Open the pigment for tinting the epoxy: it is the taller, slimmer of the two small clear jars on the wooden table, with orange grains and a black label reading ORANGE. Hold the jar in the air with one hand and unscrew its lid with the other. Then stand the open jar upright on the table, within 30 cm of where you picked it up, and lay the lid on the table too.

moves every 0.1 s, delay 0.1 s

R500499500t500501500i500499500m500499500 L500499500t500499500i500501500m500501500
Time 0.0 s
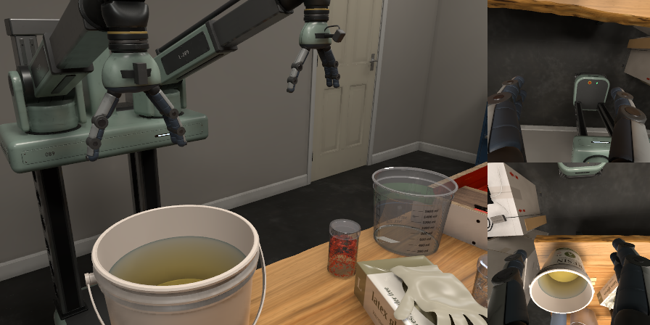C519 R457544406500600500581500559126t500425646i512574647m488574647e442490425 L544532500500600500419500441126t500575645i512426647m488426647e526481513

R502501501499502499500t500512500i500488500m500488500 L500499500500503500500t500488500i500512500m500512500
R505503502498505498500 L499499500500507500500
R509506503496510496500t500511499i500489499m500489499 L499499500500513500500t500489500i500511500m500511500
R513509504494514494500t500507499i500490499m500490499 L499499500500520500500t500492499i500511499m500511499
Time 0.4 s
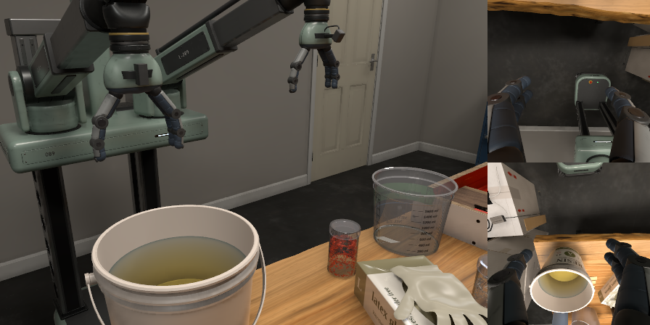C519 R459545406503600497585499553106t500438646i512561647m488561647e443491426 L544532500500600500414500449107t500563646i512439647m488439647e526481513

R518513505492519491500t500506500i500489500m500489500 L500499500500526500500t500494500i500511500m500511500
R522516507492523488500t500506500i500488500m500488500 L500499500500530500500t500494500i500511500m500511500
R527519508492528484500t500506500i500495500m500495500 L500499500500533500500t500494500i500505500m500505500
R530522509493531480500t500507500i500495500m500495500 L500499501500534500500t500493500i500505500m500505500
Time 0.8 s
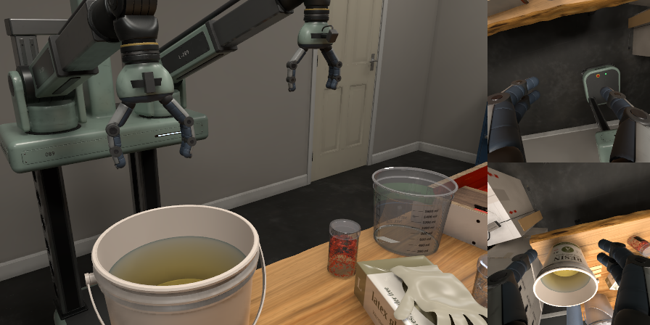C519 R467551408514598486595490529088t500445646i512550647m488550647e443497434 L544532500500600500402500481089t500555646i512449647m488449647e526481512

R533524510495533477500t500506500i500499500m500499500 L499499501500534500500t500492500i500505500m500505500
R534526510497533474500t500505501i500492500m500492500 L499499500500534500500t500501500i500502500m500502500
R534525510500533472500t500502500i500499500m500499500 L499499500500534500500t500494500i500509500m500509500
R534526510503532470500i500498500m500498500 L500499500500535500500t500498500i500502500m500502500
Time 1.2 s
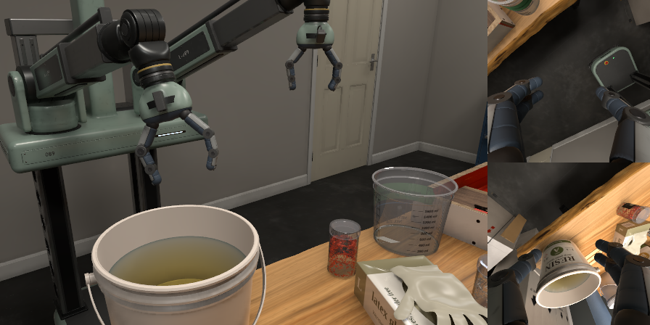C519 R477558411531592475594467497079t500450646i512545647m488545647e442507444 L544532500500600500401500515082t500552646i512453647m488453647e525481513

R534525510507530469500t500513499i500492500m500492500 L500499500500535500500t500496500i500501500m500501500
R533525509510529468500t500501500i500501500m500501500 L500499500500535500500t500495500i500503500m500503500
R533525508513527467500 L500499500500534500500t500498500i500498500m500498500
R532525508515525467500t500495500 L499499500500534500500
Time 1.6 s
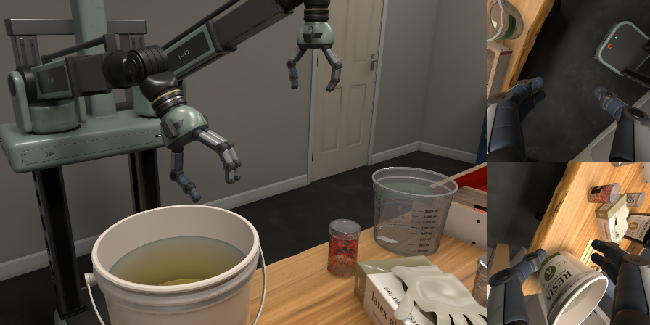C519 R491568414555577469566437460076t500453646i512545647m488545647e440521450 L544532500500600500417500556073t500546646i512456647m488456647e526481513

R532525508518523467500i500503500m500503500 L499499500500534500500
R532525507521520467500 L499499500500535500500
R532525506523518467500 L500499500500535500500
R531525506525516468500 L500499500500535500500
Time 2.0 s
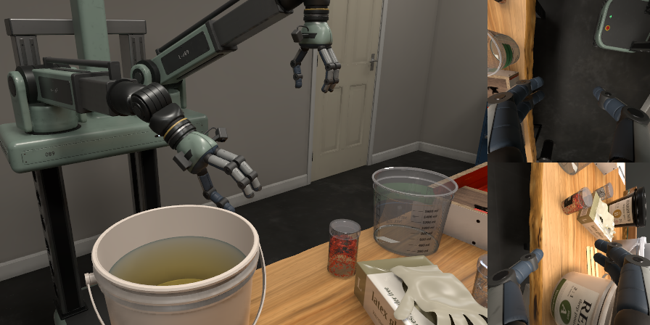C519 R501575416572563470533431436079t500452646i512547647m488547647e439536452 L544532500500600500441500581076t500546646i512454647m488454647e525481513

R531525505527515469500 L500499500500534500500
R531524504529513469500 L500499500500534500500
R530524503530511470500 L500499500500534500500
R529523501530509471500 L499500500500535500500
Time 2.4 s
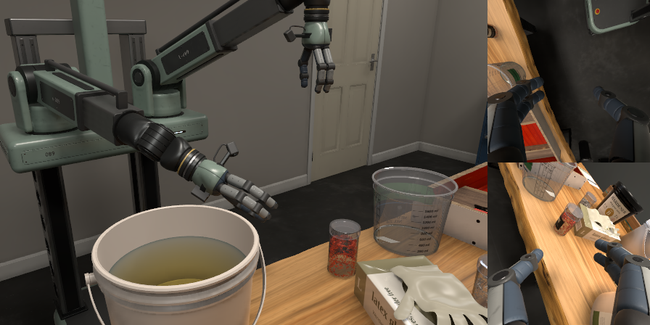C519 R513584418588541475497454411079t500452646i512547647m488547647e442552451 L544532500500600500482500598076t500546646i512454647m488454647e526481513

R528522499528508473500 L499500500500535500500
R526520497526508475500 L499499500500534500500
R523518496523507478500 L500499500500533500500
R519515496519505482500 L500499500500531500500
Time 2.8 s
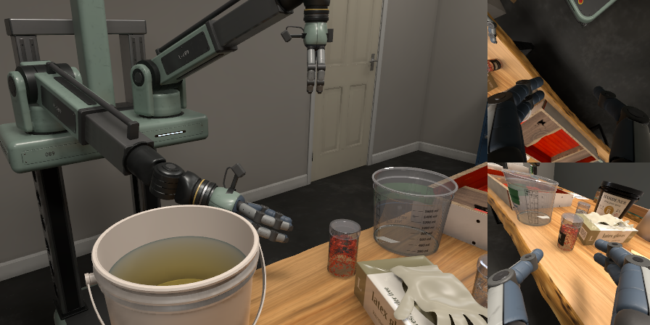C519 R522590417594523477480484403079t500452646i512547647m488547647e446567448 L544532500500600500520500598076t500546646i512454647m488454647e525481513

R515511497515504486500 L500499500500526500500
R511507498510502490500 L499499500500520500500
R507504499507501493500 L499499500500513500500
R504502499 L499499500500508500500
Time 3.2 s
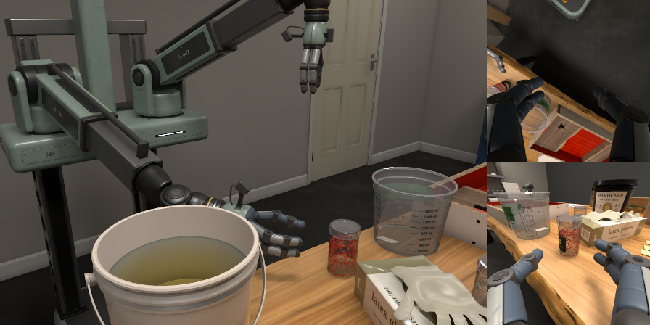C519 R525593416596515476476498403079t500452646i512547647m488547647e449575447 L544532500500600500542500591076t500546646i512454647m488454647e526481513

R502501499502500498500
R501500500501500499500
hold
hold
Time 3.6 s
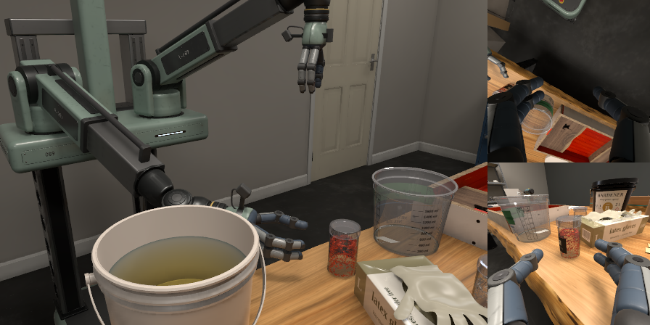C519 R526593416596514477476500403079t500452646i512547647m488547647e450576447 L544532500500600500544500590076t500546646i512454647m488454647e526481513

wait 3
R499498499
L499498500
hold
R499499500
hold
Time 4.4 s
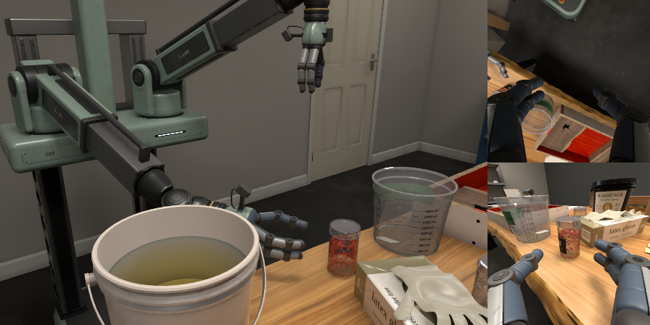C519 R526593416596514477476500403079t500452646i512547647m488547647e450576447 L544532500500600500544500590076t500546646i512454647m488454647e525481513

hold
R508502498 L500499500500505500500
R517505496 L500499500500511500500
R526508493 L500499500500518500500
R532510492 L500499500500524500500
R535511491 L499499500500530500500
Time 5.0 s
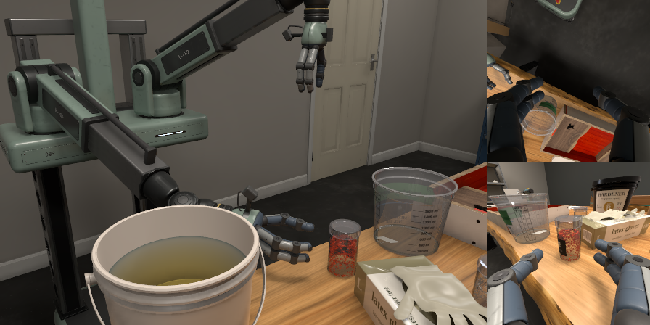C519 R531595415596514477476500403079t500452646i512547647m488547647e457578444 L544532500500600500555500583076t500546646i512454647m488454647e526481513

R535511492 L499499500500535500500
R529509493 L499499500500537500500
R522507494 L499499500500537499500
R513503496 L499499500500536499500
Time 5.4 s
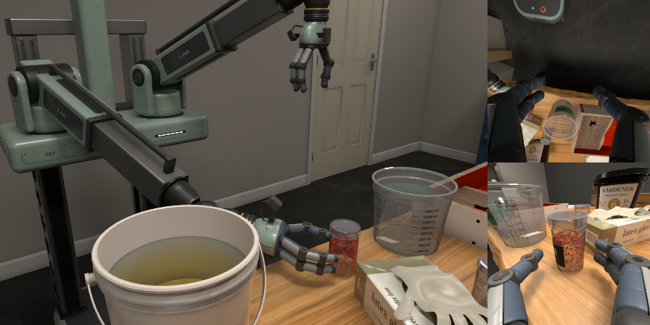C519 R542599412596514477476500403079t500452646i512547647m488547647e466582441 L544532500500600500583500556076t500546646i512454647m488454647e525481513

L499499500500533500500
R502499500 L500499500500527500500
L500499500500520500500
L500499500500512500500
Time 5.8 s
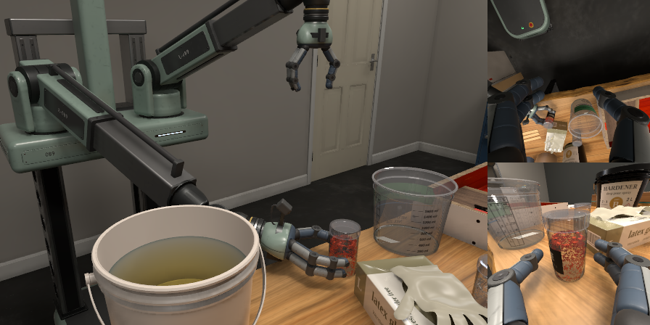C519 R545599411596514477476500403079t500452646i512547647m488547647e468582441 L544532500500600500598500521076t500546646i512454647m488454647e525481513

L499499500500506500500
hold
hold
hold
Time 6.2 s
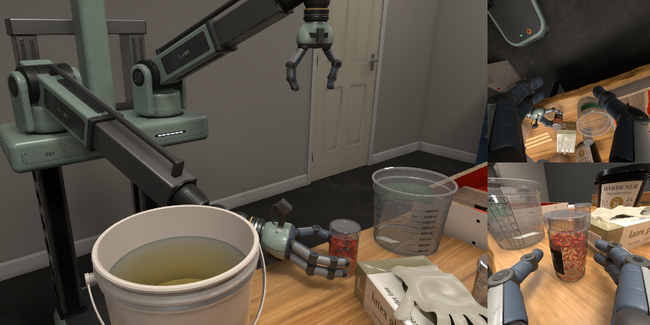C519 R545599411596514477476500403079t500452646i512547647m488547647e468582441 L544532500500600500599500516076t500546646i512454647m488454647e525481513

R500500499t500506500i500494500m500494500 L497501494500501500500
R500501499t500513500i500488500m500488500 L495504488500503500500
Rt500512500 L491508479500505500500
Rt500511500i500488500m500488500 L488512472500507500500
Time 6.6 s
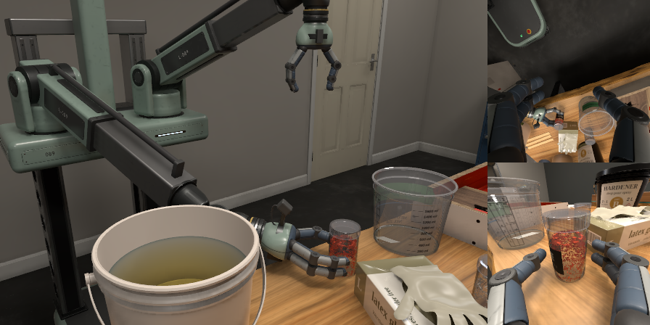C519 R545600411596514477476500403060t500461646i512538647m488538647e468582440 L543533497500600500599500513076t500546646i512454647m488454647e524482510

Rt500511500i500488500m500488500 L485515465500509500500
R500499500t500503499i500497499m500497499 L483518459500511500500
Rt500513497i500491498m500491498 L482520455500512500500
R500498500t500524492i500483495m500483495 L481520453500512500500
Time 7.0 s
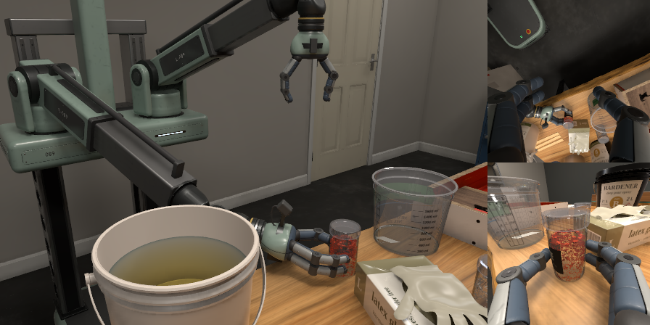C519 R545600411596514477476500403049t500466645i512533647m488532646e468582440 L538539484500600500600500502076t500546646i512454647m488454647e520487499

R499491500t500531488i500476493m500477493 L480521453499512500500
R498482501t500530489 L480520453499512500500
R492471505t500530489i500474493m500475493 L480520453499513500500
R485465511 L480520453500513500500
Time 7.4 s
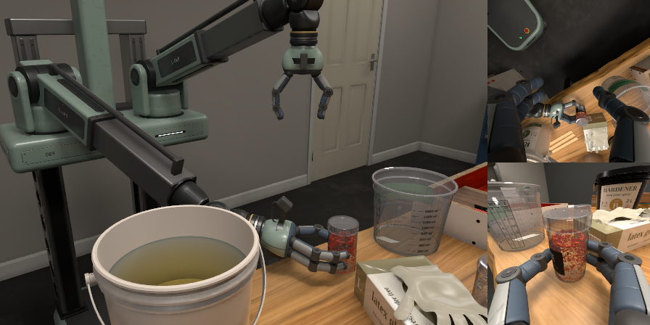C519 R544596412596514477476500403045t500469644i512532646m488532646e467579441 L532546468500600500599500488076t500546646i512454647m488454647e516492486

R473470519 L480520453500512500500
R462479527i500475493m500475493 L480520453500512500500
R454488532 L480520453499512500500
R451494535 L480521453499512500500
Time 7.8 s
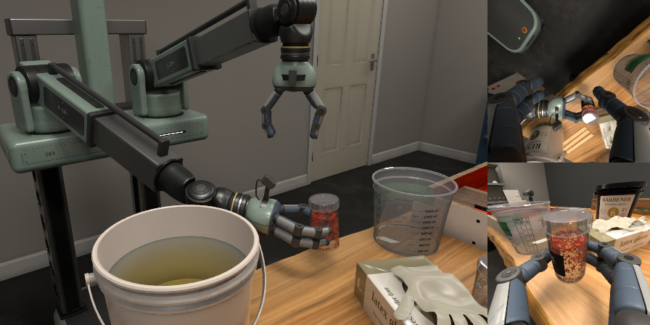C519 R534588419596514477476500403045t500469644i512531646m488531646e457571449 L525553453500600500597500474076t500546646i512454647m488454647e511498472

R452497534 L481521454499512500500
R456498532 L482522456500511500500
R465499526 L484523462500510500500
R474499519 L487525469500508500500
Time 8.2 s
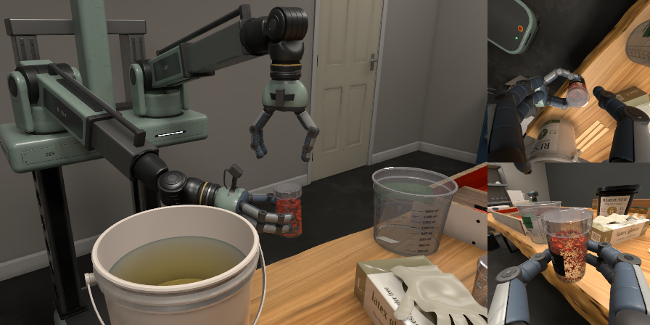C519 R519587430596514476476500403045t500469644i512531646m488531646e442570460 L519560438500600501592500462076t500546646i512454647m488454647e506504458

R485499511 L491525479499506500500
L494525487
L497522494499502500500
L498518498
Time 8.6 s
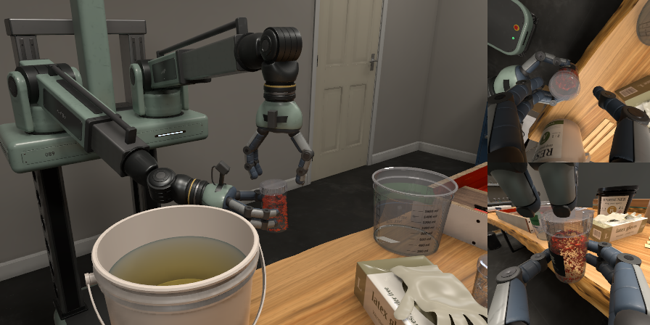C519 R515587432596514477476500403045t500469644i512531646m488531646e439570462 L517569432500600500590500457076t500546646i512454647m488454647e505511454

L499512499
L500506500
L500502500
hold
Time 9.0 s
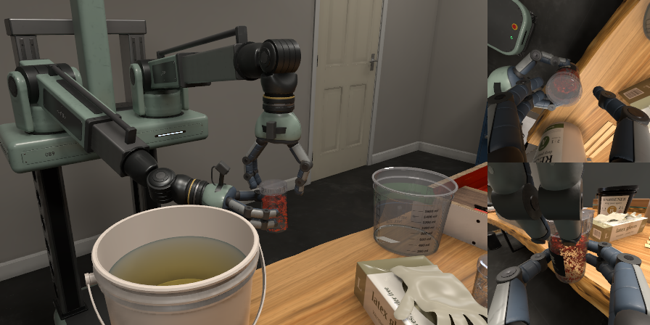C519 R515587432596514477476500403045t500469644i512531646m488531646e439570462 L517572432500600500590500456076t500546646i512454647m488454647e504514453

hold
R500499500501500503500 Lt500495500i500506500m500506500
R501500499502500506500 Lt500489500i500512500m500512500
R502500498502500507500 Li500512500m500512500
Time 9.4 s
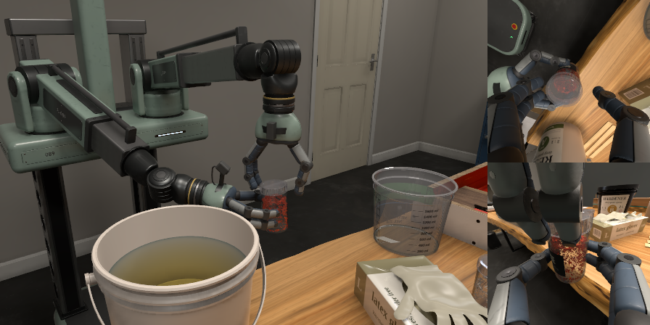C519 R515588432596518477477500403045t500469644i512531646m488531646e439569462 L517572432500600500590500456063t500540646i512461647m488461647e504514454

R502499498501501506500 Lt500489500i500512500m500512500
Lt500488500i500512500m500512500
Lt500492498i500506499m500506499
Lt500481495i500513497m500513497
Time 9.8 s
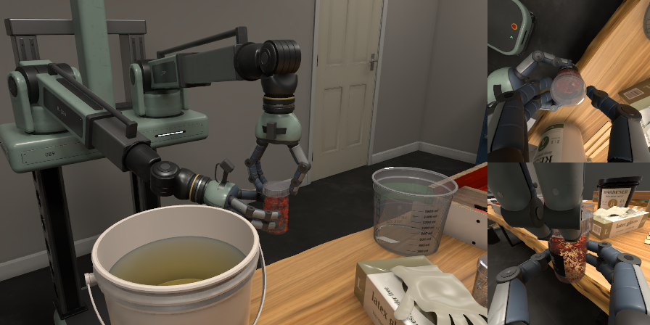C519 R516588432595522476476500403045t500469644i512531646m488531646e440566462 L517572432500600500590500456049t500534646i512468647m488468647e504514454

Lt500470488i500521493m500521493
Lt500469488i500523493m500523493
Lt500468488i500525493m500525493
hold
Lm500526492
hold
R500500500t500523493i500481495m500481495
Rt500508498i500493499m500493499
Rt500499500i500501500m500501500
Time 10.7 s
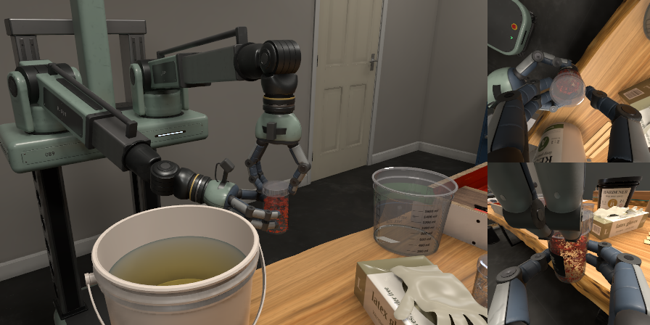C519 R516588432595522476476500403047t500468645i512532646m488532646e440566462 L517572432500600500590500456046t500532645i512469646m488469646e504514454

Rt500497500i500503500m500503500
Rt500496500i500505500m500505500
Rt500492500i500508500m500508500
Rt500492501
Rt500495501i500504500m500504500
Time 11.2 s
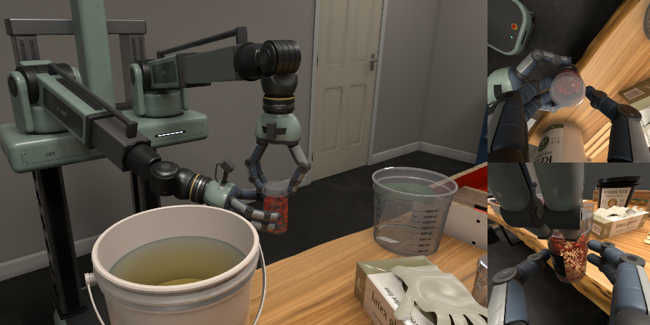C519 R516588432595522476476500403061t500461645i512539646m488539646e440566462 L517572432500600500590500456046t500532645i512469646m488469646e504514454

hold
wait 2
R498498501500499497500
R497497501499499495500
R497497501499500494500
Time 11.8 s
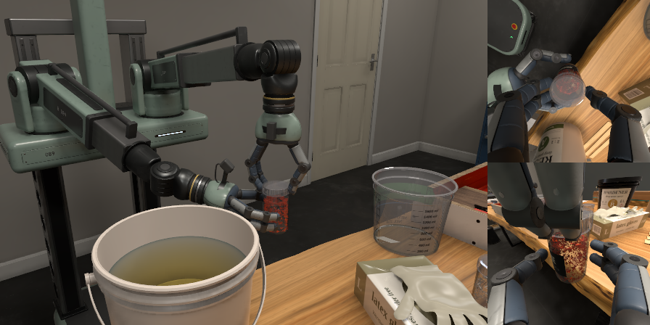C519 R516588432595520477476500403064t500459645i512540646m488540646e440567462 L517572432500600500590500456046t500532645i512469646m488469646e504514454

R497497501498500494500
R498497500
R498497500499500497500
R499498500
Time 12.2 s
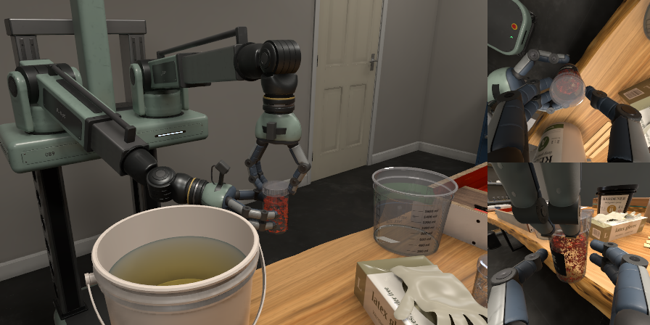C519 R515587432596514476476500403064t500459645i512540646m488540646e439569462 L517572432500600500590500456046t500532645i512469646m488469646e504514454

hold
hold
hold
Rt500512500i500488500m500488500
hold
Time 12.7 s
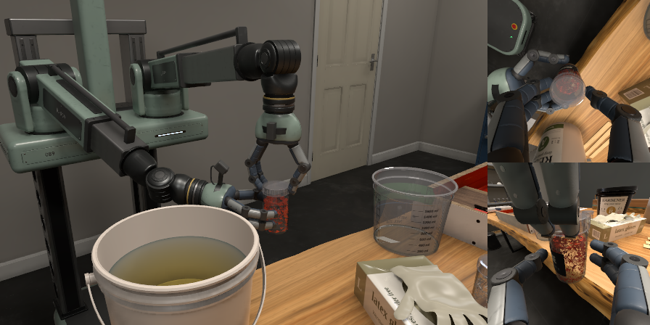C519 R515587432596514476476500403061t500461646i512539646m488539646e438570462 L517572432500600500590500456046t500532645i512469646m488469646e504514454

Rt500512500i500488500m500488500
Rt500501499i500499500m500499500
Rt500513496i500491498m500492498
Rt500525491i500482495m500483495
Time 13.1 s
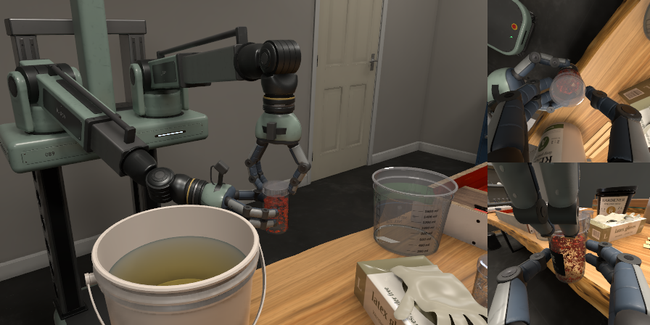C519 R515587432596514476476500403049t500467645i512533647m488532647e438570462 L517572432500600500590500456046t500532645i512469646m488469646e504514454

Rt500531488i500477493m500478493
Rm500478494
Rt500531489i500475493m500476493
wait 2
L500499501500494499500
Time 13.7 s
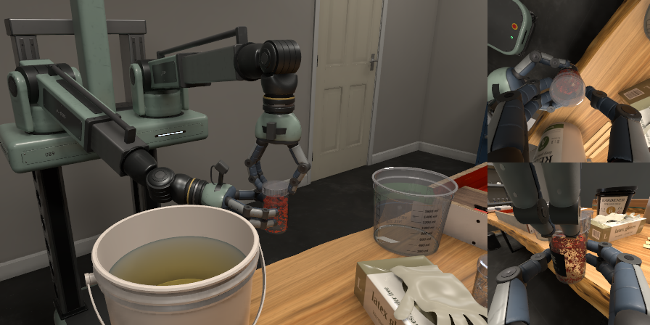C519 R515587432596514476476500403045t500469645i512532646m488531646e439570462 L517572432500600500590500457046t500532645i512469646m488469646e504514453

L500499501500489499500
L500499500500483500500
L500499500500481500500
L500499500500478500500
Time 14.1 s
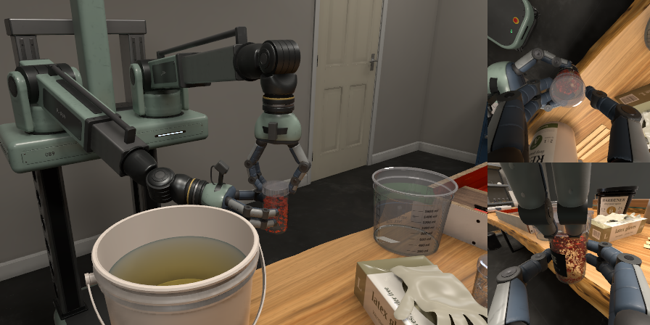C519 R515587432596514477477500403045t500471644i512533647m488533647e439570462 L517572432500600500596500473046t500532645i512469646m488468646e504514453

Rt500529490i500473492m500474492 L500498500500476500500
L500498500500473500500
L500498500500470500500
L500498500500466499500
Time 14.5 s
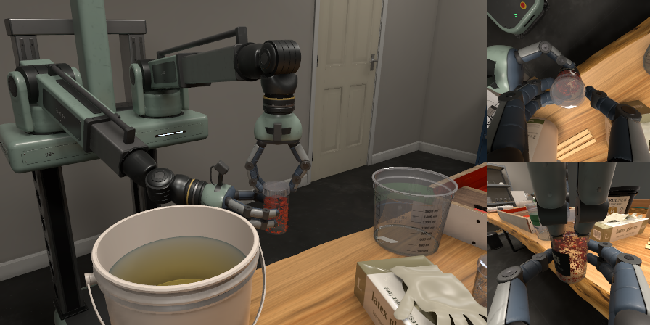C519 R515587432597514478478500402045t500472644i512534647m488534647e438570461 L517572432499600500600501502045t500531645i512472646m488468646e504514453

Rt500526491i500471491m500471491 L500498500500464499500
L501498500500471499500
hold
hold
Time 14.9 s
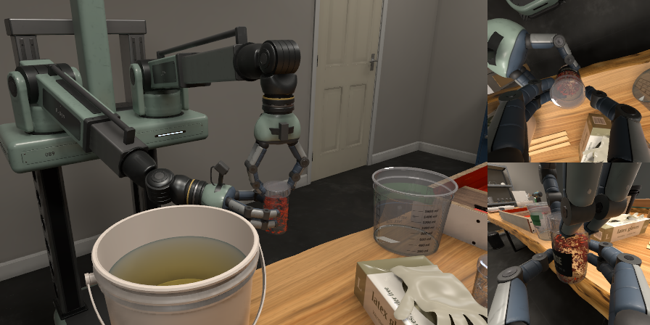C519 R515587432597514479478500402045t500472644i512534647m488534647e439570461 L517572432500600500596500528045t500531645i512471646m488468646e504514453

hold
hold
hold
L501498500500492499500
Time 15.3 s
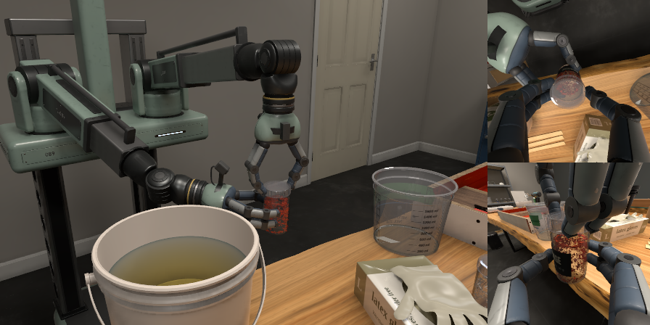C519 R515587432597514478478500403045t500472644i512534647m488533647e439570461 L517572432499600500595500530045t500531645i512471646m488468646e504514453

L501498500500485499500
L501498500500478499500
L501498500500474499500
L501498500500474499500
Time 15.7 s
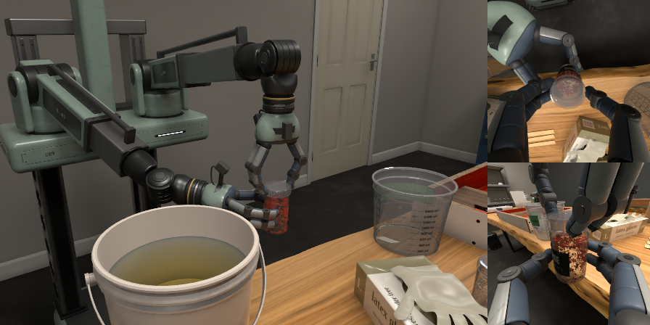C519 R515587432596514477477500403045t500470645i512532647m488532647e439570461 L517572432499600500586500552045t500531645i512471646m488468646e504514453

L501498500500475499500
L501498500500483499500
hold
L501499501500496499500
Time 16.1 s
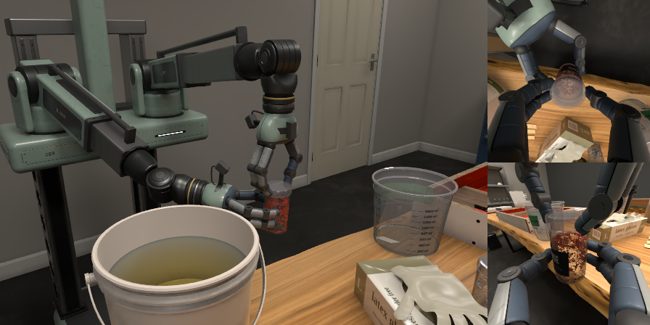C519 R515587432596514477476501403045t500470645i512532647m488532647e439570462 L517572432499600500575500566045t500531645i512471646m488468646e504514453

hold
hold
L501498500
L500498500500494499500
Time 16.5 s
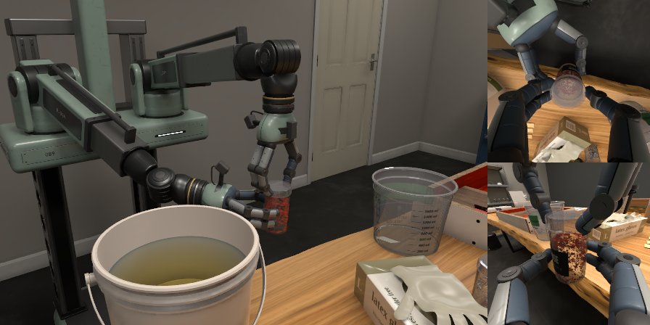C519 R515587432596514477476501403045t500470645i512532647m488532647e439570462 L517572432500600500574501567045t500531645i512471646m488468646e504514454

L499498500500482499500
L499498500500466500500
L499498499501452500500
L498498499501442500500
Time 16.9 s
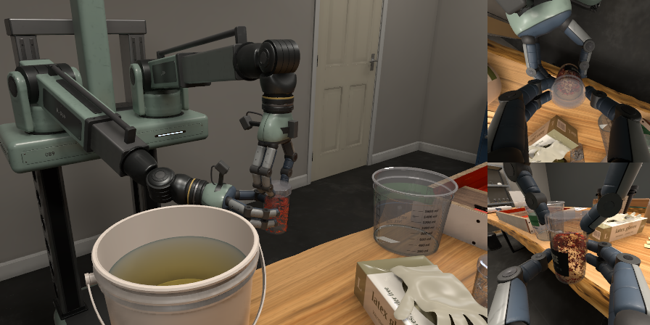C519 R515587432596514477476500403045t500470645i512532647m488532647e439570462 L516572432499600499550501587045t500531645i512471646m488468646e504514454

L498498499501436499500
L498498499500433499500
L499498499500432500500
Ri500474491m500474492 L499498499500431500500
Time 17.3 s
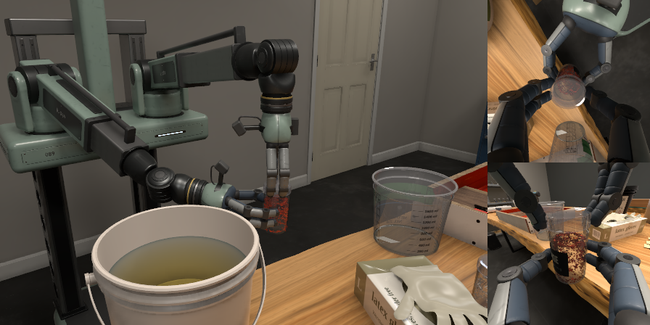C519 R515587432596514477476500403045t500470645i512532647m488532647e439569462 L516572431500600500478500598045t500531645i512471646m488468646e503514453

L500498499500431500500
L500498499500431500500
L501498499500431500500
L501498499500431500500
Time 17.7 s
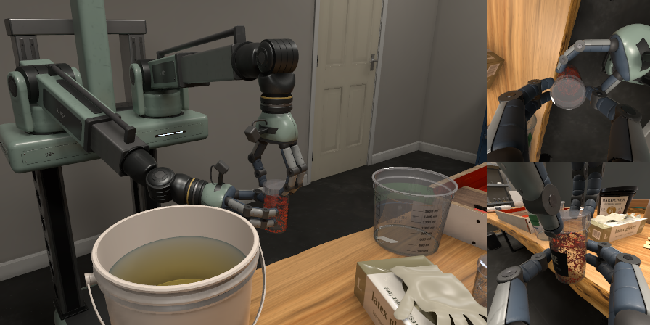C519 R515587432596514477476500403045t500469645i512531647m488531646e438569462 L516572431500600500416500554045t500531645i512471646m488468646e503514453

L502498499500431500500
L502498500500431500500
L502498500500431500500
L502498501500431500500
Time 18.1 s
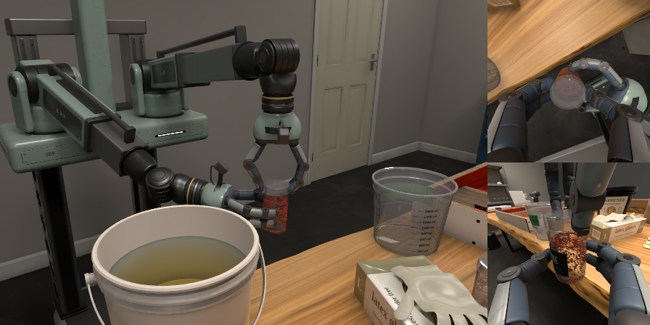C519 R515587432596514476476500403045t500469645i512531647m488531646e438570462 L517572431501600500405501470045t500531645i512471646m488468646e504514452

L502498501500431501500
L501498501500431501500
L501498502499431500500
L501498502499432500500
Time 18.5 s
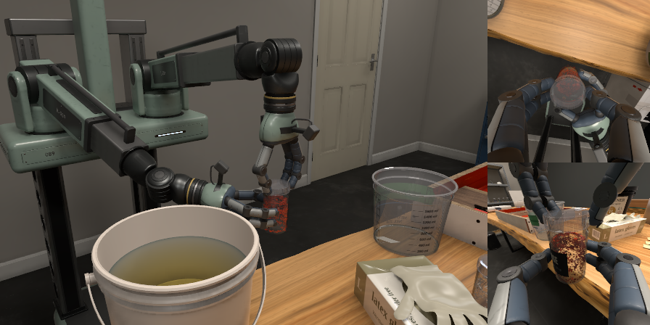C519 R515587432596514476476500403045t500470645i512531646m488531646e438570462 L517572431500600500445500416045t500531645i512471646m488468646e505514452

L501498502499434500500
L500497502500441500500
L500496501500451500500
Rt500531488i500475493m500475493 L500496501500464500500
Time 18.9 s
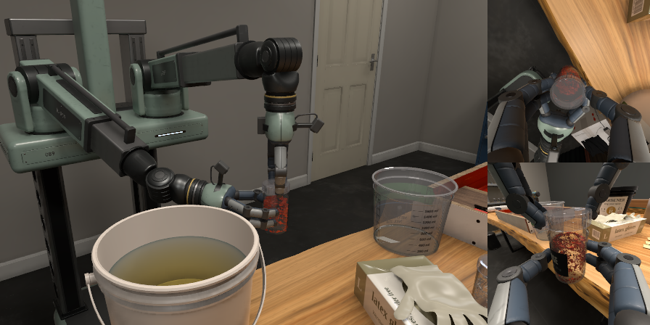C519 R515587432596514476476500403045t500470645i512531646m488531646e438570462 L518571431500600500516500401045t500531645i512471646m488468646e505513453

L500496501499477500500
L500497501500487500500
hold
L499499500500498500500
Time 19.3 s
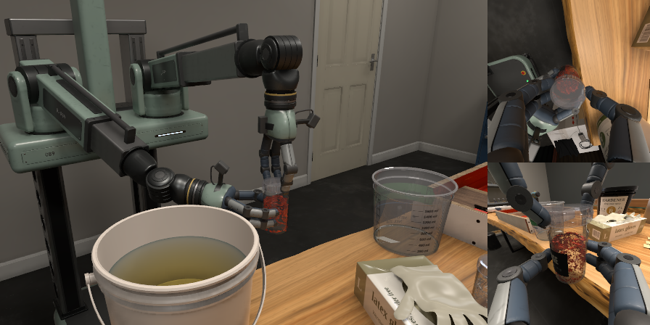C519 R515587432596514476476500403045t500470645i512532647m488531647e438570462 L518570432500600500532500405045t500531645i512471646m488468646e505513453

L499499500
hold
hold
hold
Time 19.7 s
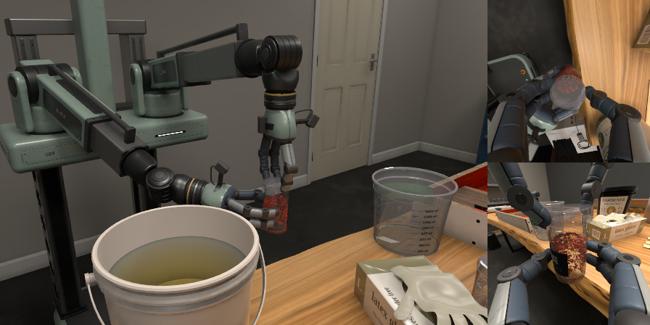C519 R515587432596514476476500403045t500470645i512532647m488531647e438570462 L518570432500600500532500405045t500531645i512471646m488468646e505513453

hold
hold
hold
hold
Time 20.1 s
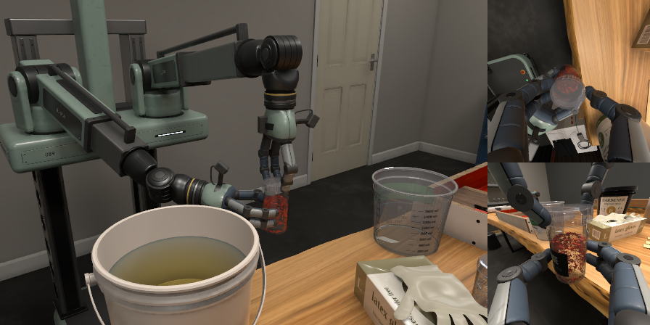C519 R515587432596514476476500403045t500470645i512532647m488531647e438570462 L518570432500600500532500405045t500531645i512471646m488468646e505513453

hold
hold
hold
hold
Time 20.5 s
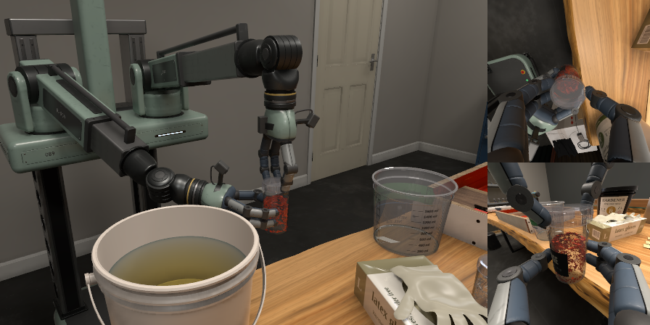C519 R515587432596514476476500403045t500470645i512532647m488531647e438570462 L518570432500600500532500405045t500531645i512471646m488468646e505513453

hold
hold
Lt500470490i500522493m500527492
hold
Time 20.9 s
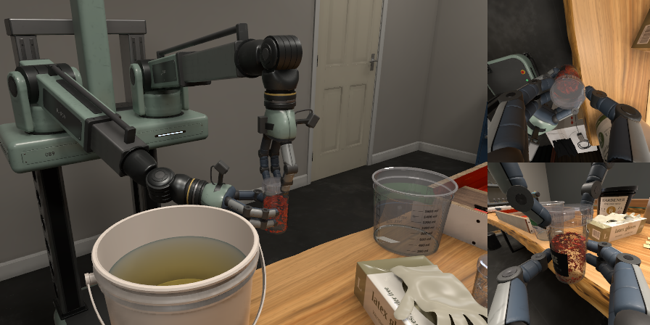C519 R515587432596514476476500403045t500470645i512532647m488531647e438570462 L518570432500600500532500405045t500531645i512471646m488468646e505513453

hold
hold
hold
hold
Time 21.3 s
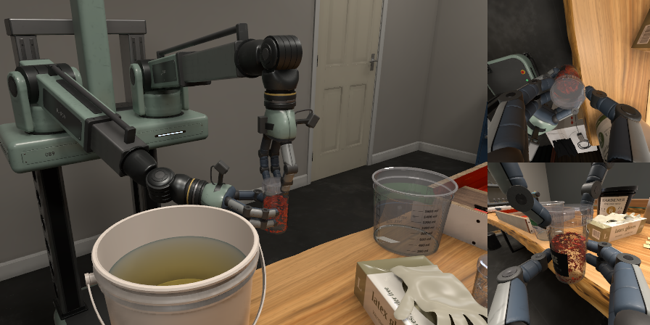C519 R515587432596514476476500403045t500470645i512532647m488531647e438570462 L518570432500600500532500405045t500531645i512471646m488468646e505513453

hold
hold
hold
hold
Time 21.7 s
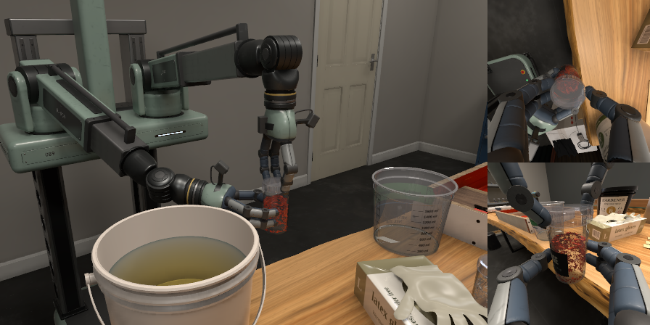C519 R515587432596514476476500403045t500470645i512532647m488531647e438570462 L518570432500600500532500405045t500531645i512471646m488468646e505513453

hold
hold
hold
hold
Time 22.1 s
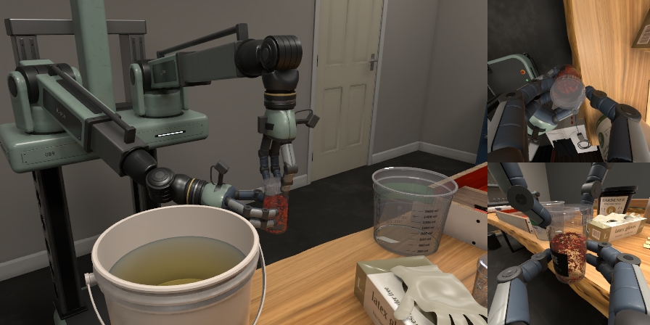C519 R515587432596514476476500403045t500470645i512532647m488531647e438570462 L518570432500600500532500405045t500531645i512471646m488468646e505513453

hold
hold
hold
hold
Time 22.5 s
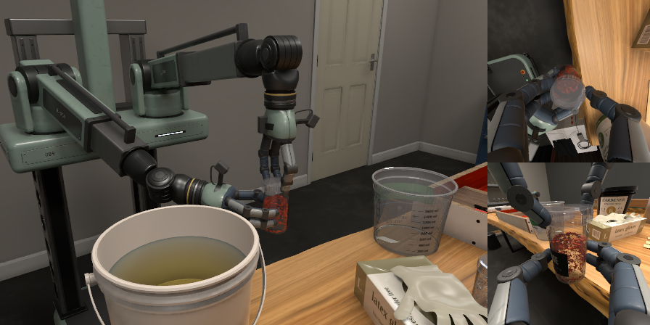C519 R515587432596514476476500403045t500470645i512532647m488531647e438570462 L518570432500600500532500405045t500531645i512471646m488468646e505513453

hold
hold
hold
hold
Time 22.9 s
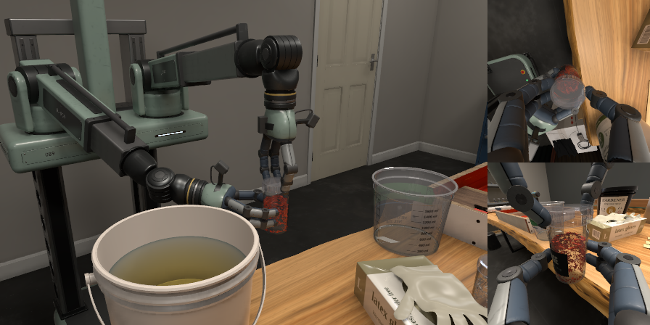C519 R515587432596514476476500403045t500470645i512532647m488531647e438570462 L518570432500600500532500405045t500531645i512471646m488468646e505513453

hold
hold
hold
hold
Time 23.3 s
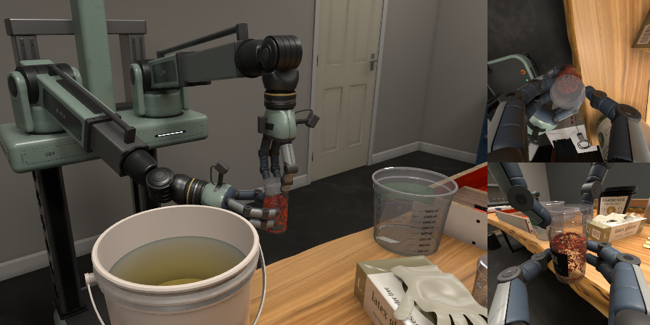C519 R515587432596514476476500403045t500470645i512532647m488531647e438570462 L518570432500600500532500405045t500531645i512471646m488468646e505513453

hold
hold
hold
hold
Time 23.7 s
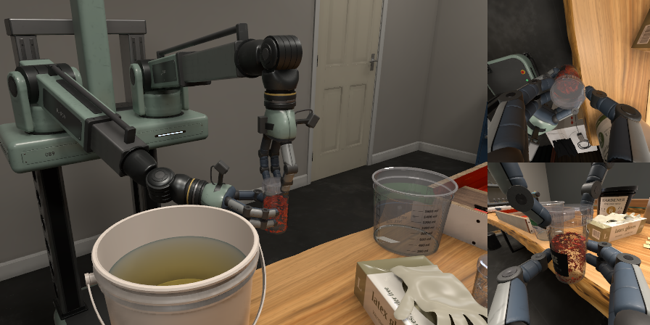C519 R515587432596514476476500403045t500470645i512532647m488531647e438570462 L518570432500600500532500405045t500531645i512471646m488468646e505513453

hold
hold
hold
hold
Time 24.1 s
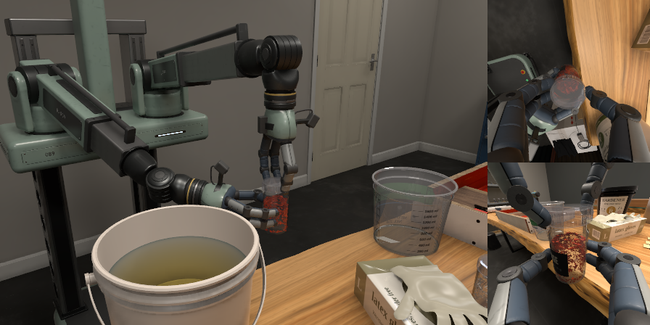C519 R515587432596514476476500403045t500470645i512532647m488531647e438570462 L518570432500600500532500405045t500531645i512471646m488468646e505513453

hold
hold
hold
hold
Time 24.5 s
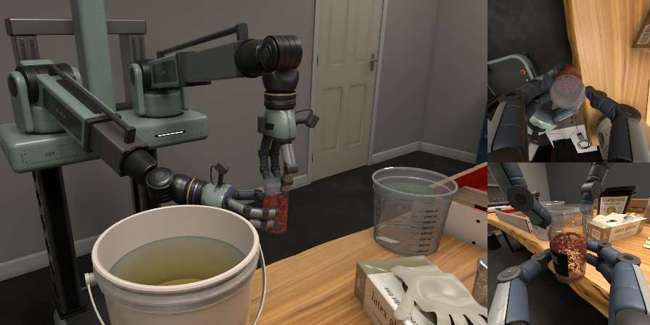C519 R515587432596514476476500403045t500470645i512532647m488531647e438570462 L518570432500600500532500405045t500531645i512471646m488468646e505513453

hold
hold
hold
hold
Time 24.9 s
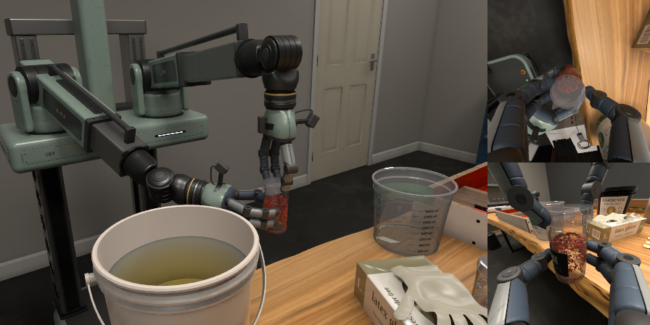C519 R515587432596514476476500403045t500470645i512532647m488531647e438570462 L518570432500600500532500405045t500531645i512471646m488468646e505513453

hold
hold
hold
hold
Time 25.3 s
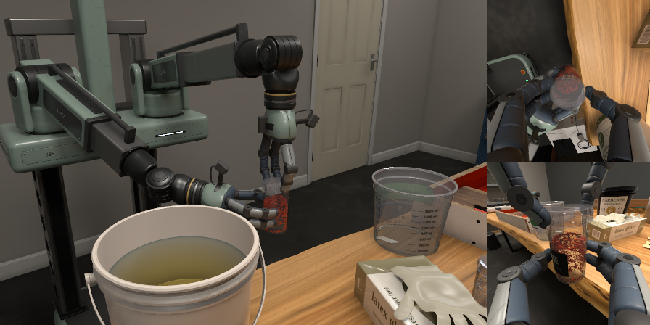C519 R515587432596514476476500403045t500470645i512532647m488531647e438570462 L518570432500600500532500405045t500531645i512471646m488468646e505513453

hold
hold
hold
hold
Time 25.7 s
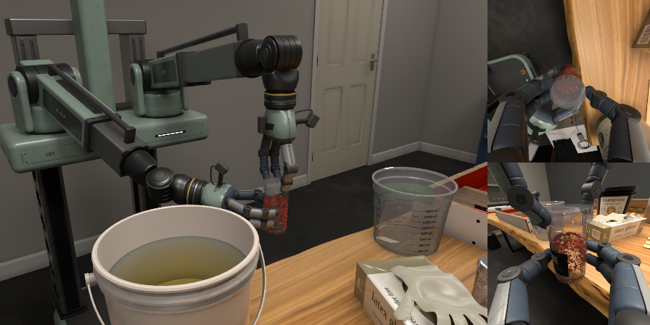C519 R515587432596514476476500403045t500470645i512532647m488531647e438570462 L518570432500600500532500405045t500531645i512471646m488468646e505513453

hold
hold
Lm500528491
hold
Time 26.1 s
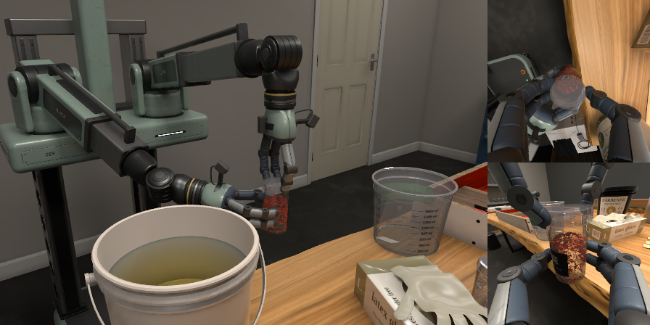C519 R515587432596514476476500403045t500470645i512532647m488531647e438570462 L518570432500600500532500405045t500531645i512471646m488468646e505513453

hold
hold
hold
hold
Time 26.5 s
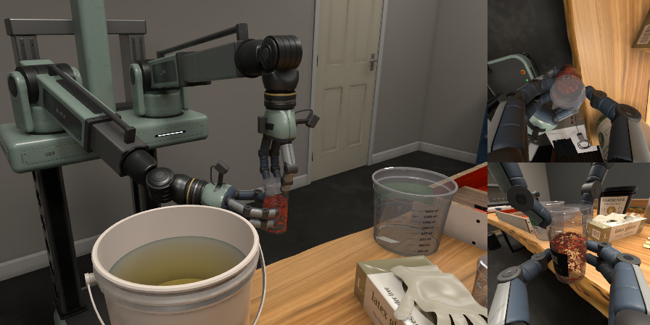C519 R515587432596514476476500403045t500470645i512532647m488531647e438570462 L518570432500600500532500405045t500531645i512471646m488468646e505513453

hold
hold
hold
hold
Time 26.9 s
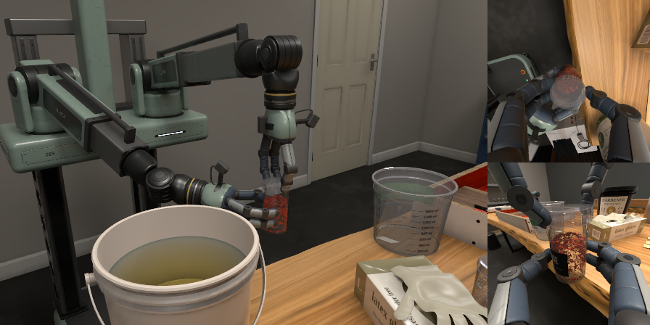C519 R515587432596514476476500403045t500470645i512532647m488531647e438570462 L518570432500600500532500405045t500531645i512471646m488468646e505513453

hold
hold
hold
hold
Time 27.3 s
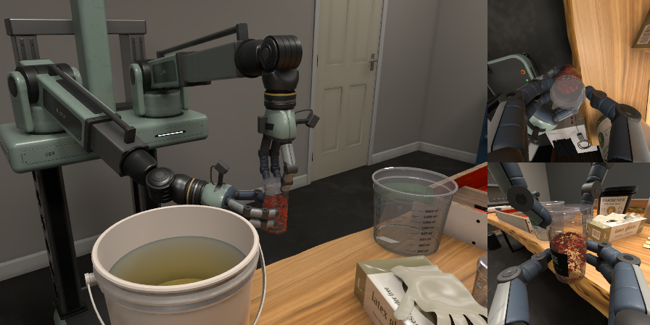C519 R515587432596514476476500403045t500470645i512532647m488531647e438570462 L518570432500600500532500405045t500531645i512471646m488468646e505513453

hold
hold
hold
hold
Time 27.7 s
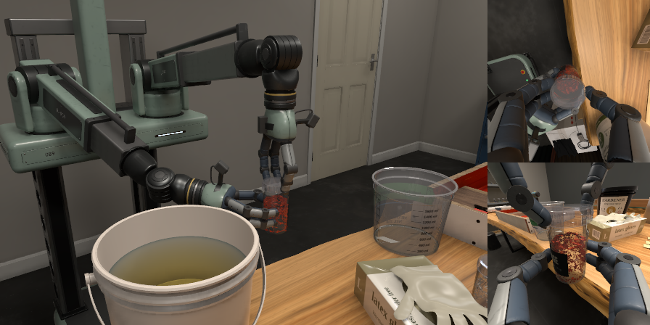C519 R515587432596514476476500403045t500470645i512532647m488531647e438570462 L518570432500600500532500405045t500531645i512471646m488468646e505513453

hold
hold
hold
hold
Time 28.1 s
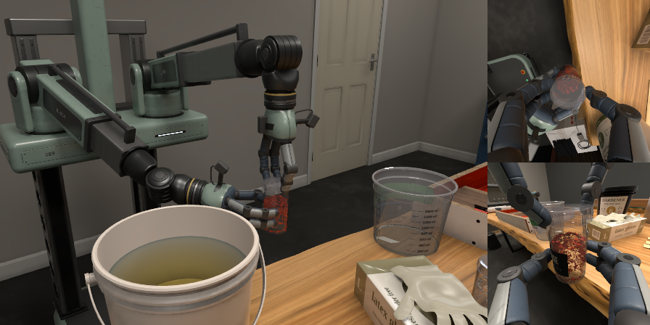C519 R515587432596514476476500403045t500470645i512532647m488531647e438570462 L518570432500600500532500405045t500531645i512471646m488468646e505513453

hold
hold
hold
hold
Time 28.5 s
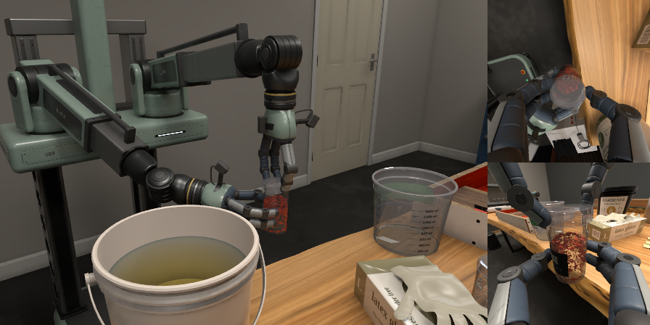C519 R515587432596514476476500403045t500470645i512532647m488531647e438570462 L518570432500600500532500405045t500531645i512471646m488468646e505513453

hold
hold
hold
hold
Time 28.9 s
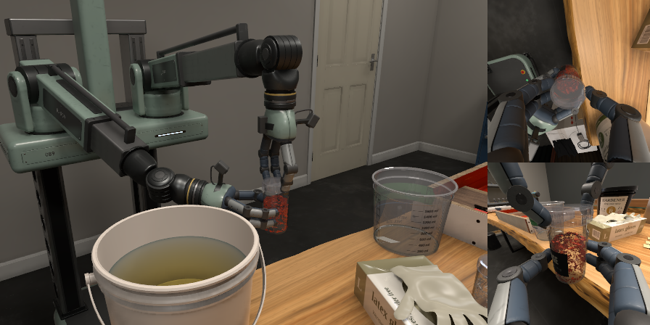C519 R515587432596514476476500403045t500470645i512532647m488531647e438570462 L518570432500600500532500405045t500531645i512471646m488468646e505513453

hold
hold
hold
hold
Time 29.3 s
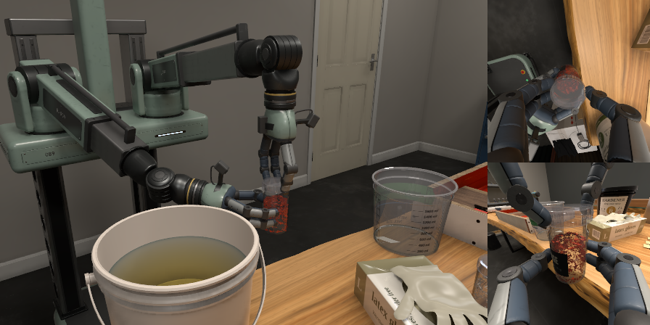C519 R515587432596514476476500403045t500470645i512532647m488531647e438570462 L518570432500600500532500405045t500531645i512471646m488468646e505513453

hold
hold
hold
hold
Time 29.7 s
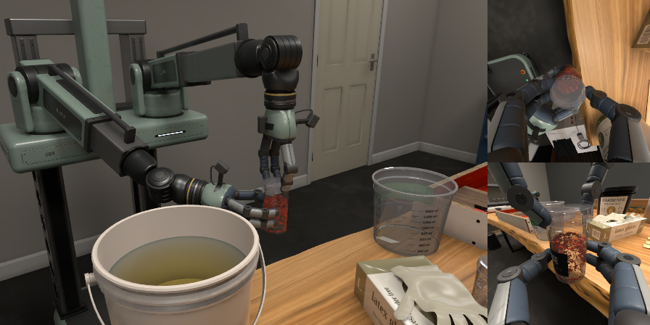C519 R515587432596514476476500403045t500470645i512532647m488531647e438570462 L518570432500600500532500405045t500531645i512471646m488468646e505513453

hold
hold
hold
hold
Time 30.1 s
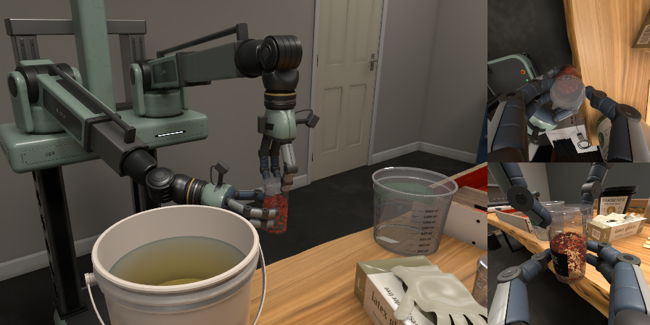C519 R515587432596514476476500403045t500470645i512532647m488531647e438570462 L518570432500600500532500405045t500531645i512471646m488468646e505513453

hold
hold
hold
hold
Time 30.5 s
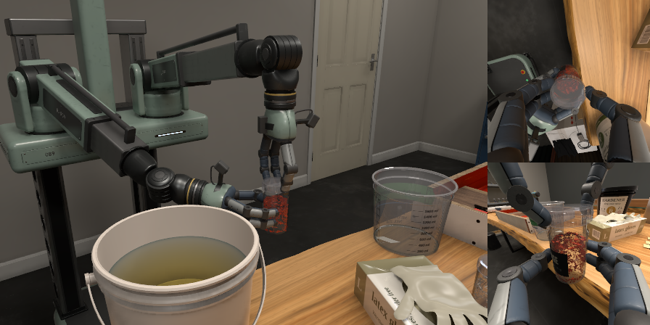C519 R515587432596514476476500403045t500470645i512532647m488531647e438570462 L518570432500600500532500405045t500531645i512471646m488468646e505513453

hold
hold
hold
hold
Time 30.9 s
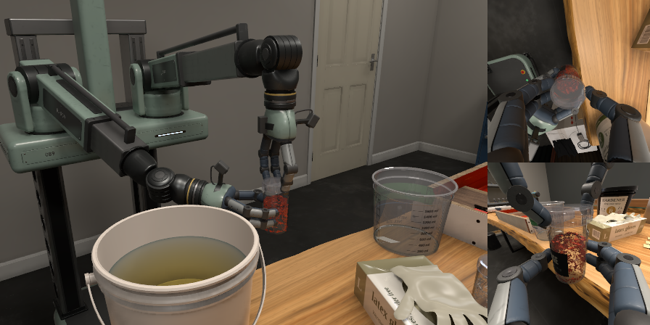C519 R515587432596514476476500403045t500470645i512532647m488531647e438570462 L518570432500600500532500405045t500531645i512471646m488468646e505513453

hold
hold
hold
hold
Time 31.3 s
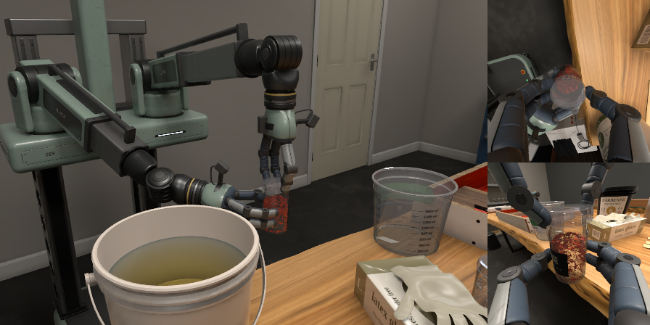C519 R515587432596514476476500403045t500470645i512532647m488531647e438570462 L518570432500600500532500405045t500531645i512471646m488468646e505513453

hold
hold
hold
hold
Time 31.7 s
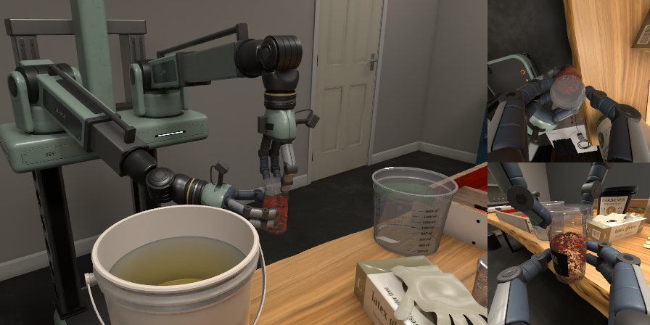C519 R515587432596514476476500403045t500470645i512532647m488531647e438570462 L518570432500600500532500405045t500531645i512471646m488468646e505513453

hold
hold
hold
hold
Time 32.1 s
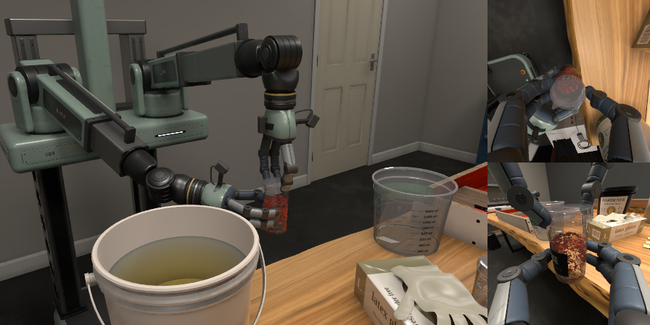C519 R515587432596514476476500403045t500470645i512532647m488531647e438570462 L518570432500600500532500405045t500531645i512471646m488468646e505513453

hold
hold
hold
hold
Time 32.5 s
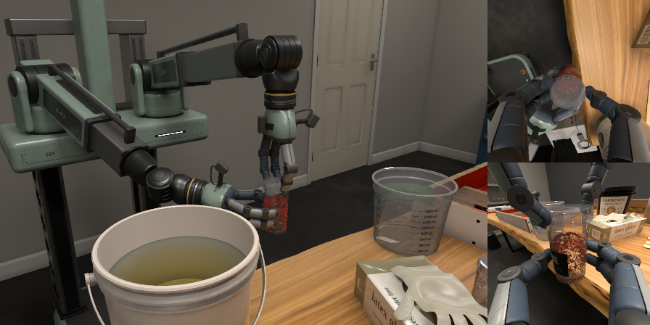C519 R515587432596514476476500403045t500470645i512532647m488531647e438570462 L518570432500600500532500405045t500531645i512471646m488468646e505513453

hold
hold
hold
hold
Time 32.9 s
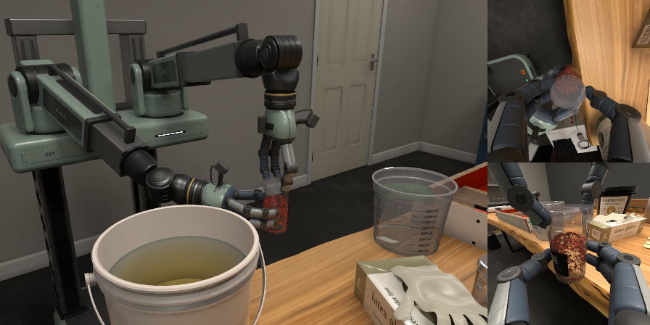C519 R515587432596514476476500403045t500470645i512532647m488531647e438570462 L518570432500600500532500405045t500531645i512471646m488468646e505513453

hold
hold
hold
hold
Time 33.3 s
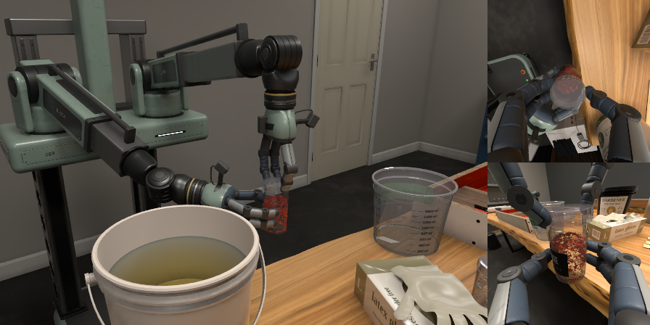C519 R515587432596514476476500403045t500470645i512532647m488531647e438570462 L518570432500600500532500405045t500531645i512471646m488468646e505513453

hold
hold
hold
hold
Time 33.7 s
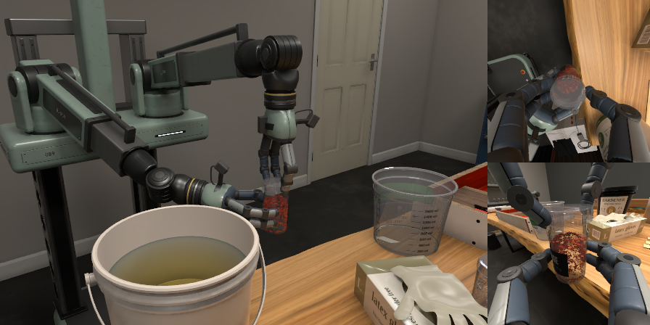C519 R515587432596514476476500403045t500470645i512532647m488531647e438570462 L518570432500600500532500405045t500531645i512471646m488468646e505513453

hold
L500488501
R500499500 L501479501500501500500
R501499496500501500500 L504476500499504499500
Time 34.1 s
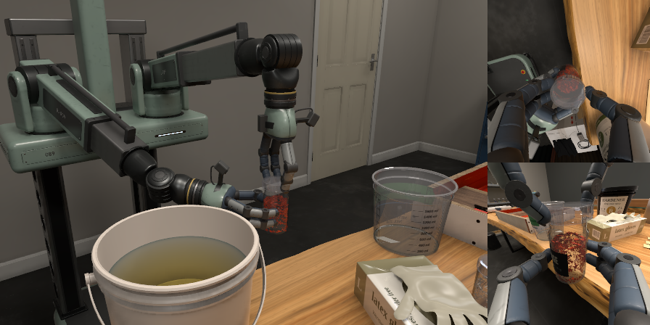C519 R515587432596514476476500403045t500470645i512532647m488531647e438570462 L518567432500600500531500405045t500531645i512471646m488468646e505510453

R503499490500502500500 L509481500498508499500
R505500479500503500500 L515491500497513497500
R508500469500505500500 L520499499496518496500
R511500458500507500500 L523505499496522495500
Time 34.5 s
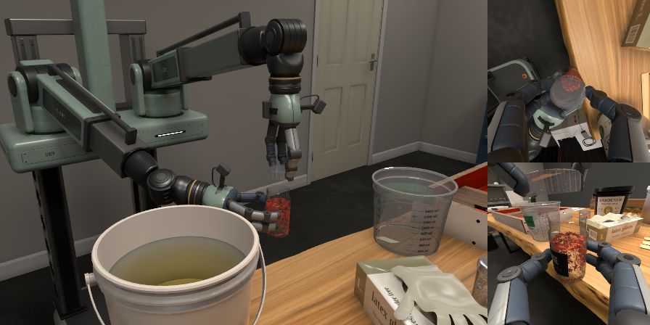C519 R517587425595514473472500404045t500470645i512532647m488531647e441570458 L523564431503600496516496401045t500531645i512471646m488468646e507507454

R514500451500508500500 L525507499496523494500
R514501447500509500500 L527508500495524494500
R514504449500508500500 L527509500495524493500
R511511457500507500500 L526510500496524493500
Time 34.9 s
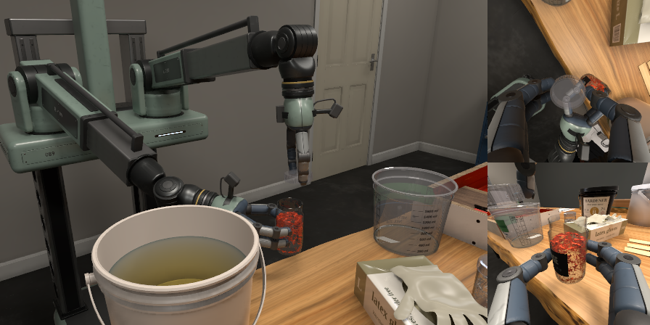C519 R522588408592514464464500407045t500470645i512532647m488531647e447571447 L532567431508599489488490401045t500531645i512471646m488468646e512510457

R509518467500506500500 L525512499497524492500
R505522480 L525514499497524492500
R502523490 L524516498497523492500
R500521496 L524520498497523491500
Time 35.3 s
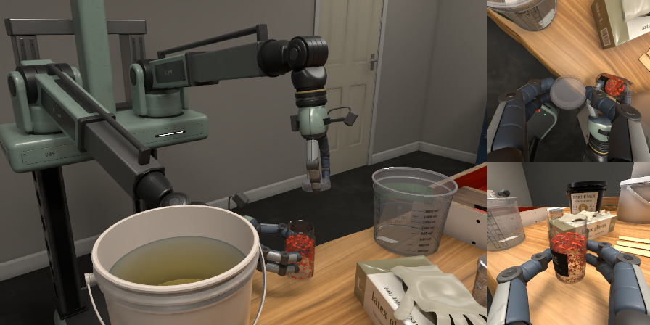C519 R523596401591514460460500408045t500470645i512532647m488531647e451577442 L540572430513598483461490408045t500531645i512471646m488468646e517514460

R500518499 L523525498498523491500
R500512500 L521532497498523491500
L518538496499523491500
L514544495499521491500
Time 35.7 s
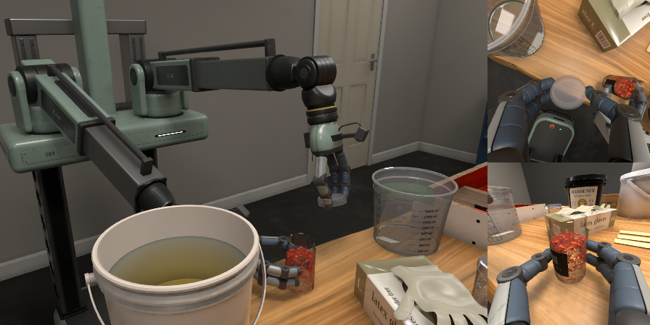C519 R523599401591514460460500408045t500470645i512532647m488531647e452581441 L547583429518596477438493422045t500531645i512471646m488468646e521524462

L511548494500518492500
L507548494500515493500
L505546495500513494500
L503537496500510496500
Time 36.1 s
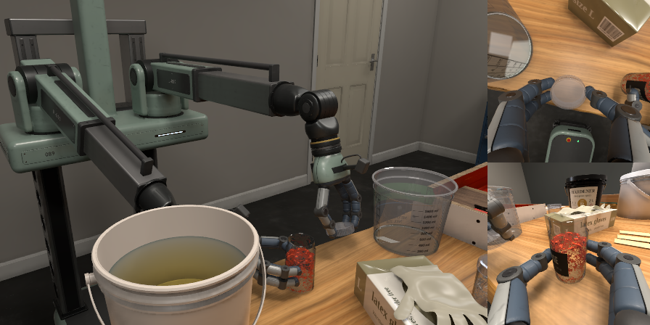C519 R523599401591514460460500408045t500470645i512532647m488531647e452581441 L550597427520594474426498433045t500531645i512471646m488468646e522538462

L502527497500507497500
L501515498
L501507499500502499500
hold
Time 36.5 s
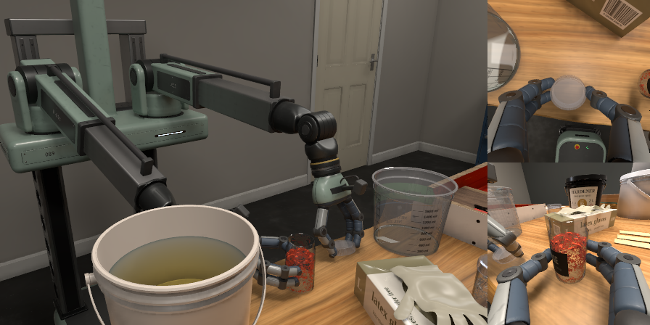C519 R523599401591514460460500409045t500470645i512532647m488531647e452581441 L550604426521594473422500438045t500532645i512471646m488469646e522544462

hold
hold
hold
hold
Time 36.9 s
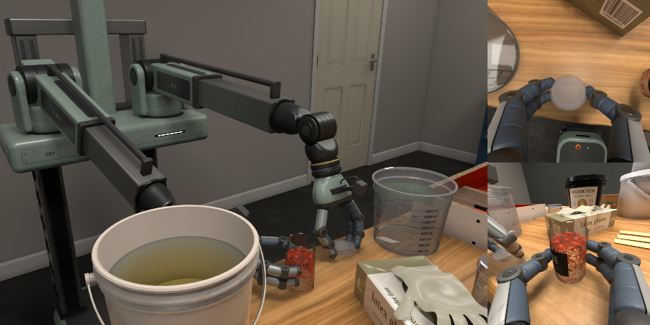C519 R523599401591514460460500408045t500470645i512532647m488531647e452581441 L551604426521594473421500438045t500532645i512472646m488469646e522544462

hold
hold
hold
hold
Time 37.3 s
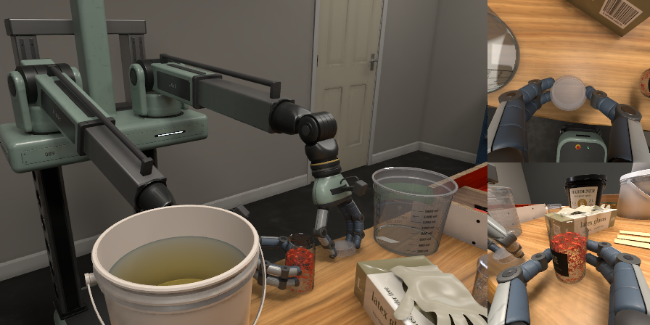C519 R523599401591514460460500408045t500470645i512532647m488531647e452581441 L551604426521594473421500438045t500532645i512472646m488469646e522544462

hold
hold
hold
hold
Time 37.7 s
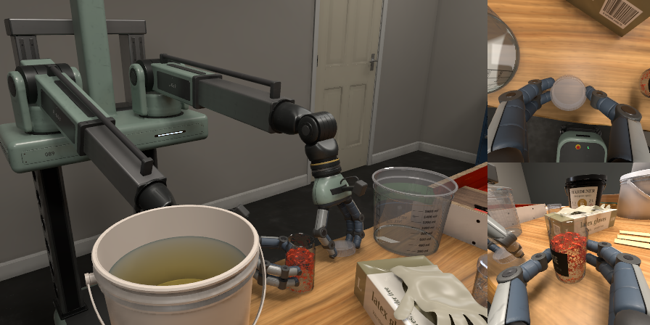C519 R523599401591514460460500408045t500470645i512532647m488531647e452581441 L551604426521594473421500438045t500532645i512472646m488469646e522544462

hold
hold
hold
hold
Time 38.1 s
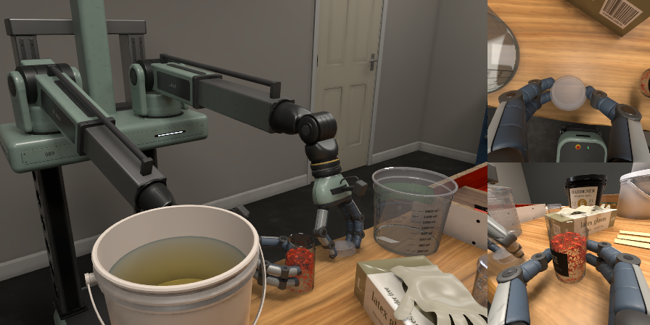C519 R523599401591514460460500408045t500470645i512532647m488531647e452581441 L551604426521594473421500438045t500532645i512472646m488469646e522544462

hold
Lt500470490i500523492
hold
hold
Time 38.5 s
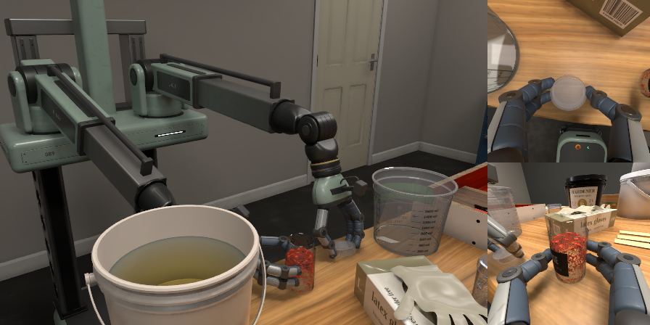C519 R523599401591514460460500408045t500470645i512532647m488531647e452581441 L551604426521594473421500438045t500532645i512472646m488469646e522544462

hold
hold
hold
hold
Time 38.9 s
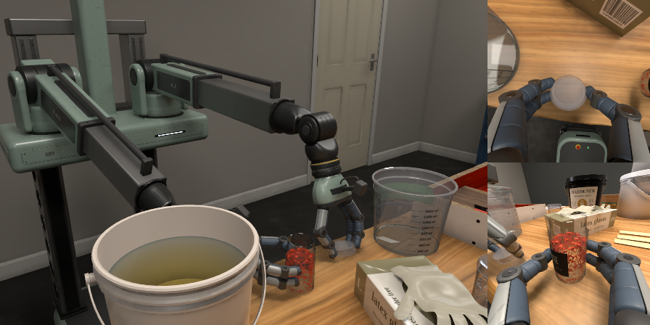C519 R523599401591514460460500408045t500470645i512532647m488531647e452581441 L551604426521594473421500438045t500532645i512472646m488469646e522544462

hold
hold
hold
hold
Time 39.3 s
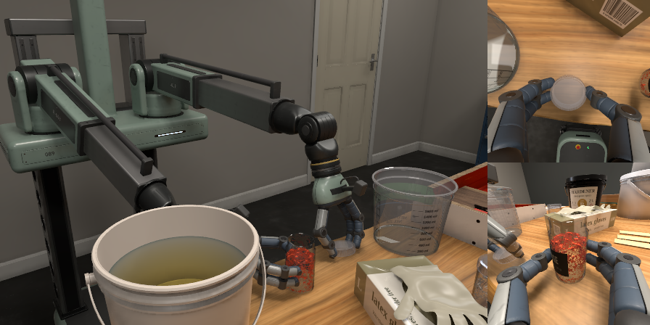C519 R523599401591514460460500408045t500470645i512532647m488531647e452581441 L551604426521594473421500438045t500532645i512472646m488469646e522544462

hold
hold
hold
hold
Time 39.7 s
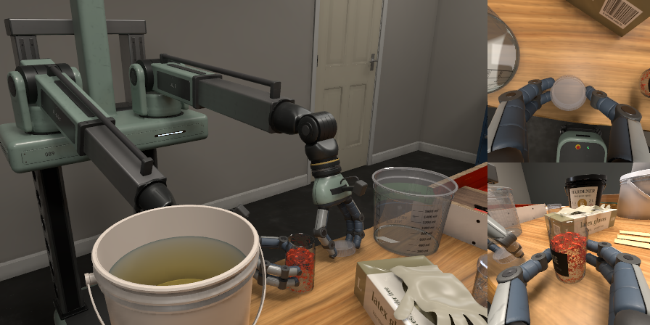C519 R523599401591514460460500408045t500470645i512532647m488531647e452581441 L551604426521594473421500438045t500532645i512472646m488469646e522544462

hold
hold
hold
hold
hold
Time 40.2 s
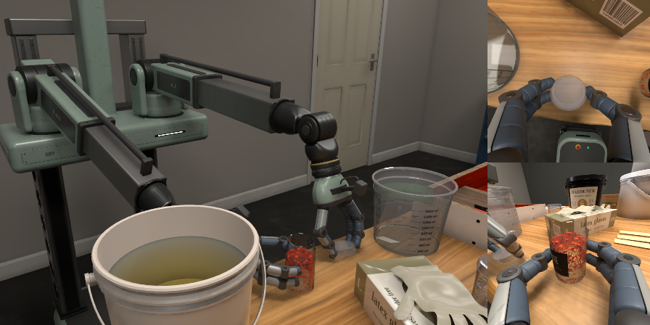C519 R523599401591514460460500408045t500470645i512532647m488531647e452581441 L551604426521594473421500438045t500532645i512472646m488469646e522544462

hold
hold
L500502501t500474492i500520493m500523493
R499502500t500523492i500482495m500482495 L499502501t500489498i500508498m500510498
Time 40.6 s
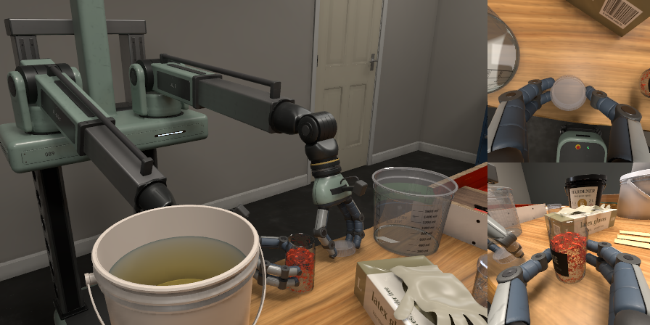C519 R523599401591514460460500408045t500470645i512532647m488531647e452581441 L551604426521594473421500438045t500532645i512472646m488469646e522544462

R496501502t500502500i500500499m500500499 L498499502t500501500i500499500m500499500
R491499504t500483501i500516500m500516500 L497494504t500503500i500497500m500497501
R482496508t500478501i500519500m500519500 L494485508t500504500i500495500m500496501
R473491512t500476500i500519500m500519500 L491473512t500514500i500483500m500486501
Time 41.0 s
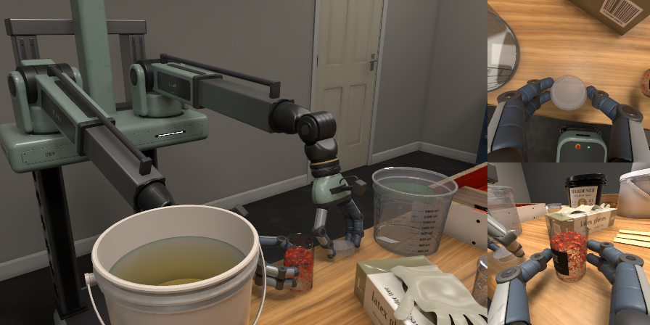C519 R520599402591514460460500409074t500454646i512546647m488545647e449581442 L550601428521594473421500438053t500536645i512468646m488465646e521543463

R464486516t500489500i500509500m500509500 L487462516t500514500i500485500m500486500
R457484519 L485455519t500509500i500489500m500491500
R455484520t500502500i500499500 L484454519
R458485519i500499500m500499500 L485457518
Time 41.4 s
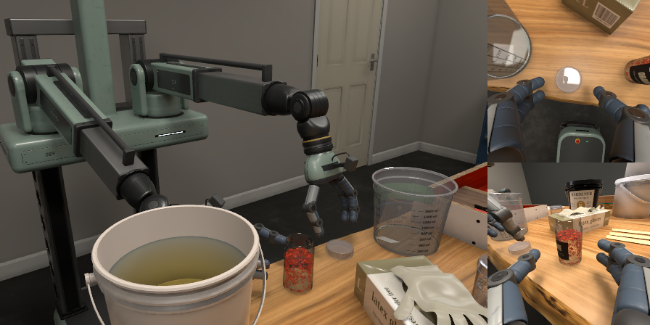C519 R506594408591514460459500409086t500448646i512551647m488551647e437576449 L545588434521594473421500438076t500547645i512455647m488454647e517532469

R466488515 L488465514
R475491511 L491474511
R485494506 L495484506
hold
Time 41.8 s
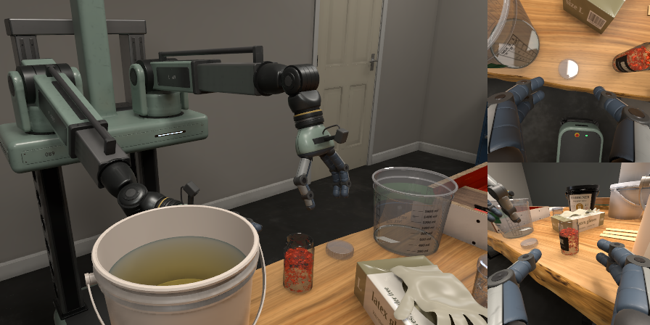C519 R498591411591514460460500409085t500449646i512551647m488551647e428573453 L542579437521594473421500438076t500547645i512455647m488454647e514524473

L499497501
hold
hold
hold
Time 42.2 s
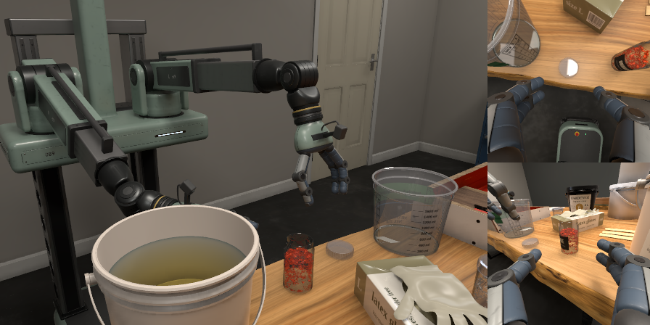C519 R498591412591514460460500409085t500449646i512551647m488551647e428573453 L542579437521594473421500438076t500547645i512455647m488454647e513523473

hold
hold
hold
hold
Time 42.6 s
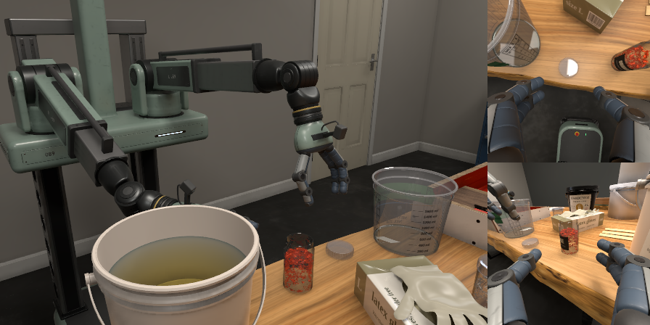C519 R498591412591514460460500409085t500449646i512551647m488551647e428573453 L542579437521594473421500438076t500547645i512455647m488454647e513523473

hold
hold
hold
hold
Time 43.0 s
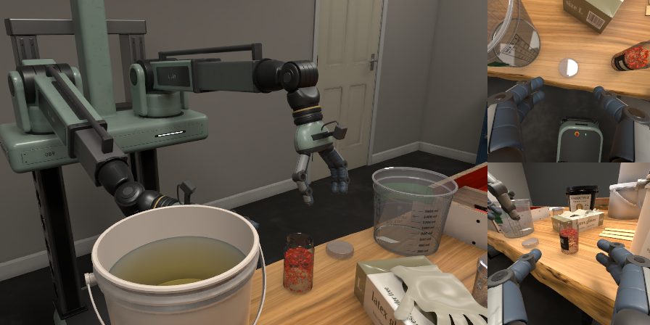C519 R498591412591514460460500409085t500449646i512551647m488551647e428573453 L542579437521594473421500438076t500547645i512455647m488454647e513523473

done
